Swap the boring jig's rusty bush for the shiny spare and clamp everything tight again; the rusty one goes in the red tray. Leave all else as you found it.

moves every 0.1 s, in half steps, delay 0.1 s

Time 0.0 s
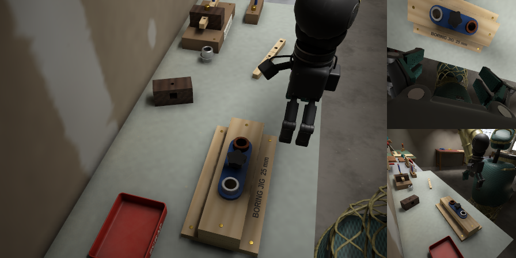C547 R546620365501600500528499596112e621529453

hold
B501500506
B504500519
B506500530
R497502497 B506500530
B504500518
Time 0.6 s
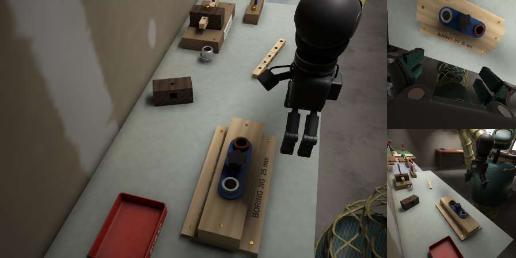C547 R544620357501600500522500597112e615529450

hold
R503498503
hold
hold
hold
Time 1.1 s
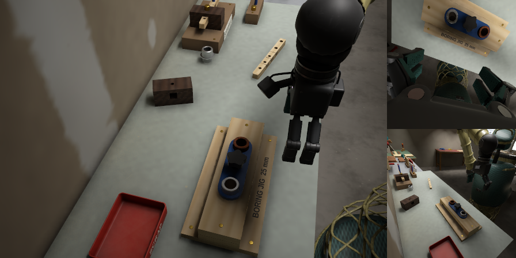C547 R544620354501600500520499598112e611529448

hold
R481502510500516500500
R460506521499536502500
R442512529499562502500e506492474
R431518536500582500500e504490461
R428528537500590500500e502490449
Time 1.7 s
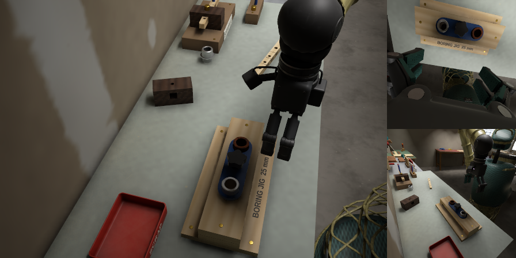C547 R537621359500600500546500589112e612528445

R431540536499594502500e501492442
R444554530499592502500e498496433
R457562524499588502500e495498430
R475558514502564501500e495500445
R492544505502538501500
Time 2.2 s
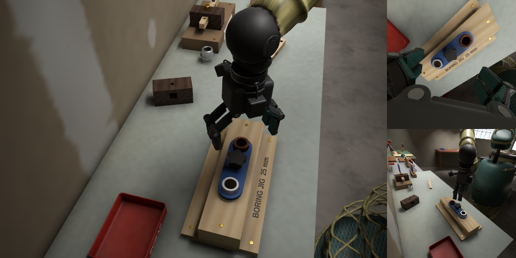C547 R520634367500600499597500522112e611527429

R499524502499516502500
R500508500499504502500
hold
hold
hold
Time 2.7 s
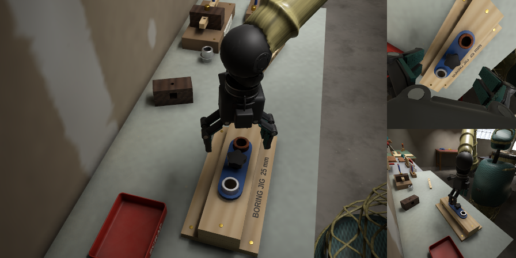C547 R519640368500600500600500505112e610527424

hold
R501498498
hold
hold
hold
R503516499500502500460
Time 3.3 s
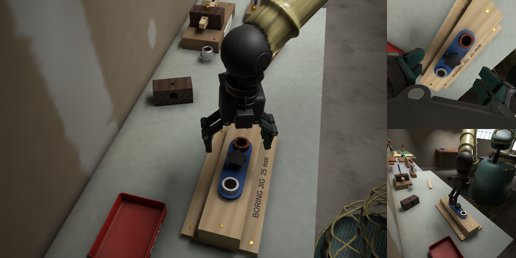C547 R519640368500600500600500505112e610527424

R503534499500502500460
R503544497500502500460
R503544497500504500460
R503532499500504500482e487508495
R502520501
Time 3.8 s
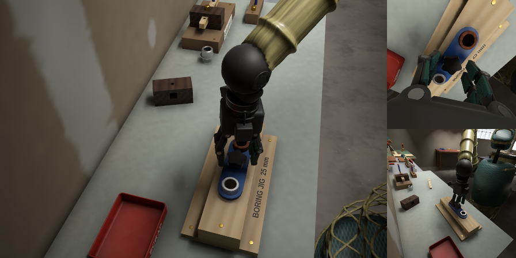C547 R520649367500600500600500502058e608529421

R502510501
hold
hold
R500498500500500500469
hold
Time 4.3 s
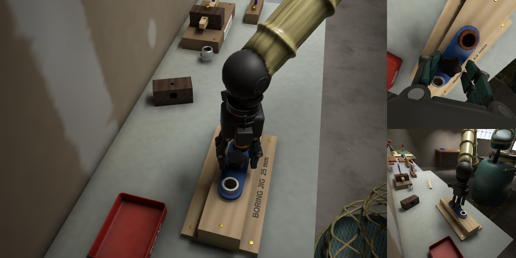C547 R520651367500600500600500502055e607529421

R500500500
hold
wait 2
R502500501500456500500
R503500499502412501500e464522572
R503502499502396501500
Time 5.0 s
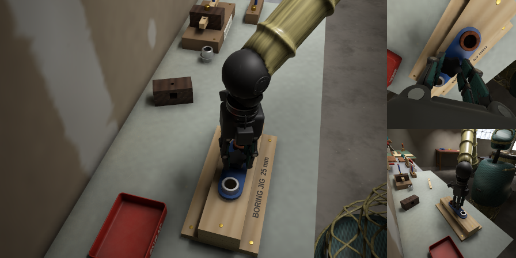C547 R520651367500600500599500515039e605530424

R503502499501392498500
R503502499501392498500e454542581
R503502499501394498500
R503502499501394498500e455552573
R503502497501394498500
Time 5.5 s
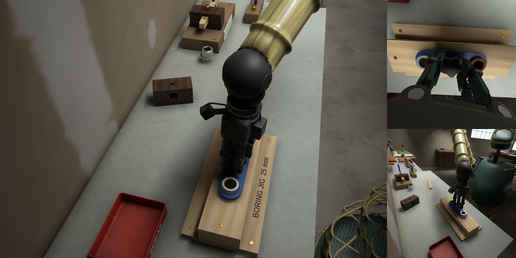C547 R520651367499600500541500591039e595539445

R503502497501394498500e456554558
R503502497503392499500
R505502498503392499500e461556547
R505502498503394499500
R505502498503394499500e464554538
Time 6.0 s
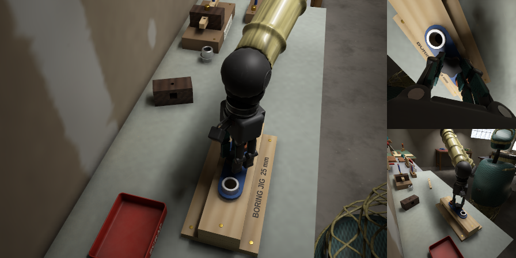C547 R519651368500600499446500584039e584554462

R506502496502392501500
R506502496502392501500e470554529
R506502496502392501500
R506502496500394500500e473552526
R508502497500394500500
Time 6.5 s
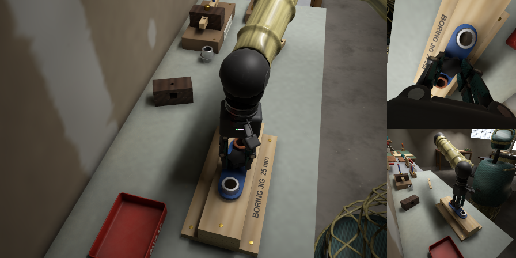C547 R519650368500600500400500500039e576568471

R508502497500392500500e475550520
R508502497500394500500
R508502497500394500500e478550517
R508504497500392500500
R508504497498392499500e480548514
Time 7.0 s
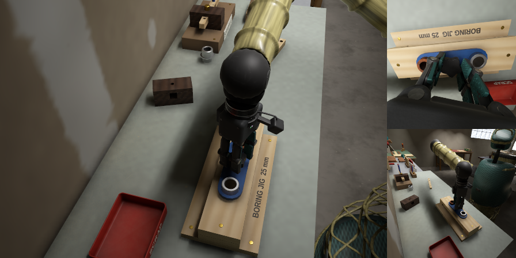C547 R519650368500600501445500416039e569581476

R508504497499394497500e481546512
R508504497501392498500e481546510
R508504497501396498500
R508504497501414498500e485536505
R508504497501438498517
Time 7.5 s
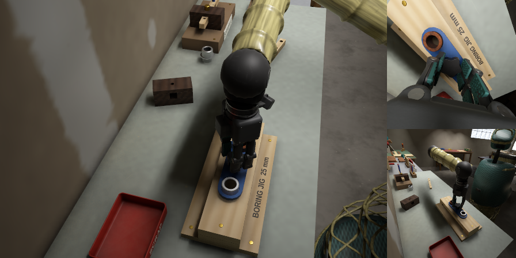C547 R519650368499600500541500409038e565592478

R508504497501466498500
R508504497501486498500
R501500498
hold
R500500500
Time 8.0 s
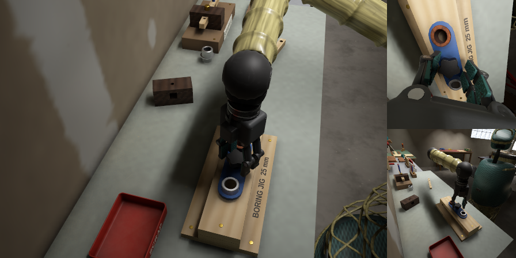C547 R520651367500600500566500425056e563595479

hold
hold
R500500500500544500500e504490500
R500500500500590500500
R501498498500606500500e515460493
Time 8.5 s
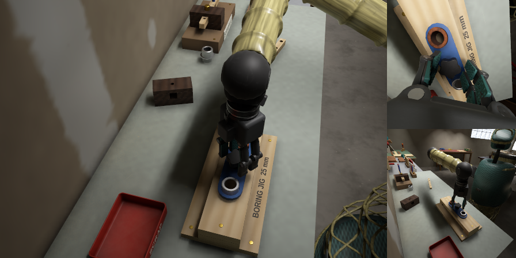C547 R520651367500600500547500412056e564594479

R501496498500604500500
R500500500500604500500e517460494
R499498502500606500500e516462491
R500498500500604500500
R500498500500604500500e520456486
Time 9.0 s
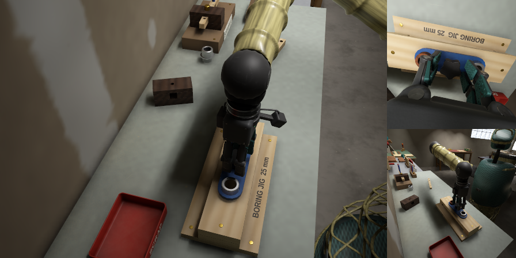C547 R520651367500600500451500413056e568583477

R500500500500606500500e520458486
R500500500500608500500e522454483
R500498500500610500500e525450480
R501498498500610500500e526450476
R500498500500610500500
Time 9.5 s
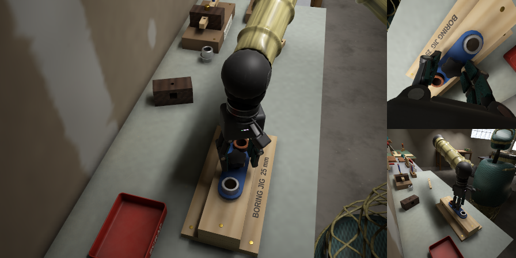C547 R520651367500600500400500496056e574570472

R500498500500610500500e529446468
R500498500500610500500e527450468
R500500500500610500500
R500500500500610500500e533446457
R501498498500608500500
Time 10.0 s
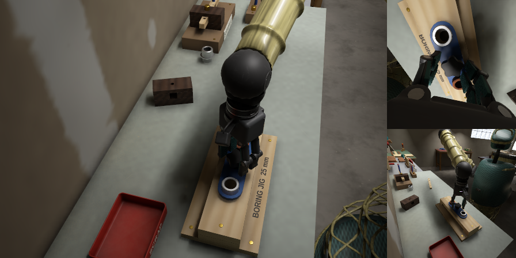C547 R520651367500600500447500585056e583555463

R497498501500610500500e537448448
R500498500500610500500
R500498500500610500500e541450438
R500498500500610500500
R500500500500610500500e542456428
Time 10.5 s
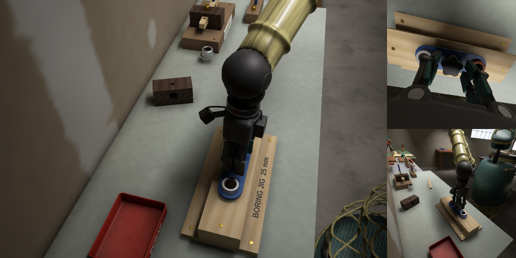C547 R520651367500600500547500588056e593541448

R500498500499608502500
R500498500499608502500e543464420
R500498500500610500500
R500500500498596499500
R501500498500572500500e526486444
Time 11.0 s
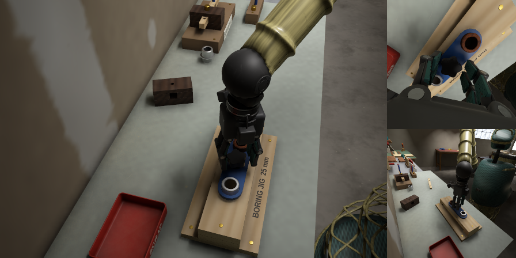C547 R520651367500600500600500505056e605530426

R500500500500542500500
R499500502500516500500
R500500500500504500500
R500500500500500500471
hold
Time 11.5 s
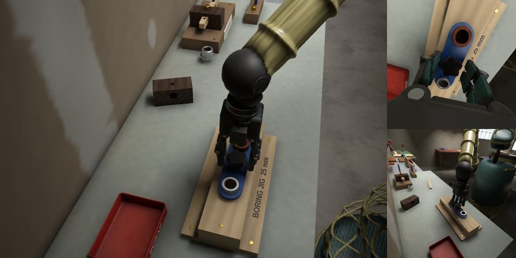C547 R520651367500600500597500477056e609528417

R500500500
hold
hold
hold
R503500499500452500500
R503500499500406500500e464518576
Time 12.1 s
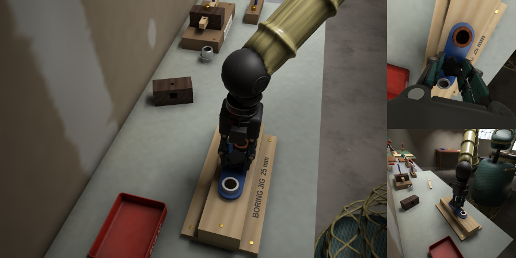C547 R520651367500600500598500482039e609528417

R503500499500390500500e456528592
R503500497501390498500
R503500497501388498500e453542589
R505502498501388498500
R505502498501388498500e452550580
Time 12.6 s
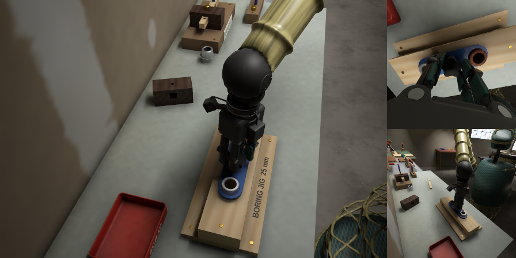C547 R519650367499600500566501575039e598536439

R505502498501388498500
R505502498501388496500e454556566
R505502498503388497500
R505502498503386499500e458560555
R505502498503388499500
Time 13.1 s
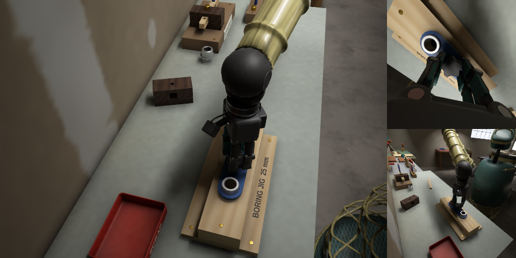C547 R519650367499600499468500595039e587549457

R505502498503388499500e463558541
R505502498503388499500
R505502498500388500500e466556534
R505502498500388500500e468558533
R505502498500388500500
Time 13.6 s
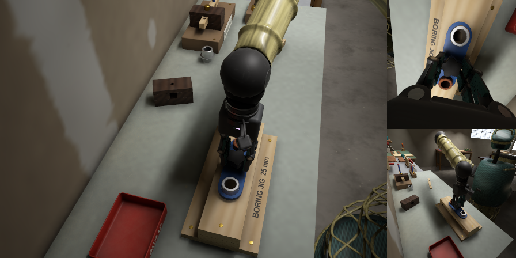C547 R519650367500600500402500520039e577564469

R505502498500388500500e474554524
R505502498500388500500
R505502498500392500500e476550519
R505502498500394500500e476550517
R505504498500394500500e477550515
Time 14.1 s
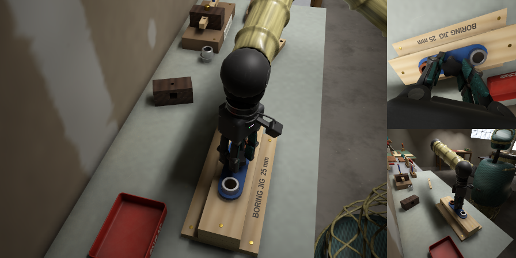C547 R519650368500600500432500427039e571578475

R506504496500392500500
R506504496500394500500e481546510
R506504496500394500500
R506504496500392500500e483544506
R506504496500406500500
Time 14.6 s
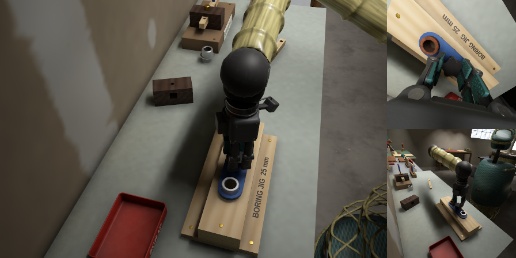C547 R519650368500600500524500403039e566590478

R506504496500426500517e488530504
R506504496500454500500
R503502497500480500500
R501500498
hold
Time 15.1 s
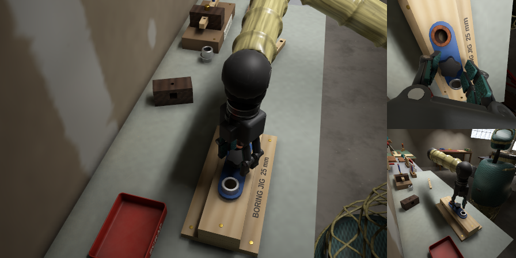C547 R520650367500600500566500425056e563596479

hold
R500500500500506500500
R500500500500544500500e504488500
R500500500500584500500
R500498500500602500500e515464495
R500496500500604500500
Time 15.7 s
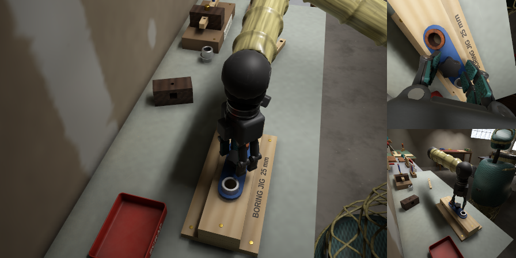C547 R520651367500600500538500407056e564592479

R500500500500604500500e515462493
R500498500500606500500
R500500500500606500500e519458490
R500498500500604500500
R500500500500606500500e520458486
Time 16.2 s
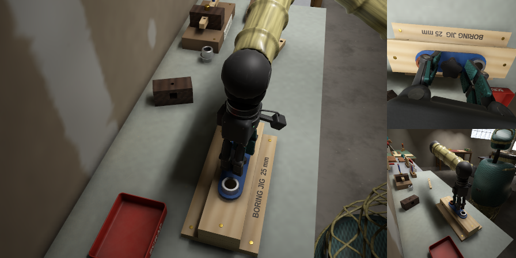C547 R520650367500600500443500418056e569581476

R500498500500608500500
R500498500500610500500e522452481
R501498498500608500500
R501500498500608500500e526450476
R500498500500610500500
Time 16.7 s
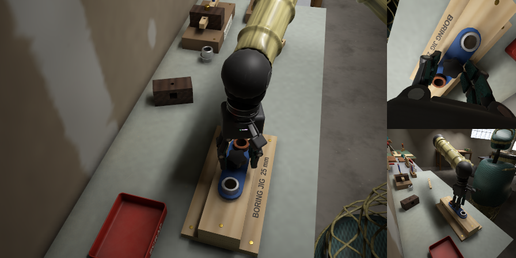C547 R520650367500600500400500507056e575568471

R500498500500610500500e531448469
R500498500500610500500
R500500500500608500500e534448462
R500498500499610502500
R500498500500610500500e537446452
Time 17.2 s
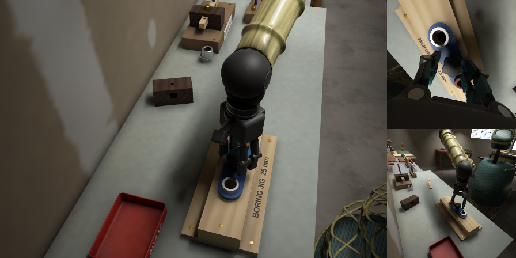C547 R520651367500600500456500590056e584554461

R500498500500610500500
R498500499500610500500e537450441
R500498500500608500500
R500498500500610500500e543456431
R500498500499610502500
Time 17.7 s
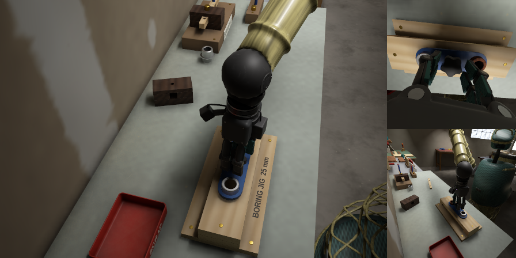C547 R520651367500600500556500583056e594539445

R500498500499610502500e543462420
R500498500500610500500
R500500500498594499500
R498500499500572500500e528484444
R500498500500544500500
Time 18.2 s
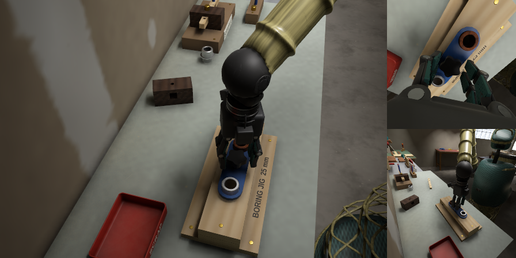C547 R520650367500600500600500497056e606530423

R499500502
R500500500500502500500
R500500500500500500471
hold
hold
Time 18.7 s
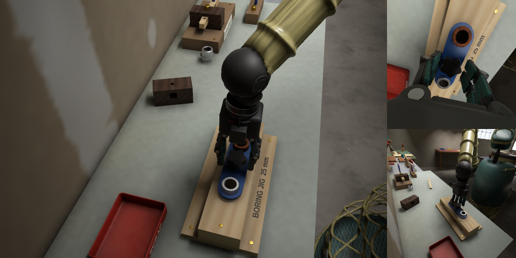C547 R520650367500600500597500477056e608529419

hold
hold
hold
R502502501502456501500
R504502501502412501500e469518570
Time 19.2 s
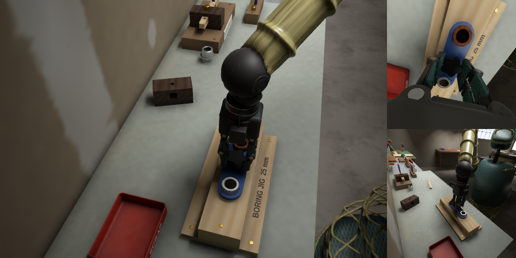C547 R520650367500600500598500481039e608529419

R504502501500398500500
R502502501500396500500e456534586
R502502501501396498500
R502502501501396498500e454544581
R502502501501396498500
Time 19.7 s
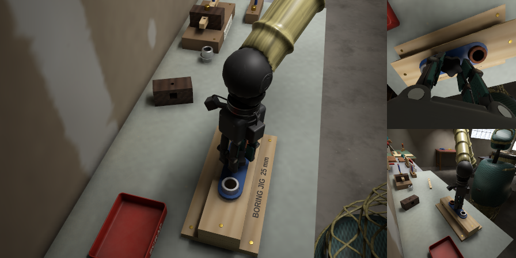C547 R520650367499600500572500569039e598535439

R502502501501394498500e455550568
R503502499501396498500
R503502499503396499500e458554555
R503502499503396499500
R503502499503396499500e461554545
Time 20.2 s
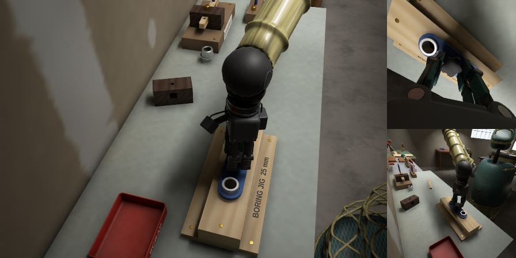C547 R520650368500600500483500599039e588548457

R503504497502396501500
R503504497500396500500e467552537
R503504497500396500500e467556535
R504504495500396500500
R504504495500396500500e470552527
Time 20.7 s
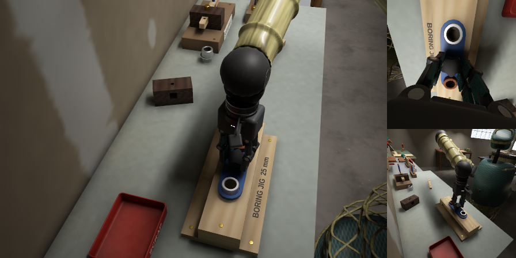C547 R519650368500600500409500542039e579562468

R506504496500396500500
R506504496500394500500e473554526
R506504496498394499500
R506504496498396499500e477552521
R507504494499396497500
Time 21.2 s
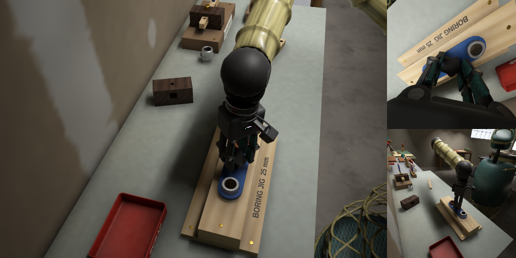C547 R519650368499600501414500448039e572575474

R508504495499396497500e477550515
R508504497499396497500e477552515
R508504497499396497500
R508504497501394498500e482546508
R508504497501396498500
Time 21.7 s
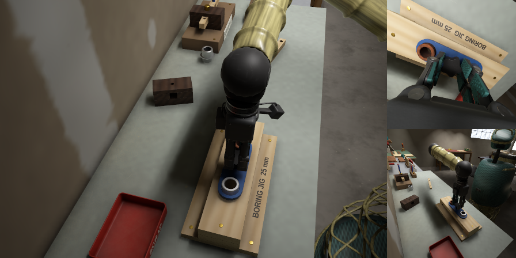C547 R519650368499600500494500400039e567587478

R508504497501398498500e481544504
R508504497501414498500
R508504497501438498517
R508504497501466498500e492518499
R505502498501488498500
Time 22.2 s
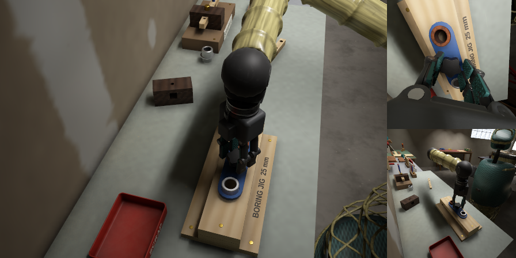C547 R520650367500600500564500423053e563595479

hold
hold
hold
R500500500500544500500
R500500500500588500500e512468496
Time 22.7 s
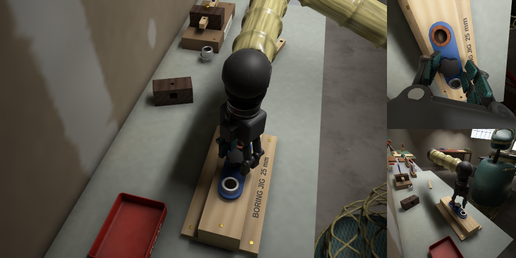C547 R520650367500600500562500422056e563597479

R500498500500604500500
R500500500500604500500e515462495
R500500500500604500500e514464492
R500500500500604500500
R500498500500604500500e519458490
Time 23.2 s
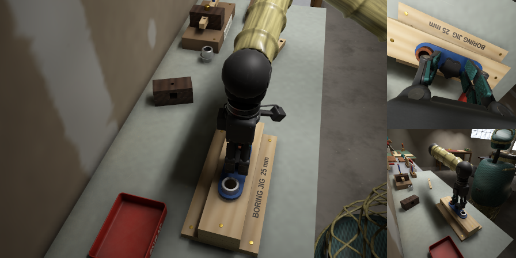C547 R520650367500600500470500405056e567587478

R500498500500606500500
R500500500500606500500e520458486
R500498500500608500500
R500498500500610500500e522454483
R500498500500610500500
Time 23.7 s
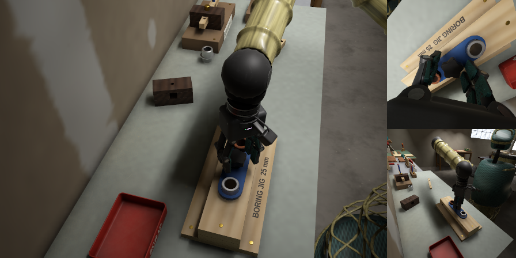C547 R520650367500600500403500476056e572574474

R500500500500610500500e526450476
R500498500500610500500
R500498500500610500500e528448470
R500498500500610500500
R500500500500608500500e534448462
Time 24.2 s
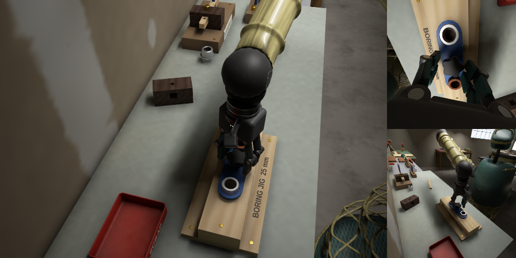C547 R520650367500600500431500572056e580560466

R500498500500610500500
R500498500500610500500e536448452
R500498500499610502500
R500500500499610502500e539448442
R501498498500610500500
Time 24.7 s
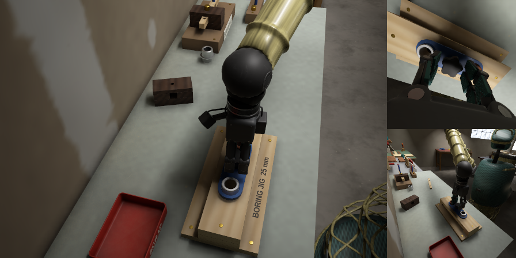C547 R520650367500600500528500596056e590545453

R498498499498608499500e541456432
R498498499500610500500e542458430
R500498500500610500500
R500498500500610500500e545464416
R500498500500594500500
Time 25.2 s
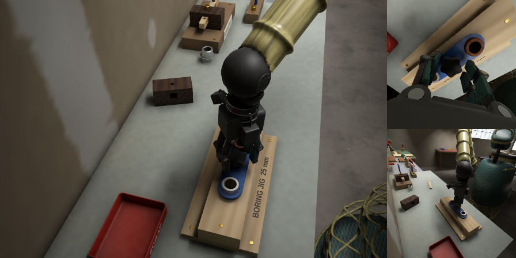C547 R520650367500600500597500524056e601533434

R500500500499572502500
R500500500499544502500
hold
R499500502500502500500
R499500502500500500471
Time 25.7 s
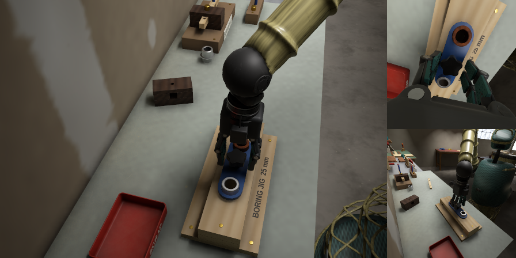C547 R520650367500600500597500478056e608529420

hold
hold
hold
hold
hold
R501500496501452498500e476512546
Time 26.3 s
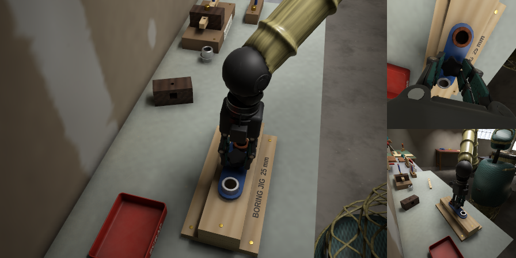C547 R520650368500600500597500477039e608529420

R501500496501406498500
R503502497499390497500e453534595
R503502497501388498500
R503502497501388498500e449546588
R505502498501388496500
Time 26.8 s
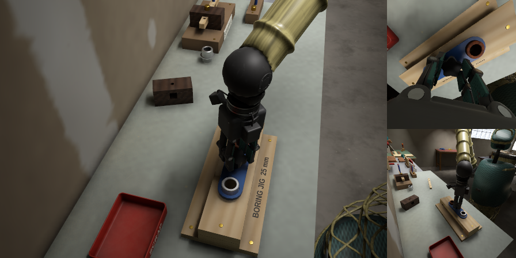C547 R519650368499600501586501551039e600534437

R505502498501388496500e449554577
R505502498501388496500
R505502498501388496500e455560562
R505502498501388498500
R505502498501388498500e459560551
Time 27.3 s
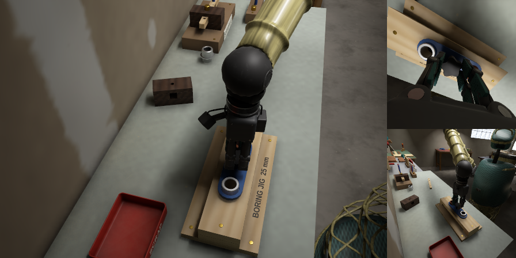C547 R519650367499600500499500600039e588548457

R507504498503388499500
R507504498503388499500e463558540
R507504498503388499500
R507504498501386498500e466558532
R507504498501388498500e467560530
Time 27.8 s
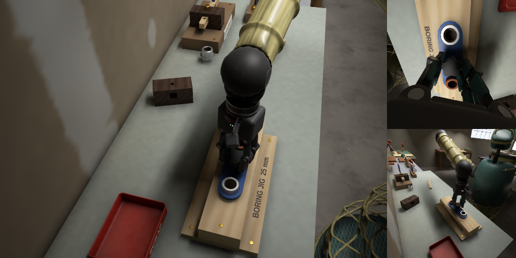C547 R519649367499600500413500550039e578563468

R505504498500388500500
R505504498500388500500e472556523
R505504498500390500500
R505504498501392498500e476552517
R505504498501392498500
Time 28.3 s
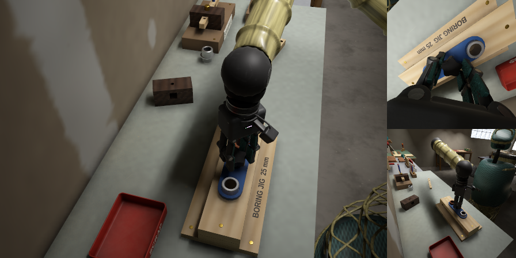C547 R519649367499600500413499450039e571577475

R505504498501392498500e478550513
R505504498501394498500
R505504498501394498500e480546507
R506504496501392498500
R506504496501392498500e481544504
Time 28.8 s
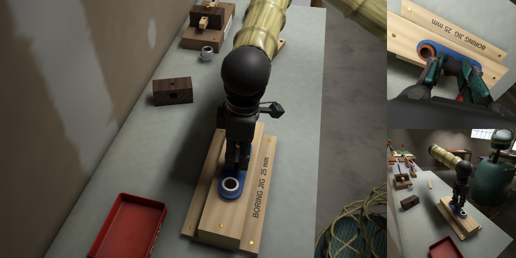C547 R519649368500600500494500400039e566589478

R506504496500406500500
R506504496500428500517e487528499
R506504496500454500500
R503502497500480500500
R500500500
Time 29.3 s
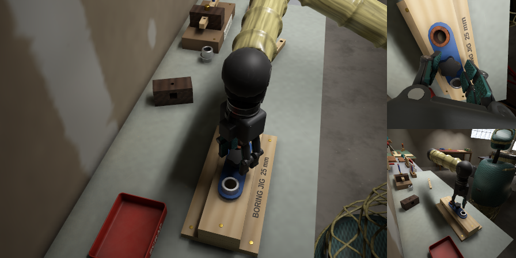C547 R520650367500600500564500423056e563597479

hold
hold
R500500500500544500500e504488500
R500500500500588500500
R500498500500604500500e514462492
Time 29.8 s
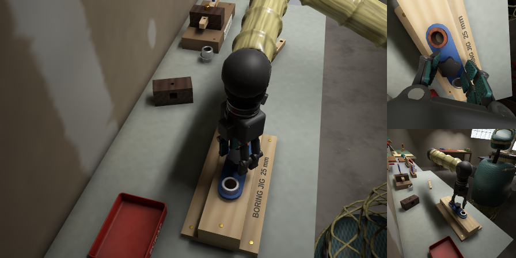C547 R520650367500600500546500411056e563596479

R500498500500604500500e513466494
R500500500500604500500
R500498500500604500500e516460491
R501498498500604500500
R500500500500606500500e519458488
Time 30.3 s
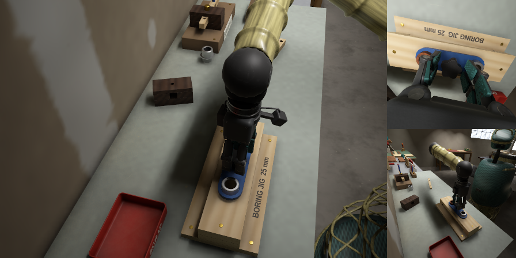C547 R520650367500600500452500413056e567585477

R500498500500604500500
R500498500500604500500e520458486
R500498500500606500500
R500500500500608500500e522452481
R500498500500610500500
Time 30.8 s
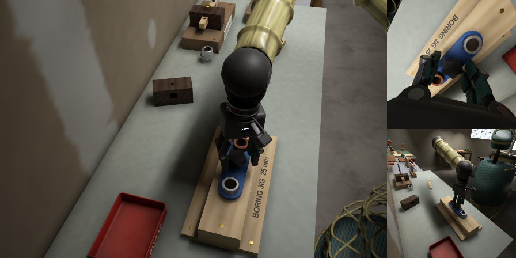C547 R520650367500600500400500494056e573573473

R500500500498610499500e526450476
R500500500500598500500
R500498500500574500500e520466480
R501498498500548500500
R500500500500520500500
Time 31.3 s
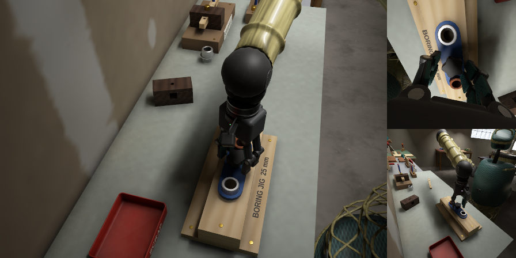C547 R520650367500600500431500572056e580560466

hold
hold
R500500500500500500471
hold
hold
hold
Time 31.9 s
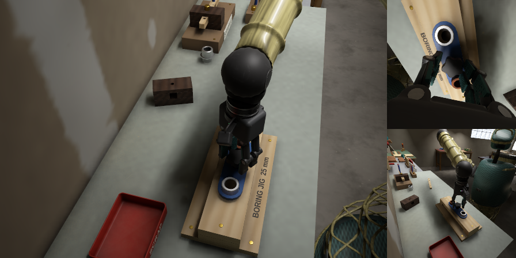C547 R520650368500600500435500576043e580559466

hold
hold
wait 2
R501500496500456500500e485524516
R501500496500412500500
R502498494498396499500e472552530
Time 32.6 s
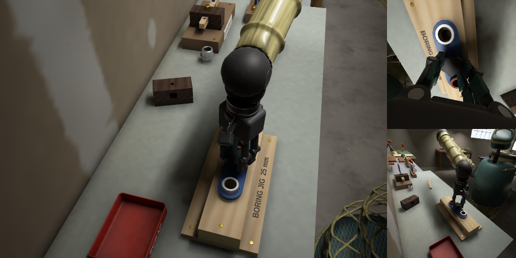C547 R520650368500600501425500567040e579561467

R502498494498394499500
R503498493498394499500e473554526
R505498493498394499500e474554524
R505498493498394499500e475550520
R507496492498394499500e476548517
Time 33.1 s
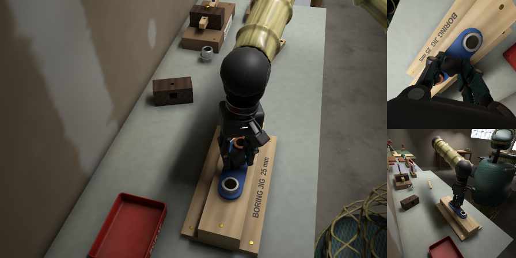C547 R519650368500600501403500476040e572574474

R507496492498394499500e479548516
R509496493499394497500e481546512
R509496493499394497500e481544510
R511496494499394497500e482542508
R511496494501394498500e483540506
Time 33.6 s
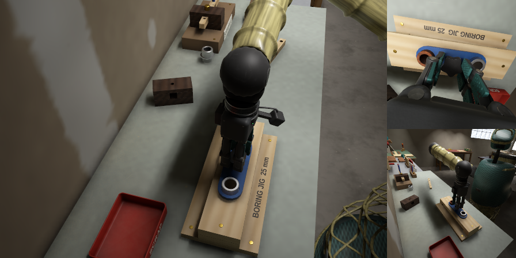C547 R519649368499600500467500406040e567586478

R511494494501398498500e483540504
R510494495501414498500e486532503
R512494496501436498500e491522501
R512494496501464498500
hold
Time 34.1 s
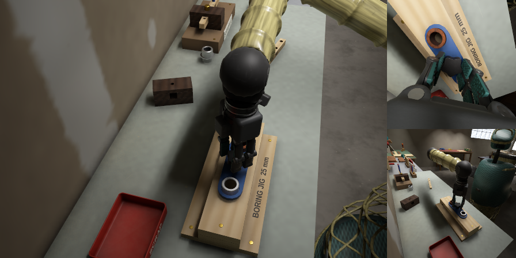C547 R518649368499600500547500412040e563596479

R510496497
hold
R510496497
R508482495500500496500
R506468490500508496500
R501468470499540497500e498472471
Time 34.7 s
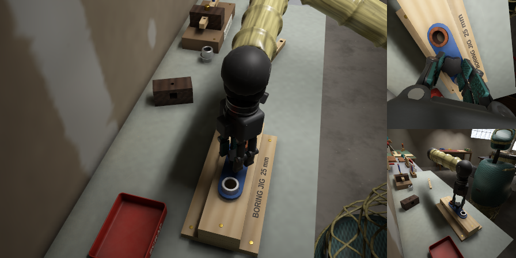C547 R519648367499600500551501414040e563595479

R489482455500574500500e496464455
R485492449500592500500e497458447
R485496449500598500500e499458446
R487498450500600500500e501458447
R486502452499600502500e501462447
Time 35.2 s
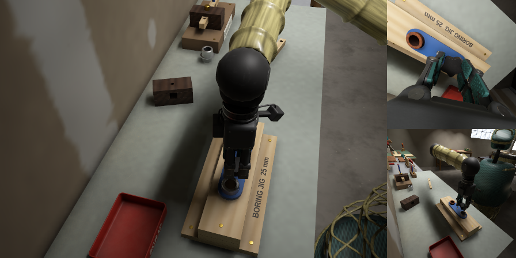C547 R517643356501600500486500401040e563585467

R486506452499602502500e504462446
R486508452500600500500e505462442
R485510449500602500500e505464438
R484516451499598502500e504468439
R487530456499580502500e501480447
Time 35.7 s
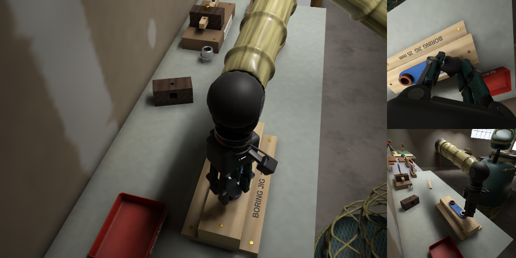C547 R513645343501600500411501454040e563575451

R490540464500558500500e496494455
R493536478500532500500
R498524493
hold
R501502503500500500516
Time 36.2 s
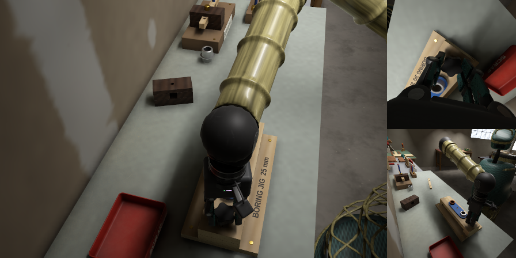C547 R510654335500600500400500499040e563573440

R500500500500500500500
hold
hold
hold
hold
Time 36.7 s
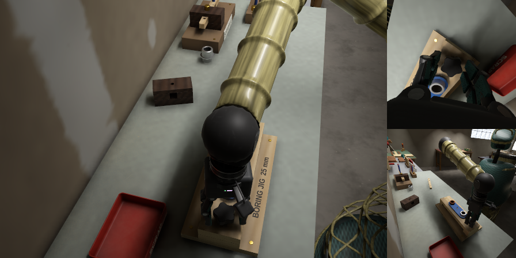C547 R510654335500600500400500499056e563573441

R500480500
R501464503500500500514
R507468520500504500500e511488521
R512484541500510500500e516490542
R518496571500518500500e525484563
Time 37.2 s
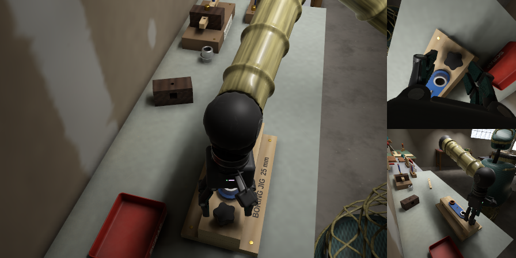C547 R511648338500600500400500501070e564571443

R527500592500526500500e535478582
R531506599500530500500e541480588
R528514596500528500500e539486583
R520530576501520498500
R515538551501512498500
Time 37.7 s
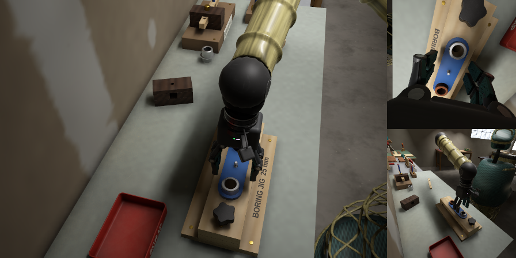C547 R518650363499600500403499524070e574566464

R508538524
R502526507
R500514500
R501504498
hold
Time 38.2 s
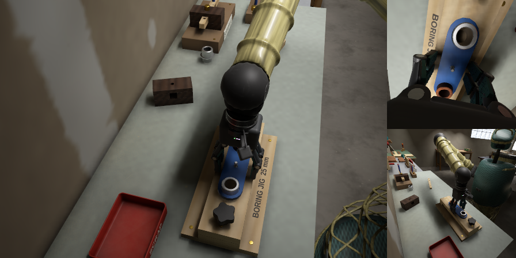C547 R520658368500600500404500528070e575567469

R501498498500500500473
hold
hold
hold
hold
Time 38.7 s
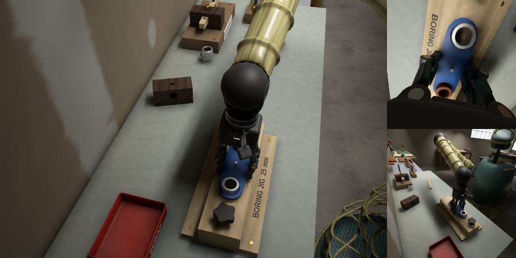C547 R519658367500600500404500528055e575567469

hold
R503484499
R503466499e507494503
R503458499e509492504
R497464501e509492504
R481474516e503500508
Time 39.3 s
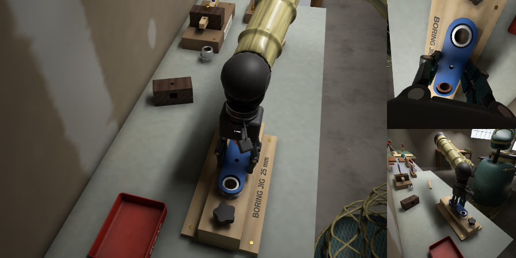C547 R519651368500600500404500528055e576566469

R457488533e499510515
R437498549e493520519
R425506557e488528519
R422512558e487530518
R424520559e484532515
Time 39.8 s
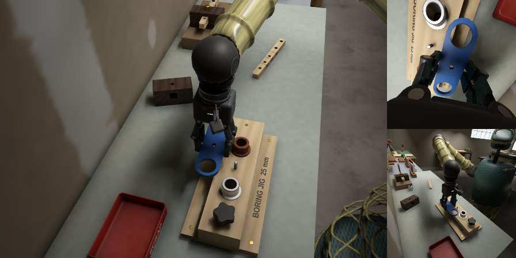C547 R505650379501600500404501528055e575570473

R427530558e482534513
R427540556e481538510
R437554549e478540507
R446566539501502503500e478542507
R467568524e481536504
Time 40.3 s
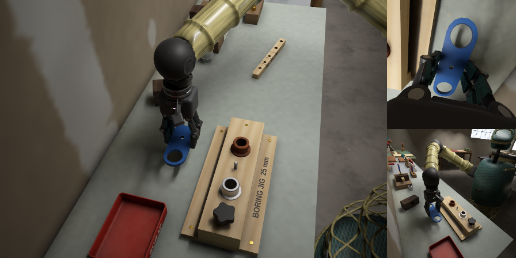C547 R486662394501600500404501528055e570580477

R486560510e486528503
R497540503
R500522500500500500500
R501510498
R501502498500500500514
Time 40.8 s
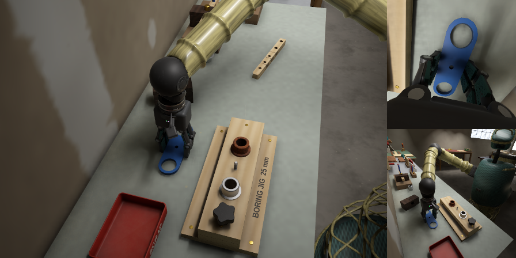C547 R482674396500600500404500529055e566587477

hold
hold
hold
hold
hold
R502476501
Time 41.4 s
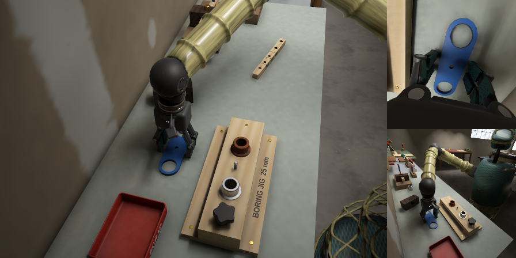C547 R482674396500600500404500529070e566587477

R505450498500500500488
R520426493500498500500e522466504
R539420487500494500487e528464511
R558430482500490500500e533460515
R576444475500486500500e533462515
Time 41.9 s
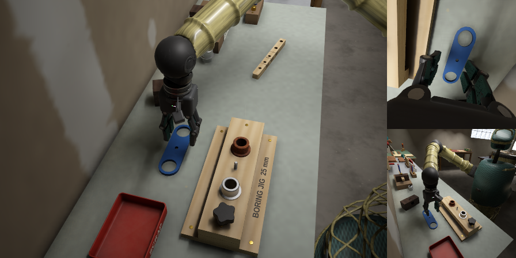C547 R488658394499600500403500526056e571580478

R584460470501482498500e532468517
R589472470501482498500e530472518
R591482468501482498500e526476516
R591488468499482497500e524480516
R583500472499484497500e519486512
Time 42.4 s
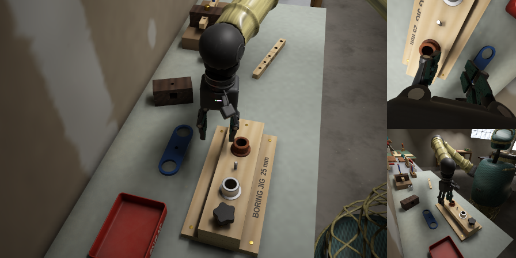C547 R512649386499600500400499510056e580571483

R569512477501488498500e512492509
R540526485
R515536495499498497500
R503538499
R500528500
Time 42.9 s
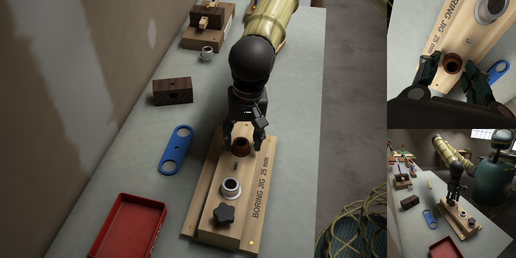C547 R524654382500600500400500502056e582570484

R501514498
hold
hold
R500500500500500500468
hold
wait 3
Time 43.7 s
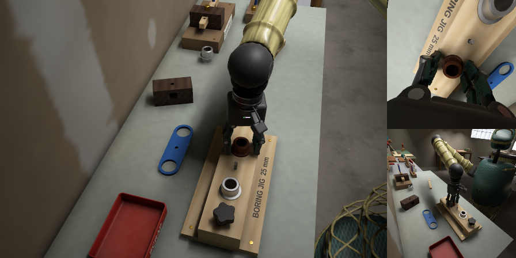C547 R524657382500600500400500502056e581571484

hold
hold
hold
hold
hold
R503496499500522500500e503494497
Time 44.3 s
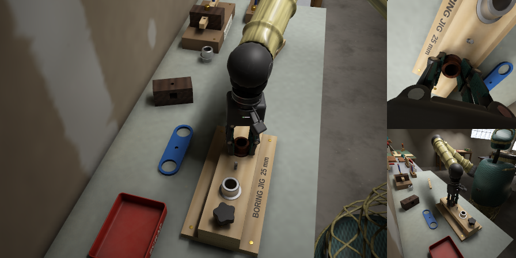C547 R524657382500600500400500502037e581571484

R503494499500544500500
R500488500500560500500
R500484500500568500500e518464481
R503480499500570500500e520464482
R502476501500570500500e523460479
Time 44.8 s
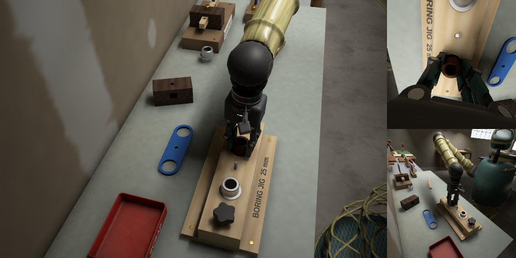C547 R524656382500600500412500548037e583565482

R503474499500570500500e526456476
R501472498500570500500e527456474
R501468498500568500500e527458474
R500468500500564500500e528460477
R502470501500556500500e526464478
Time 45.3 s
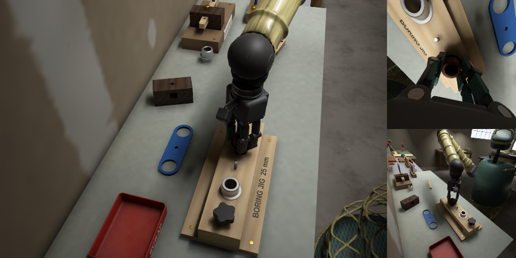C547 R524651382500600499459500591037e590555475

R502478501500544500500e520472480
R500486500500524500500e511484487
hold
hold
hold
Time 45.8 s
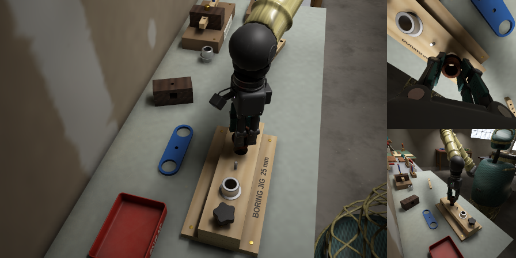C547 R524647382500600500485500599037e594549471

R482492485
R460486470
R437490452e456514447
R424494441e445522436
R417498436e442528429
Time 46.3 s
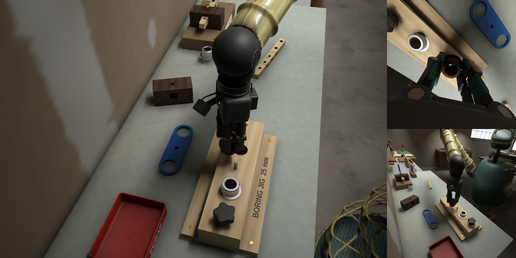C547 R514645375501600500484500599037e589550465

R417500436e444530427
R417500436e448534424
R417502436e448538422
R417504436e449544421
R417506438e452546419
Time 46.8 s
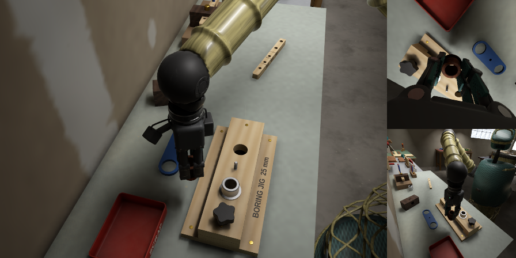C547 R491646358501600500485500599037e573560444

R417510436e453552416
R417512436e454558412
R418518439501500503500e458566409
R420524440e460574408
R430536448
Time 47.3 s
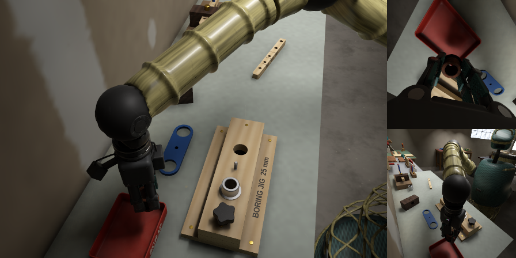C547 R468650341501600500485500599037e560576420

R445546460
R470556478
R490560492
R499548502
R501528503
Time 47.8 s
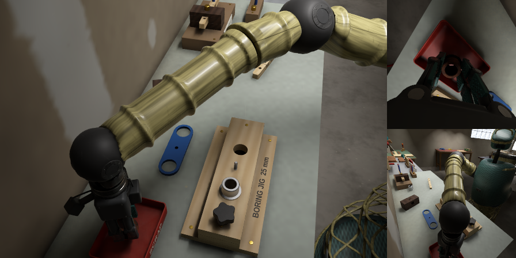C547 R458664333500600500485500599037e553591405

R502510501
R500502500500500500517
hold
hold
hold
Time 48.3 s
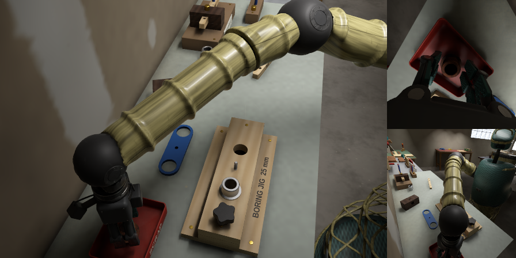C547 R458666333500600500485500599054e553593406

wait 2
R502476501
R503454503500500500504e507484505
R508450518e509476523
R513464539500498500506
R519474569500494500500
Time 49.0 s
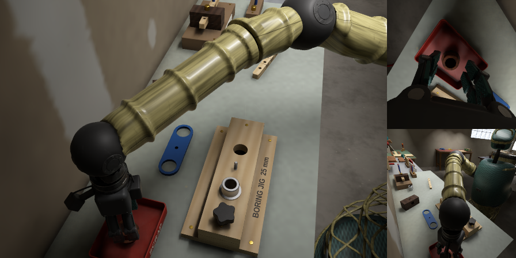C547 R459659335500600500485500599058e554589408

R525478591500490500503
R529484603500486500500e520458606
R529488603500484500500e520468606
R530492601501484498500e524472601
R531490599501484498500e526474594
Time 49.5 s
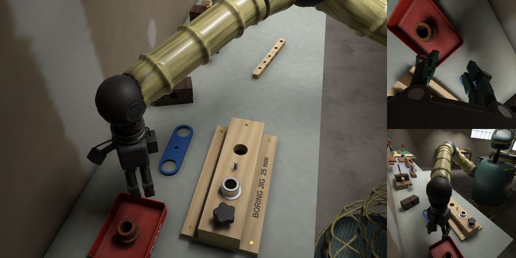C547 R466654359499600500474500597064e559577433

R530492601501484498500e529480592
R529494603501484498500e532484591
R529496603501484498500e534488590
R530496601501484498500e535492588
R528496601501484498500e538494585
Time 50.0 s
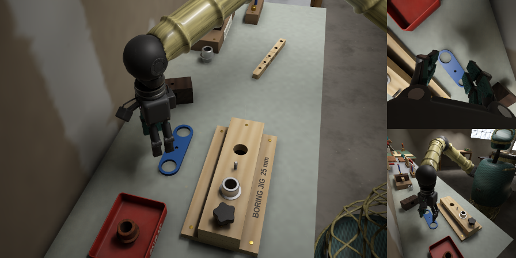C547 R474652387499600500460500592064e568572459

R528496601500484500500e539496583
R530498601500484500500e541500582
R530498601501484498500e543504578
R530498601501484498500e544506577
R530498601501484498500e546508575
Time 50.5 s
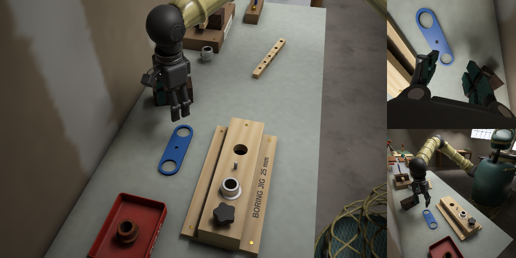C547 R482652415499600499446500584064e579571482

R531498599501484498500e548510572
R529500599502484501500e548512570
R528502601502484501500e549514568
R530500601501484498500e550516564
R530502601501484498500e551518562
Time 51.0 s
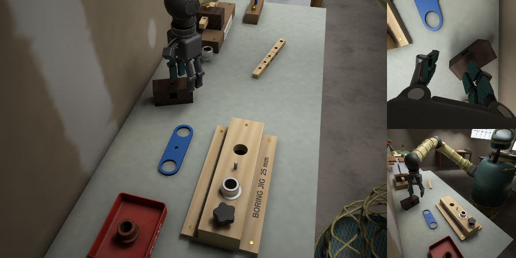C547 R490652442499600500434500575064e593574503

R530502601500484500500e552520560
R531502599502484501500e553522557
R531504599503484499500e553524552
R528504601501484498500e550524549
R528504601500484500500e550526549
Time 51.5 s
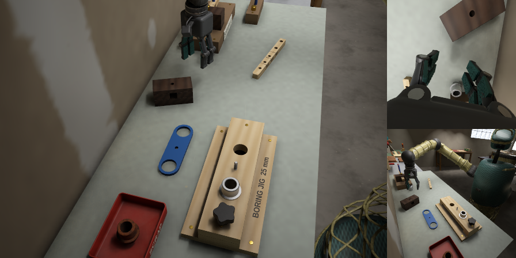C547 R499652471499600500423500563064e608580519

R531508599502486501500e551526545
R530512595503490499500e547526539
R522514577501494498500e537524531
R513514554500496500500e524520522
R508510524
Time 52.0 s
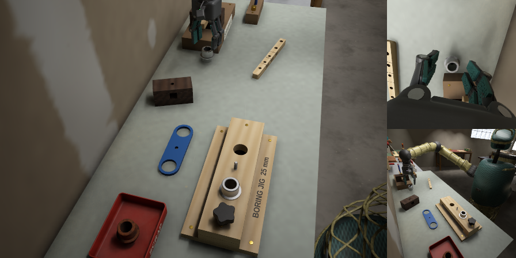C547 R506655497500600499416500554064e621587531

R502502505
hold
hold
R499516497500500500492
R498532495
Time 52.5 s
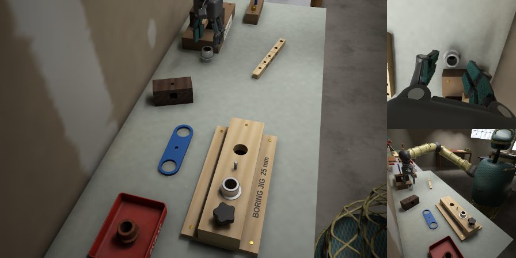C547 R507657500500600500416500553064e623589532

R497540497
R501540498
R501532498
R500518500
R501506498
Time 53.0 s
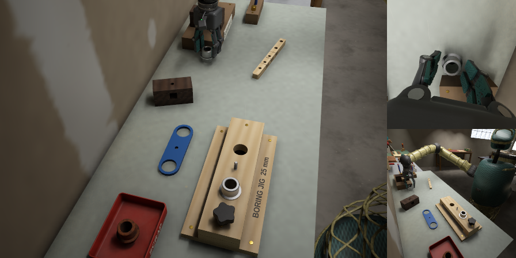C547 R507666500500600499416500553056e621591533

R501500498
hold
R500500500500500500468
R501500498
hold
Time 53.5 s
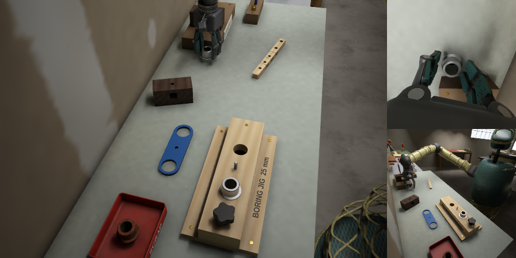C547 R507667500500600499415500553053e621592533

hold
hold
hold
R500470496e503494499
R502442488e504486495
R507426460502504501500e503470486
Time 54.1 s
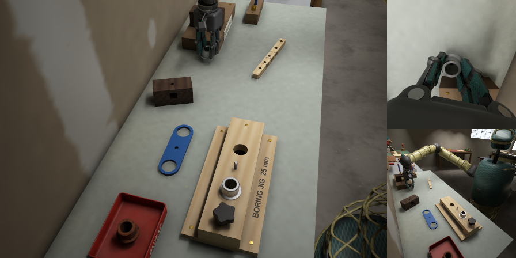C547 R507666499500600499415500553037e621591533

R511426431502508501500e496460477
R513436411501512498500e491456473
R514452402499516497500e485460471
R515464399500518500500e484460468
R516472397500518500500e482462468
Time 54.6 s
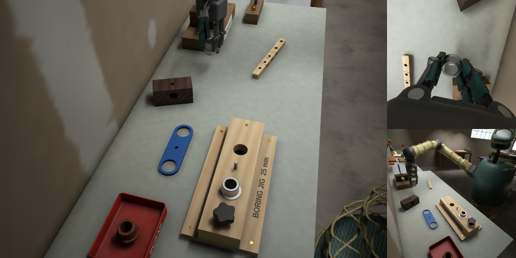C547 R509648481500600500421500561037e620581527

R515474392498518499500e479462464
R515478392498520499500e476462461
R515482394498520499500e476462457
R515484392498518499500e475462454
R516486391500520500500e474462451
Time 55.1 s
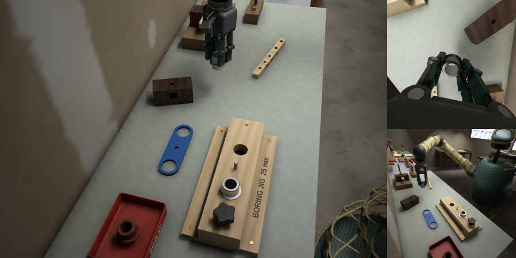C547 R514642452500600500433500574037e614570517

R517488393500520500500e473462447
R515488392498520499500e472464444
R515490392498518499500e472464440
R515492392500518500500e470464437
R515494392500520500500e472466434
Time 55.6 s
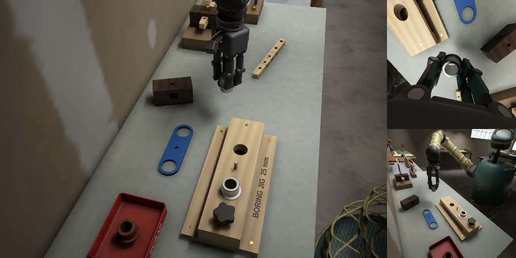C547 R518639423500600500448500585037e606560501

R515494392497520501500e473466430
R515496392497518501500e474468428
R515498394500516500500e473470425
R514500401500514500500e474476428
R511504425498510499500
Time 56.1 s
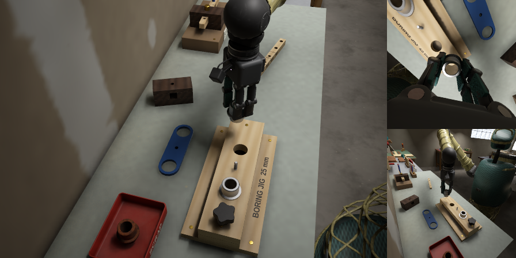C547 R522639394500600501464499593037e599551481

R506504457
R502502484
hold
hold
hold
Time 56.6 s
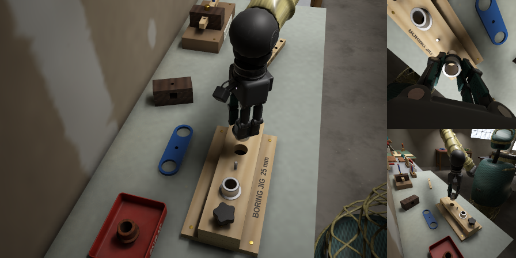C547 R524640382500600500468500595037e596548473

R498516499
R498534499
R498544499e485512499
R500544500e485514501
R502534501e487510499
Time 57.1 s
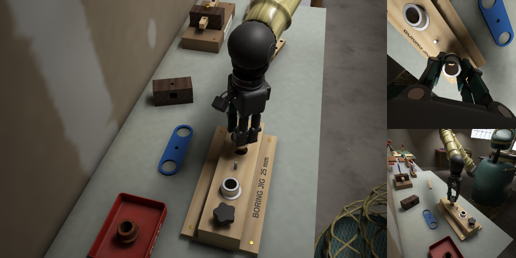C547 R524647382500600500468500595037e593550472

R500520500e494506500
R500512500e496504500
R500510500e496504500
R500508500e498502499
R500512500500498500500e496504500
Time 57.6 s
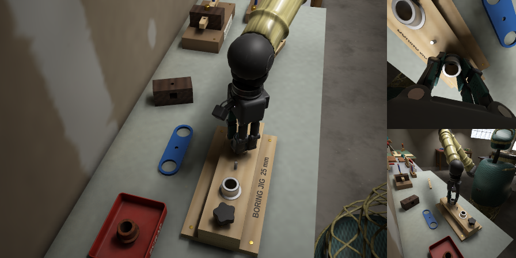C547 R524652382500600500468500595037e591552472

R500516500500484500500e489512506
R500518500500468500500e484522513
R500522500500462500500e482528514
R500524500500462500500e482528514
R500522500500474500500
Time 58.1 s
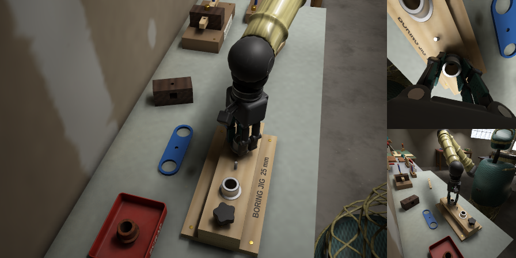C547 R524654382500600500448500586037e589555475

hold
hold
R500524500501482498500
R500530500501466498500
R500534500501458498500e476534512
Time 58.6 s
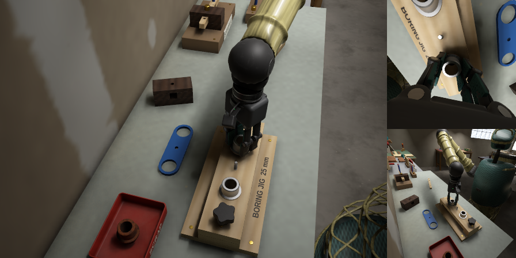C547 R524655382499600500436500577037e588557476

R500536500501458498500e475536514
R500532500500460500500e478532513
R500530500500460500500e481530512
R500526500501458498500e483528511
R500526500500458500500e485528511
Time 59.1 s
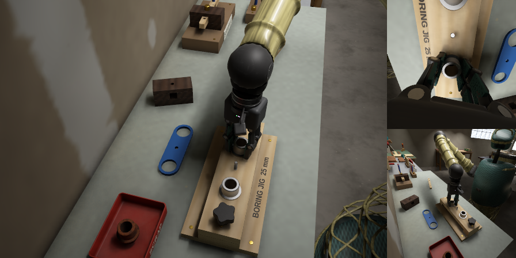C547 R524658382500600500413500550037e584563480

R500528500500472500500
hold
hold
R500514500500494500519
R500504500
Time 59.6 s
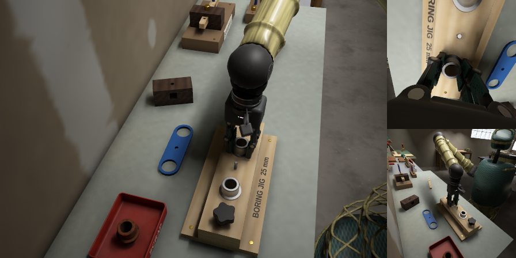C547 R524658382500600500407500537037e583566481

R500500500
R500492500
R502472501
R500458500500498500514e511490504
R490460503e506494502
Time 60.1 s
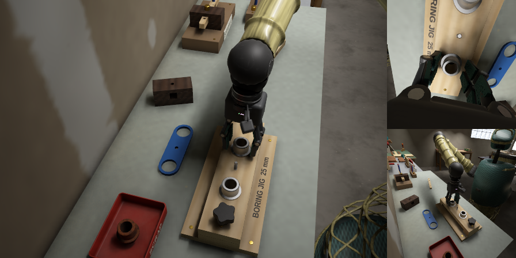C547 R524654383500600500406500535059e584565481

R476472506500500500511
R447484516500498500500
R422494524500496500500e476524495
R409506530500496500500e468534494
R407514531500496500500e466536489
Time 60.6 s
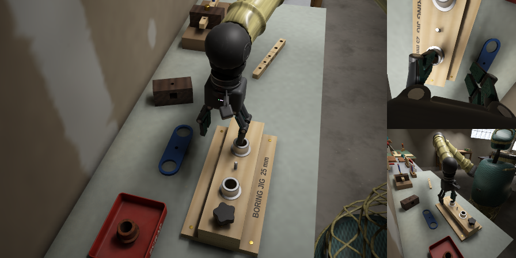C547 R510649387500600500406500533078e582566481

R408522527501496503500e463536486
R411532526501496503500e461540483
R420550525e463544486
R431562523499498502500
R456562513
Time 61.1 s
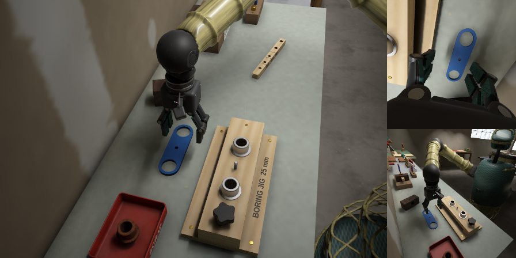C547 R487658395501600500405501530078e572577477

R481550506501498503500
R496528500
R498508499
hold
hold
R503518499500500500492
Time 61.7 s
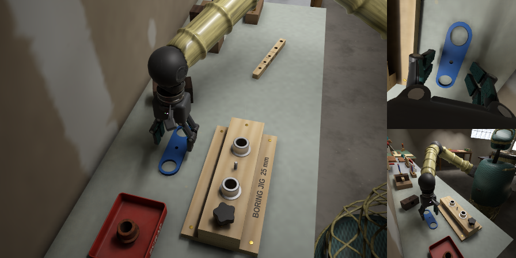C547 R482667396500600500404500529078e568583476

R502536501e492520505
R500536500
R498522499
R501508498
hold
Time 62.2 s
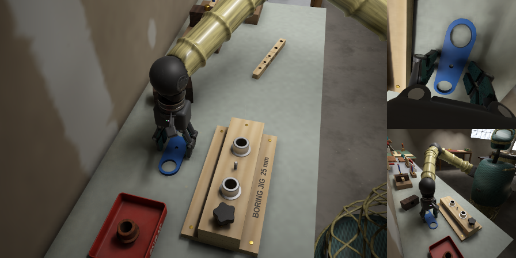C547 R482673396500600500404500529070e567586476

hold
R500500500500500500473
hold
hold
hold
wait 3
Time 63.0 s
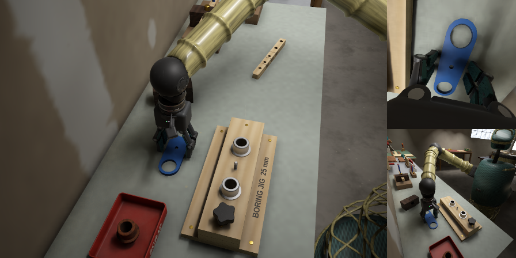C547 R482674396500600500404500529062e567586476

hold
hold
hold
R501476498
R503452497
R518430487e515470499
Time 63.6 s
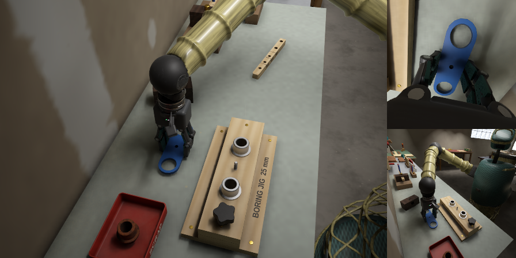C547 R482670396500600500404500529056e567585476

R533422476e520464499
R546428464e524458494
R558442454e523458491
R567456448e521462489
R572466446e519464488
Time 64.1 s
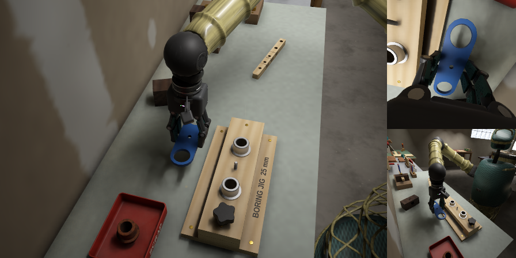C547 R494653387499600500404499529056e573575475

R575478443e516470487
R576484441e513472483
R573492442499498497500
R567498447
R549506461
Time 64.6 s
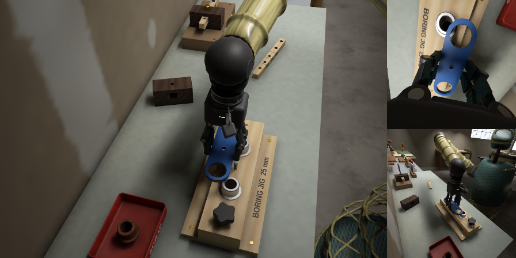C547 R514648372499600500404500528056e577566471

R530508477
R512506490
hold
hold
R500500500
hold
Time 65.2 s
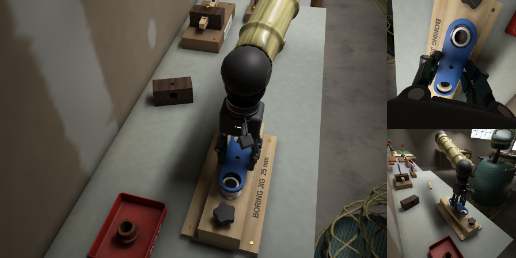C547 R520649367500600499404500528056e578563468

hold
R500502500
R498506499e493508502
R498510499
R500510500
R503512499
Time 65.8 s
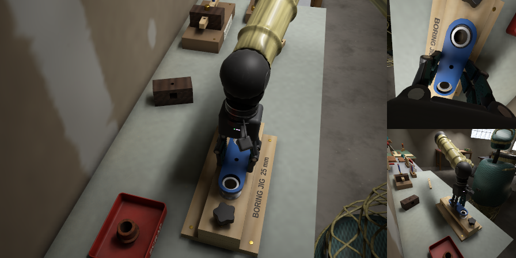C547 R519651367500600499404500528056e577564469

R503516499
R501520498
R501520498
R500516500
R500512500
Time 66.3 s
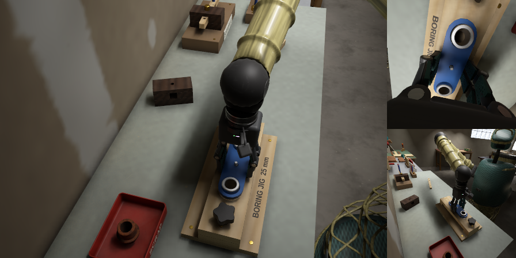C547 R519656367500600500404500528056e576565468

hold
hold
R500504500500500500512
hold
hold
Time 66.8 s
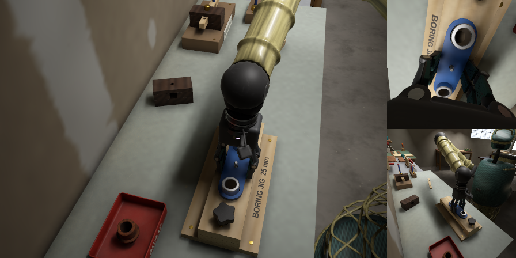C547 R519657367499600500404500528063e576566468

hold
R501494498
R501478496e502498501
R499462491500498500496e503494497
R491456469500492500500e495492474
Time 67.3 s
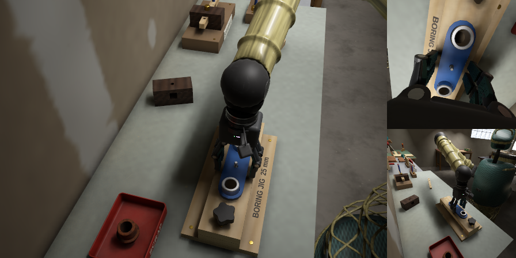C547 R519654367500600500404500528068e576566468

R482458440500484500500e483496449
R477470421503478499500e472504434
R478480412500476500500e466512425
R476490412500476500500e466516425
R476496416500476500500e466520425
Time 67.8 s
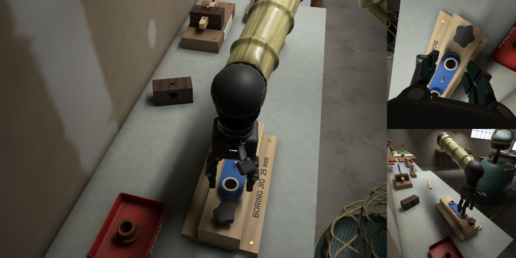C547 R514646348500600500401500510064e571566454

R481504431499482502500e475518441
R487508455499490502500
R493504480
R498502493499498502500
hold
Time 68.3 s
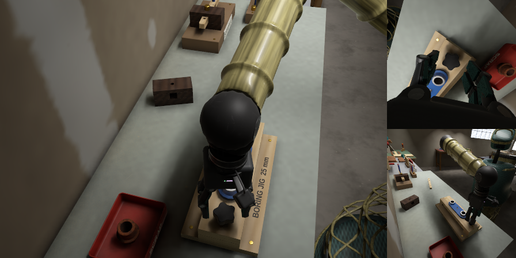C547 R510647335500600500400500499064e565570440

hold
hold
hold
R503506499500512500492
R503516499500522500500
R501524498500520500500
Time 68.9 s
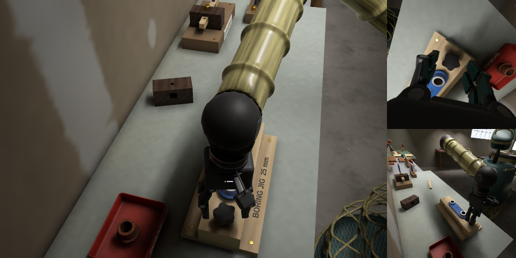C547 R510647335500600500400500502059e565569440

R501526498500514500500
R500524500
R500520500e490512503
hold
R500504500
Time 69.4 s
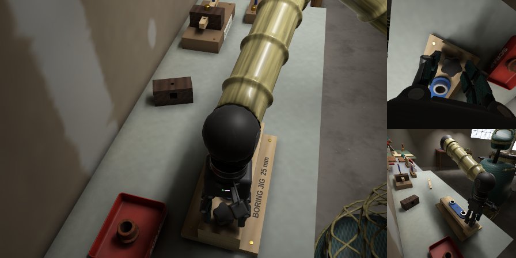C547 R510654335500600500401500513056e564570439

hold
R500500500500500500471
R500500500
hold
hold
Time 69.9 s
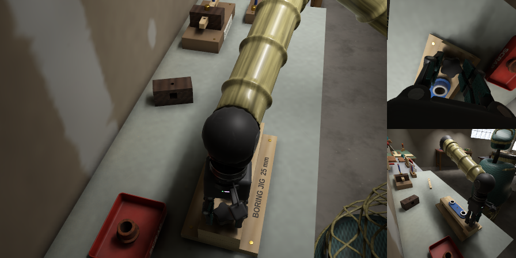C547 R510654335500600500401500513039e564570439

hold
hold
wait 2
R502478507
R506456519
R514452546
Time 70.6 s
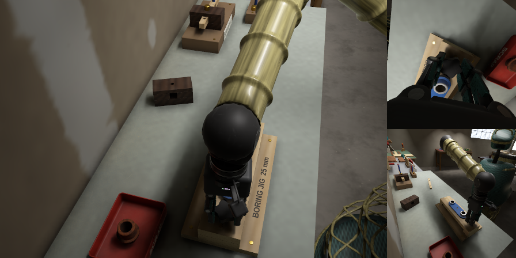C547 R511651336500600500401500513039e565570440

R521462574e528482573
R523474590e530490589
R524486595e533492588
R525496591501500498500e533494583
R522506581e530500573
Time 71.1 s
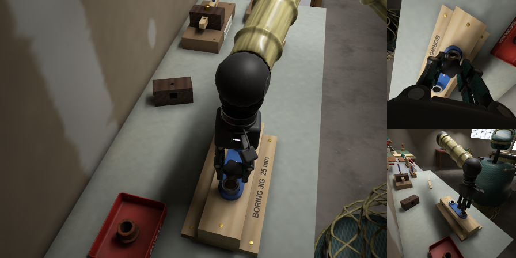C547 R517644357499600500401499513039e573565459

R513516554
R507520526
R502520505
R500516500
R499510502
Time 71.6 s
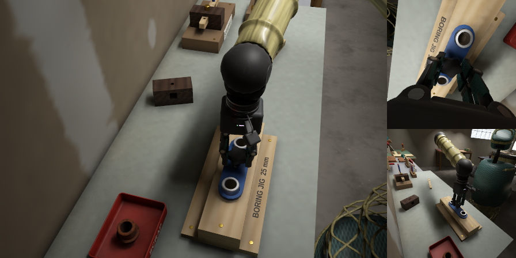C547 R519648367500600500401500513039e577565470

hold
hold
R499506502
R499502502
R500502500
R500500494
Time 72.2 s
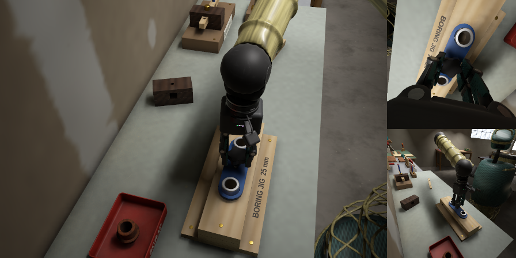C547 R519648368500600500401500513039e577565470

R501498496
R505498498
R504500500
R506500502
R503500503
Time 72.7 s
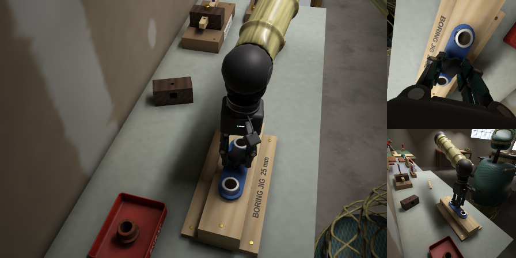C547 R519648368499600500401499513039e577565470

R501498503
R499498502
R497500501
R496500499
R498500495
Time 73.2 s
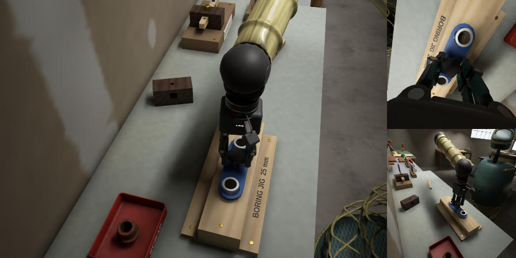C547 R519648368500600500401500513039e577565470

R500500496
R501500496
R503502499
R502504501e497508507
R502502501
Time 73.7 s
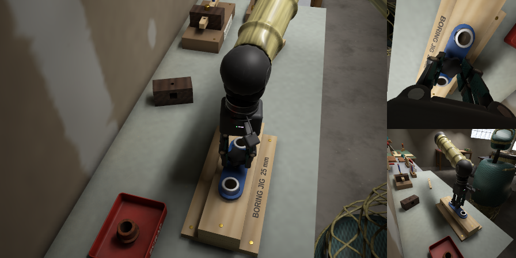C547 R519649367500600500401500513039e577565469

hold
hold
R500504500
R500508500500506500500
R500506500500542500500
R500502500500580500500e519462477
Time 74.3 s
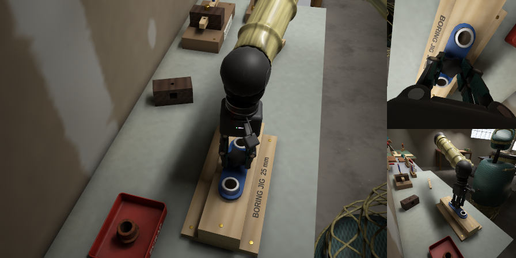C547 R519650368500600500401500515039e577566470

R500502500500598500500
R500502500498600499500e527454468
R500502500498600499500
R500502500498598499500e530454460
R500502500498598499500e531456458
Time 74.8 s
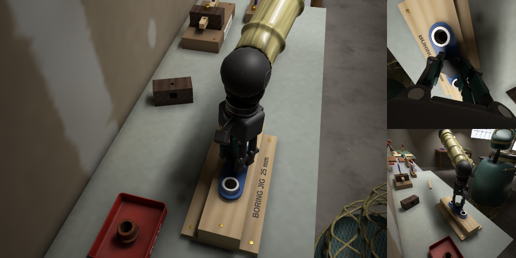C547 R519650368500600500447500585038e584553461

R500502500498600499500e533454453
R500500500498600499500e534456451
R498500499498600499500
R497500501499600502500e538458440
R497500501499598502500
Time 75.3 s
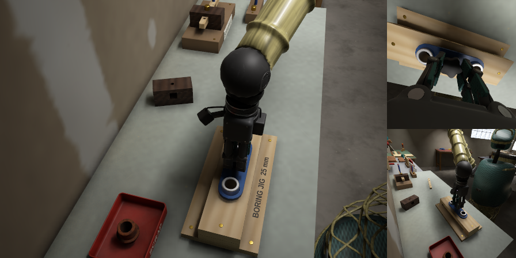C547 R519650367501600500538500593039e593541447

R497500501499598502500e539462431
R497500501499600502500
R497500501499600502500e541468421
R497500501499596502500
R497500501501580503500e533480431
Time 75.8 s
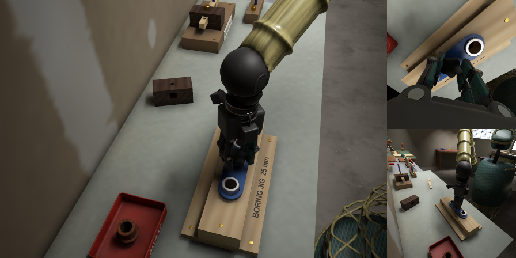C547 R520650367501600500597499524038e603531428

R497500501501560503517
R497500503501534503500
hold
hold
hold
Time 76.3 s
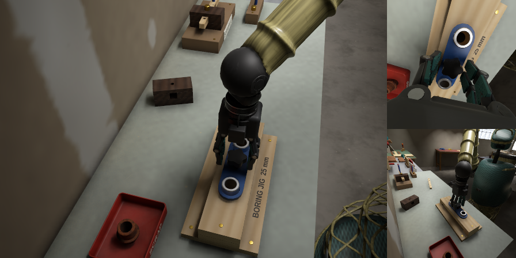C547 R519650368500600500597500477056e609528417

hold
R501500498500454500500
R501500498501406498500e463520580
R499500502501390498500
R500500500500392500500e457534591
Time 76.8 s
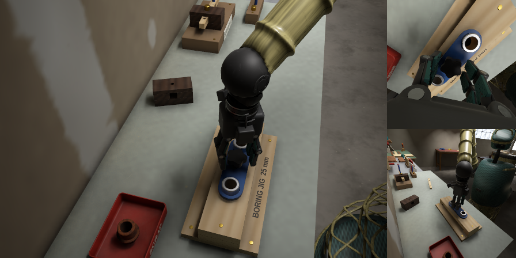C547 R519650368500600500597500522056e605530425

R503500497500390500500
R500500500500390500500e456544582
R500502500500390500500
R501502498500392500500e457550569
R503500499502392501500
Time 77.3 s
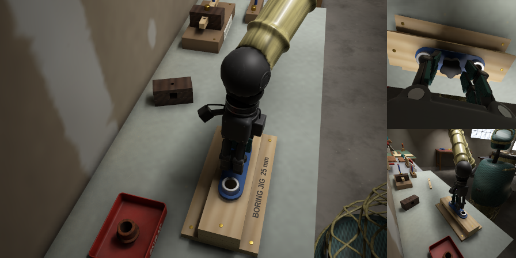C547 R519650368500600500529500596056e593541447

R500500500502390501500e459554557
R501500498501390498500
R501502498501390498500e462558550
R503502499500390500500
R503500499500392500500e468556539
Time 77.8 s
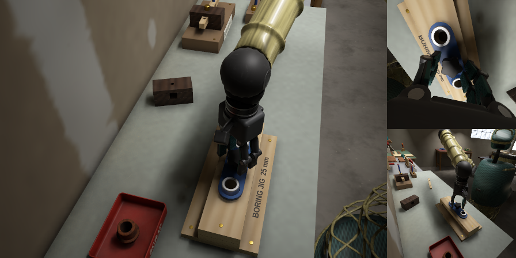C547 R519650367500600500432500573056e582556463

R501500498500392500500
R500502500500390500500e469554531
R501500498500390500500
R501500498500390500500e474552524
R503500499500392500500e475554520
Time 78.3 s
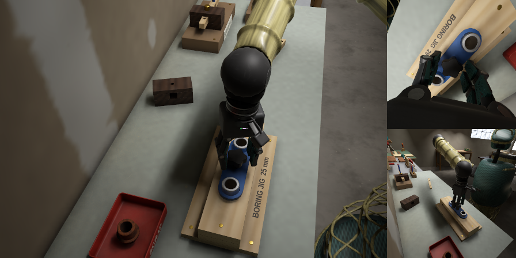C547 R519650368500600500403500477056e574570472

R500502500500396500500
R500500500500396500500e478544513
R503500499502396501500e478546513
R500502500500396500500
R501500498500396500500e482542508
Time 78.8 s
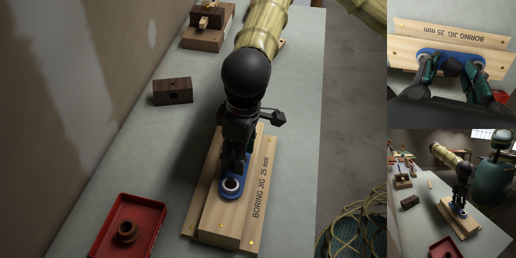C547 R520650368500600500467500406056e568583477

R501498498500396500500
R501500498500394500500e485540507
R500502500500408500500
R500502500500430500500e490528505
R501498498500456500500
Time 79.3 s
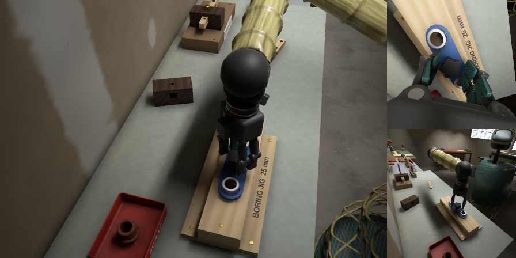C547 R519650368500600500555500417056e564594479

R503500499500482500500
hold
R500500500500500500471
hold
hold
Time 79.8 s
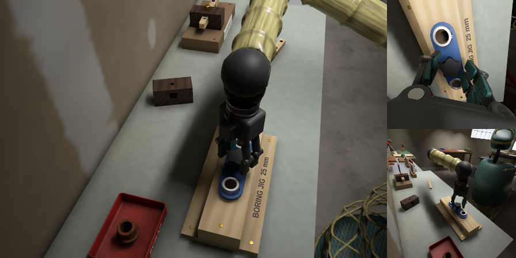C547 R520650368500600500566500425049e563596479

hold
hold
hold
R505500498500544500500e505486498
R505500498500590500500e510470495
R505500498501606498500
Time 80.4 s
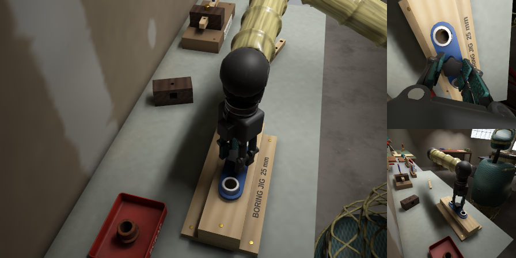C547 R519650368500600500556500417039e564594479

R505500498501606498500e515460493
R505500498500606500500
R505500498501606498500e517460489
R505500498501606498500
R505500498498606499500e519458488
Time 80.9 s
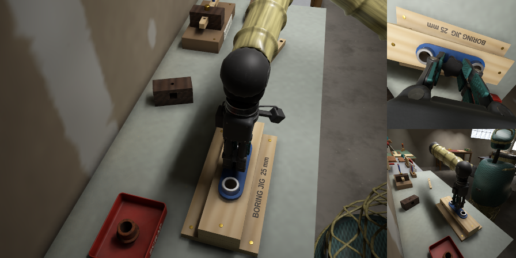C547 R519650368500600500461500408039e568583477

R505500498498608499500e518460486
R503500497498610499500
R503500497498610499500e523452479
R503500499498612499500
R503500499498612499500e526450476
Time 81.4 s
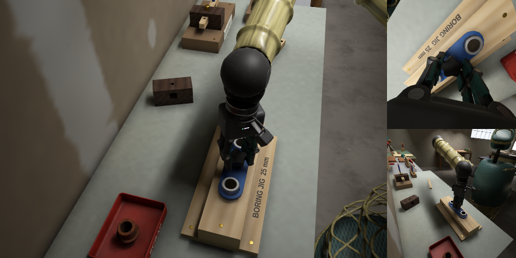C547 R519650368500600500401500485039e574571472

R503500499500612500500
R503500499498612499500e530448466
R503500499498612499500e531450465
R503500499498612499500e533448459
R502500501498610499500
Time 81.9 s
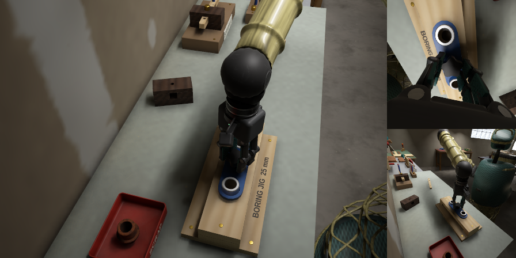C547 R519650367500600500438500578039e582556463

R502500501498612499500e538446450
R502500501498612499500e537450448
R502500501498612499500e539450442
R502498501499612502500e544452435
R502498501499612502500
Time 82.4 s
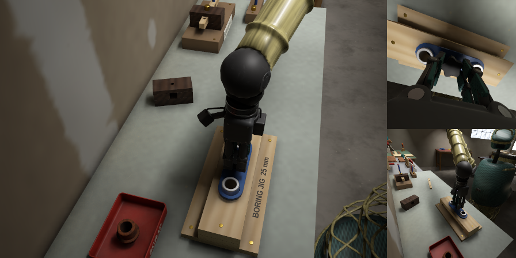C547 R519650367501600500537500593039e592542449

R502498501499612502500e546456423
R501498503499612502500
R501498503499612502500e546462413
R499498502501596503500
R499498502502572501517
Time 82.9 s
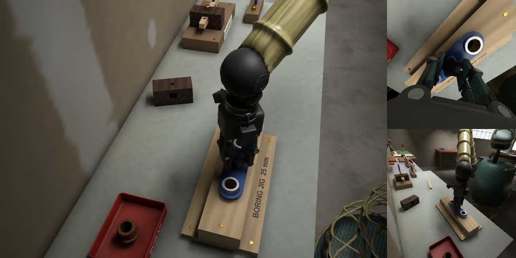C547 R520650367501600499599499514039e603531428

R499498502502546501500
hold
R502498501499504502500
Re500500506
R500500500
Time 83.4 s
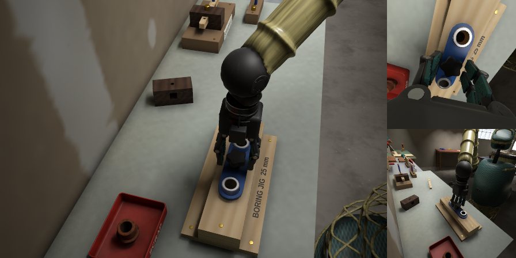C547 R520650368500600500597500477056e608528418

hold
hold
hold
R500500500500492500500
R501500498502454501500e481510540
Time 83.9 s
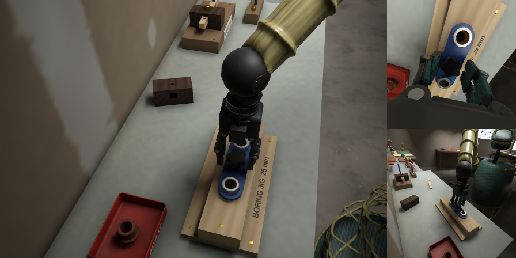C547 R520650368500600500597500478056e608528419

R503500499502412501500
R501500503501392498500
R499500502501390498500e454538587
R499502497500390500500
R500502500500390500500e457544580
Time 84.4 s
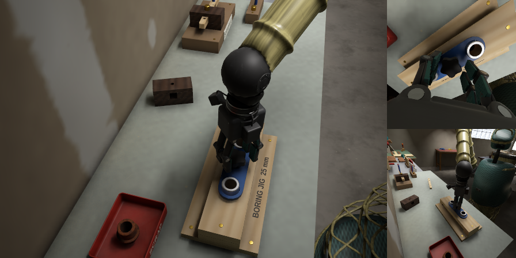C547 R520650367500600500586500552056e599534436

R502500501500392500500e456548575
R500500500500392500500
R501502498500390500500e459554562
R501500498502390501500e458556559
R500500500502392501500
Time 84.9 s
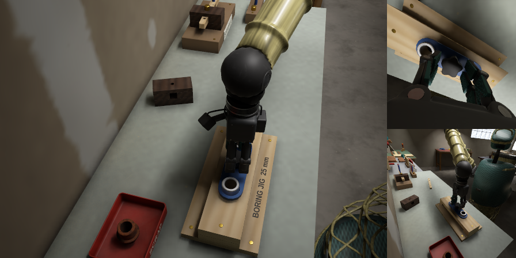C547 R520650367500600500498500600056e588548456

R503500499500390500500e465554547
R503502499500390500500
R500502500500390500500e467558537
R501500498500390500500
R501500498500392500500e470554529
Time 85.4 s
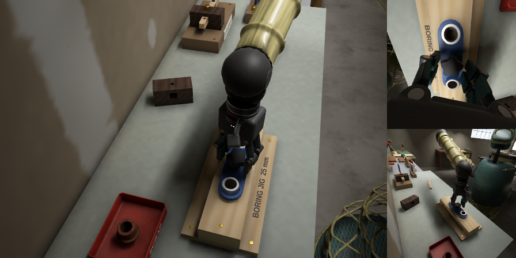C547 R520650368500600500412500548056e579563468

R500500500502390501500
R500502500502390501500e472552522
R501502498500392500500
R501502498501394498500e476550517
R500500500500396500500
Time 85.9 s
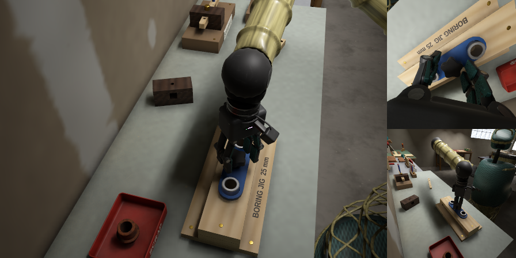C547 R520650367500600500414500449056e571576475

R500500500500396500500e482544513
R502500501500396500500e481546510
R501502498500396500500
R501500498500396500500e483540506
R501498498500396500500
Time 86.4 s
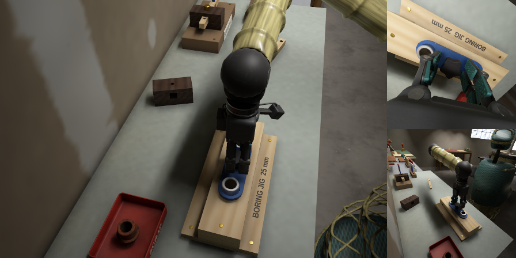C547 R519650368500600500496500400056e566588478

R500502500500408500500e486534503
R501502498500428500500
R501500498500456500500
hold
R500500500500496500500
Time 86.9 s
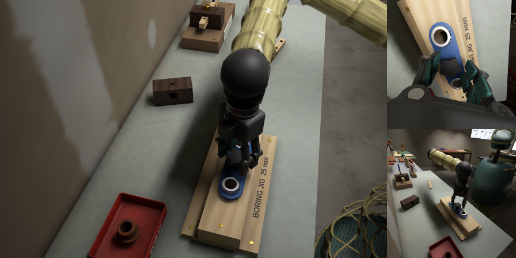C547 R520650367500600500565500424056e563596479

R500500500500500500471e497506501
hold
hold
hold
hold
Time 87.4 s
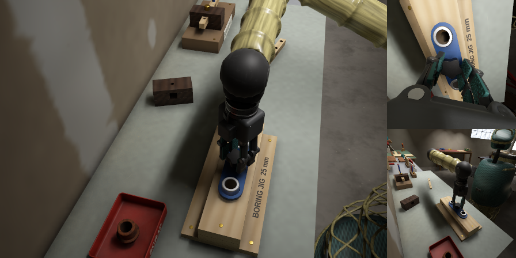C547 R519650368500600500566500425040e563597479

hold
R501500496500544500500e505484498
R501500496500588500500e512468496
R501500496500604500500e515462495
R501500498500606500500e515462493
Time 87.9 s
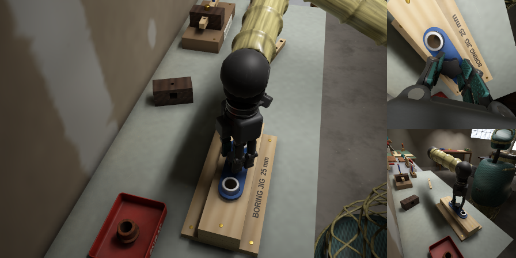C547 R519650368500600500529500404039e564593479

R501500498500606500500e516460491
R501500498500606500500e517458489
R501500498500606500500
R502500501500604500500e519456488
R502500501500606500500e519460488
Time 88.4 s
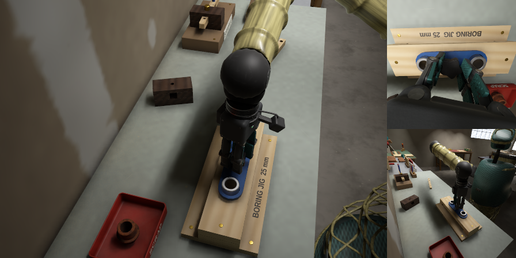C547 R519650367500600500435500424039e569582476

R502498501500608500500
R502498501500610500500e524450481
R502498501501610498500
R504498501501610498500e525448473
R504498501501610498500
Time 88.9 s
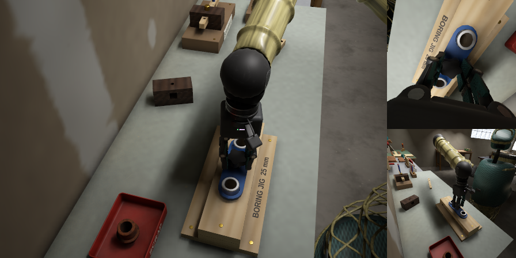C547 R519651367499600499401500517039e575569471

R504498501501612498500e529448468
R504498501501610498500
R504498501499610497500e533446459
R504498501501610498500e533448457
R504498501499610497500
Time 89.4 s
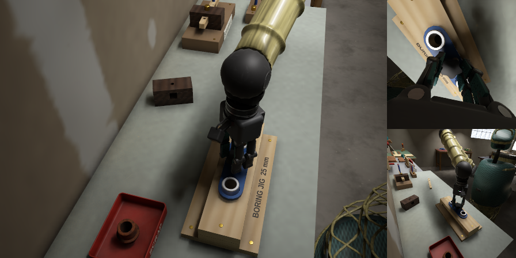C547 R519651367499600500465500594039e583554462

R504498500499610497500e540446447
R504498500500610500500e541448443
R504498500500612500500
R504498500500610500500e544450429
R503498499500610500500
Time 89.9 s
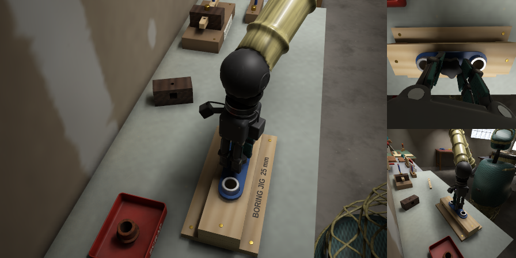C547 R519651368500600500564500577039e593541446

R503498499500610500500e545458421
R503496499500610500500
R501496498500594500500e540472423
R501496498502572501517
R499496497502544501500
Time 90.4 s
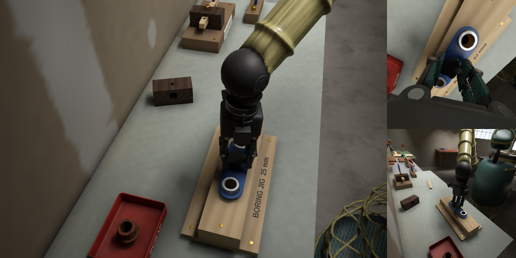C547 R520651368500600500600500491039e605531426

R501498498500518500500
R499500502
hold
hold
R501500498502492501500
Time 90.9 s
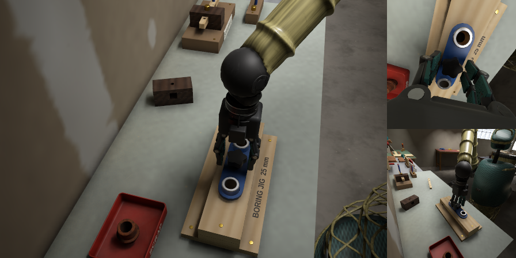C547 R519651368500600500597500478056e607529420

R502500501502454501500e482510542
R502500501500412500500
R499502502500394500500e455532590
R500502500500392500500
R501500496501390498500e454542581
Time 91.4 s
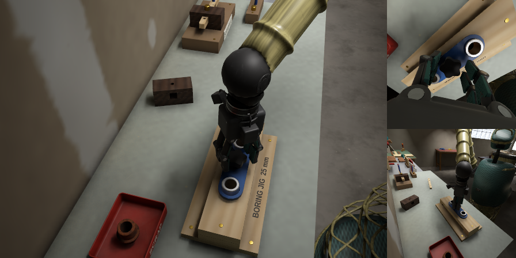C547 R520651368500600500591500542056e601533434

R501500498503390499500
R500502500500390500500e458550570
R501500498500392500500e458554570
R500500500500392500500
R500500500500390500500e460554555
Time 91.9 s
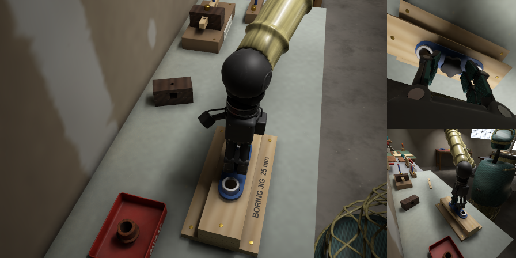C547 R520650367500600500509500600056e589546453

R503502499500390500500
R500502500500390500500e464558544
R501500498500390500500
R501500498500392500500e467556535
R503500499502390501500
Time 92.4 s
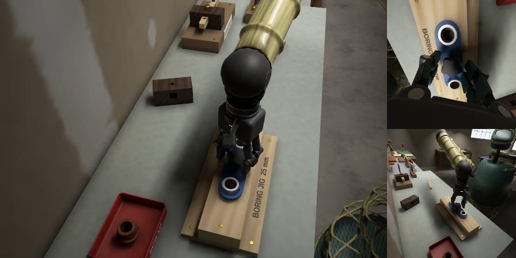C547 R520650367500600500418500557056e580561467

R500502500502390501500e470554527
R501502498500390500500
R500502500500390500500e474554522
R501500498500392500500
R501500498500396500500e477546515
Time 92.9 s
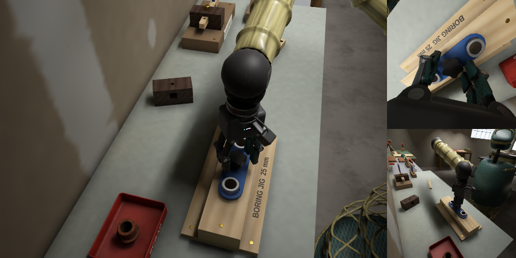C547 R520651368500600500409500458056e572575474

R501500498500396500500e478546513
R500502500500396500500e481546512
R500500500500396500500e481544510
R502500501502394501500
R503500499502394501500e485536505
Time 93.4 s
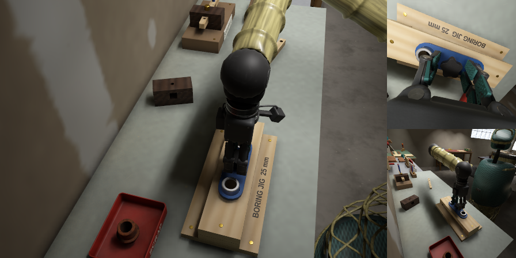C547 R519650368500600500486500401056e566588478

R501500498500396500500e483546506
R498500499500410500500
R500500500500430500500
R503500499500456500500e494516500
R501500498500482500500
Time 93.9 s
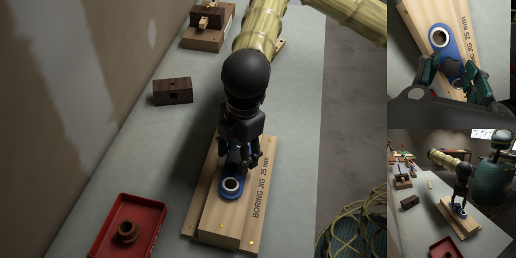C547 R520650368500600500563500422056e563596479

hold
R501498498500500500471
hold
hold
hold
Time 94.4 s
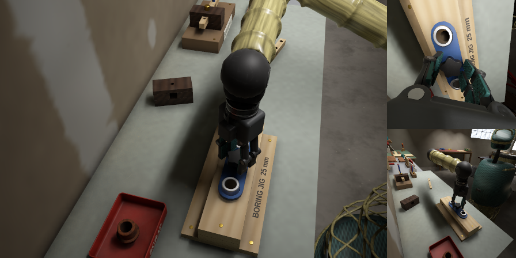C547 R519650368500600500566500425042e563597479

hold
R506502500
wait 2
R506502500501544498500e505486498
R506502500501588498500e510470495
R506502500501606498500e513464494
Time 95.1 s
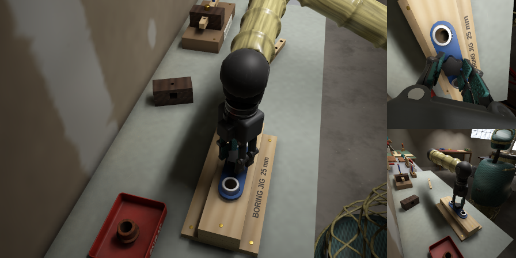C547 R519650367499600500556500417039e563596479

R507502498501606498500
R507502498499606497500e515460493
R507502498499606497500e515464493
R507502498499606497500e516462491
R507502498499606497500e519460490
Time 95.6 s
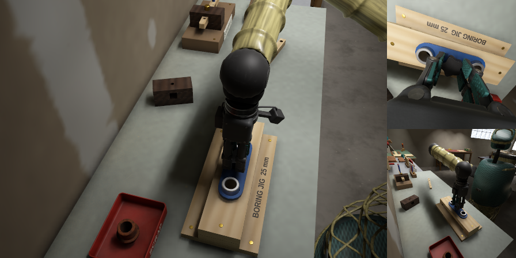C547 R519650368499600500461500408039e567585477

R507502498498606499500e519458488
R505502498498608499500
R505502498500608500500e522454483
R506502496500608500500
R503502497500612500500e524450475
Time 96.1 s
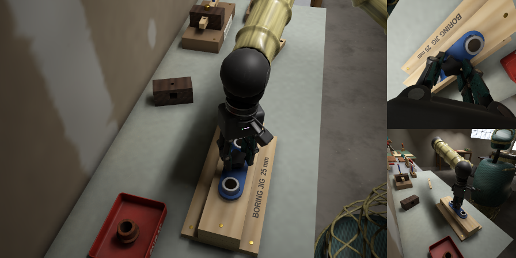C547 R519650368500600500401500483039e573574474

R503502497500612500500
R503502497498612499500e529446468
R501502496498612499500e530448466
R501502498498612499500
R501502498498612499500e533446459
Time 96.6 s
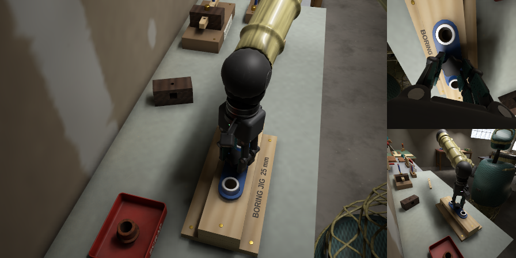C547 R520651368500600500436500577039e580559465

R501502498498610499500
R500500500498610499500e536448450
R500500500500612500500e538452446
R500500500499612502500
R500500500499610502500e543450433
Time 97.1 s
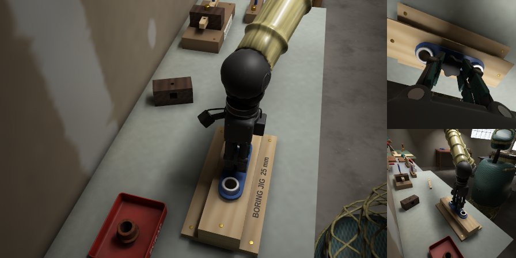C547 R520651367500600500535500594039e590545452

R499500502499610502500
R499500502499610502500e545456421
R499500502502610501500
R499500502502596501500e541468419
R499500502502576501500
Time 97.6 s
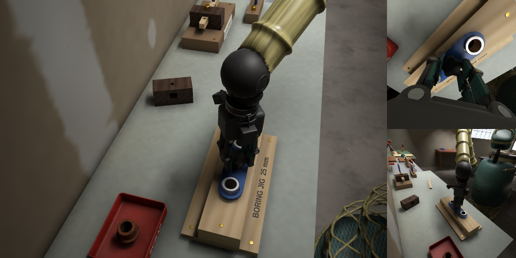C547 R520651367500600499599500517039e601533432

R499498504502548501517
R500498504502520501500
hold
R500500500
hold
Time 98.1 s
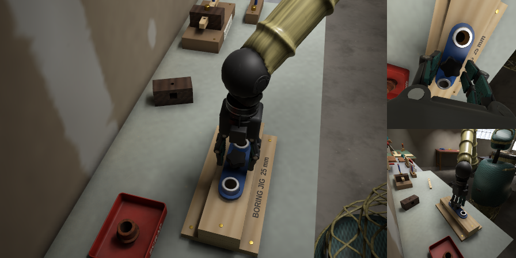C547 R520651368500600500597500478056e606529422

hold
hold
R502500501500454500500e479512543
R503500499500408500500
R499502502501392498500e453536589
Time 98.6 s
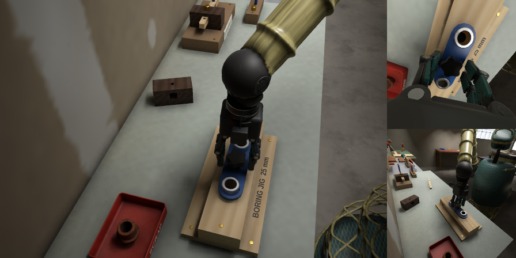C547 R520651367500600500600500491056e605530425

R500502500503390499500
R501500498500390500500e455544579
R501500498500390500500e455548579
R499502502500390500500
R501502498500390500500e459554563
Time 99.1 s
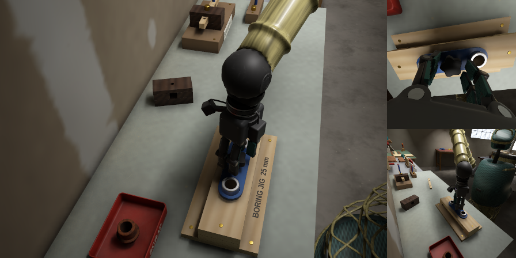C547 R520651367500600500558500582056e593541448

R503500497500392500500
R502500501500390500500e460556553
R500502500500390500500
R499502497500392500500e465556540
R501500498502390501500e466558538
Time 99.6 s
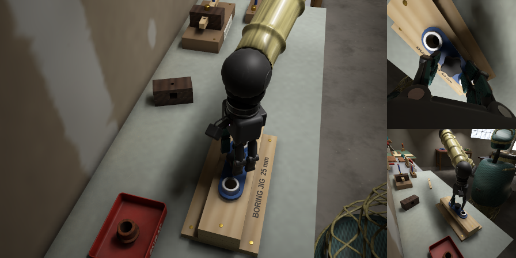C547 R520651368500600500458500591056e582556463

R502500501502390501500
R500502500500390500500e472554530
R501502498500390500500
R500500500500390500500e474552524
R503500499500392500500e472554522
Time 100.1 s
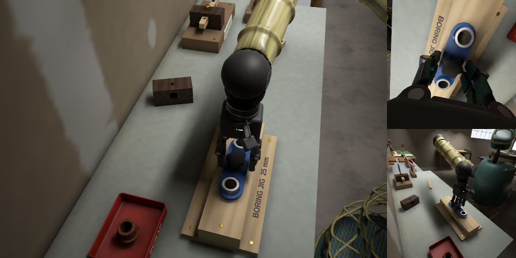C547 R519651368500600500400500509056e574571472

R501502498500392500500
R501502498500394500500e478546513
R501500498502396501500
R500500500502396501500e481544510
R500500500500394500500
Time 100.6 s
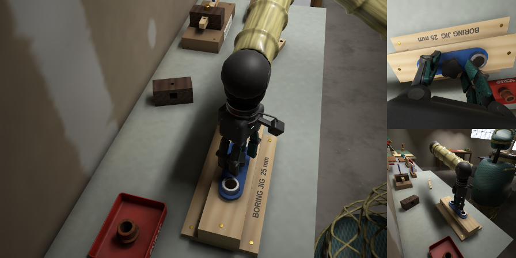C547 R520651367500600500440500420056e568583477

R500502500500396500500e484542509
R501500498500396500500
R501500498500396500500e483540504
R501500498500408500500
R502502501500430500500e490526503
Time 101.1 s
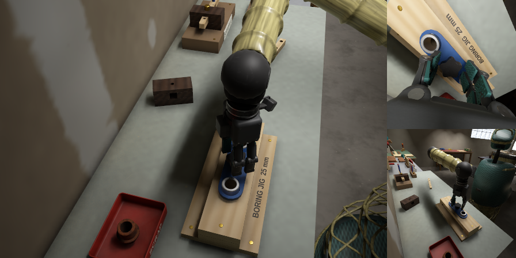C547 R519651367500600500535500406056e564595479

R500500500500456500500
R501498498500482500500
hold
R501500498500500500471
R500500500
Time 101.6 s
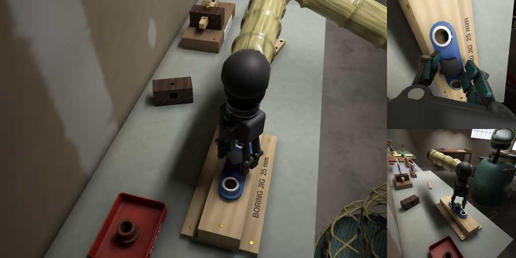C547 R520651367500600500566500425056e562598479

hold
hold
hold
hold
R501500496500546500500e503488497
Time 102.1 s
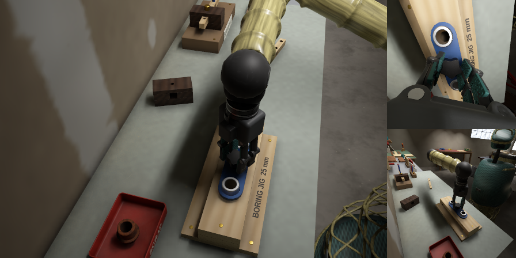C547 R519651368500600500566500425039e562598480

R501502496500590500500
R501502496500604500500e513464494
R501502498500606500500
R501502498500606500500e515462493
R501500498500606500500
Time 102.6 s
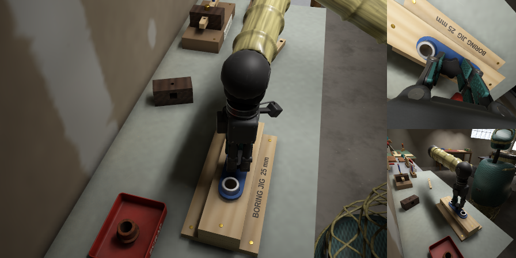C547 R519651367500600500489500401039e565590478

R502500501500606500500e516462491
R502500501500606500500
R502500501500606500500e519458490
R502500501500606500500
R504500501500606500500e523454485
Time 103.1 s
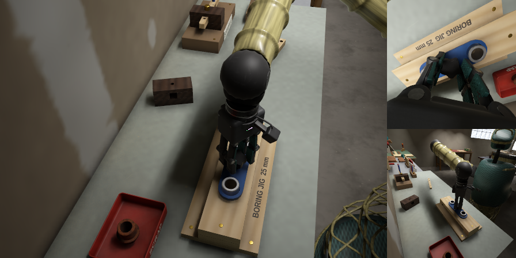C547 R519651367500600500410500456039e570580475

R504500501500606500500
R504500501500606500500e525452480
R504500501501606498500
R506500502501606498500e526450471
R506500502501606498500
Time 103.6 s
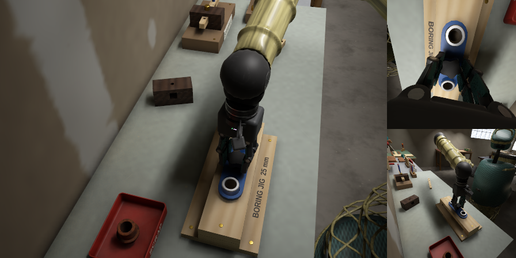C547 R519651367499600500414500552039e576566470

R506500502499606497500e530448466
R506500500499606497500e531450465
R506500500499604497500e532452461
R504500500499604497500e534450455
R504500500498606499500e536450452
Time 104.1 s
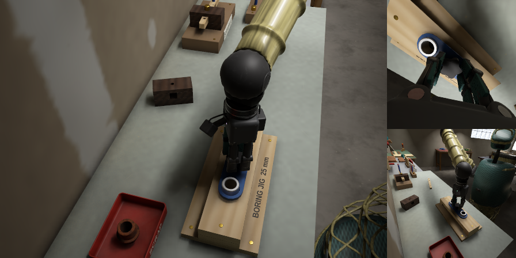C547 R519651368500600500498500600039e585552460

R504500500498606499500
R504500500500606500500e540452440
R503500499500606500500
R503498499500606500500e542456428
R503498499500604500500
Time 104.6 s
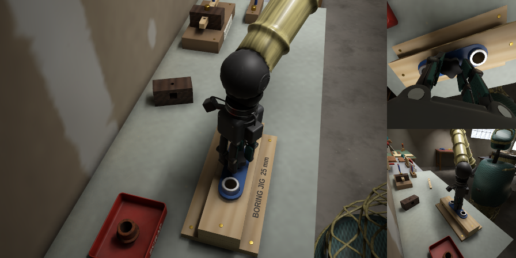C547 R519651368500600500583500556039e595539444

R501498498500604500500e541462419
R501498498500602500500
R500498500500580500500e531478435
R500498500502554501500
R500498500502530501500
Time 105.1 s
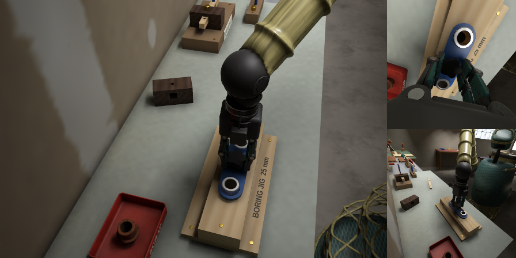C547 R520651368501600500597499478039e604531425

hold
hold
R500498500499510502500
hold
R500498500500510500523
hold
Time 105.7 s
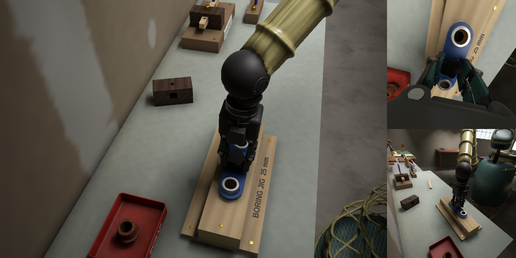C547 R520651368500600500596500472039e606530423

hold
hold
R500486500500502500528
R500458500e517490511
R501426498e528484517
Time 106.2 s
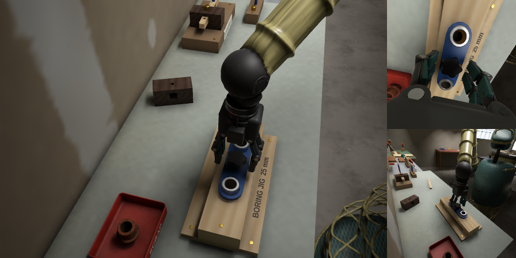C547 R520650368501600500595499468074e607529422

R503406499e537480516
R501408498e536482512
R500424500e527486508
R500452500e515492506
R498480499
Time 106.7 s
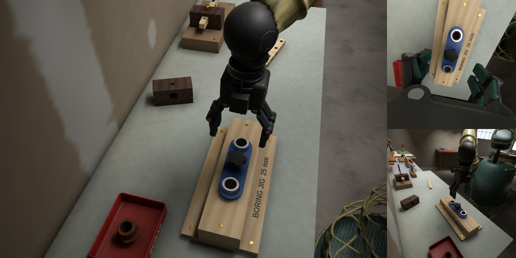C547 R520628368500600500595500468090e615525425

hold
hold
hold
hold
hold
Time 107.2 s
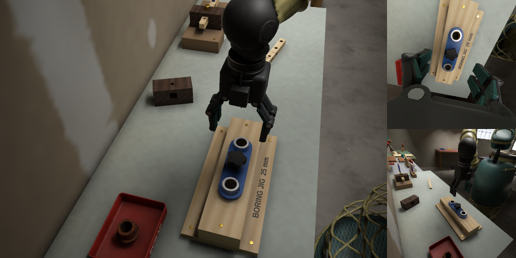C547 R520626367501600500595500468090e615525426

hold
hold
hold
hold
hold
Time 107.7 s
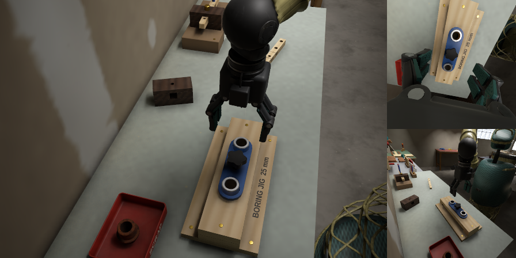C547 R519626367501600500595500468090e615525426

done
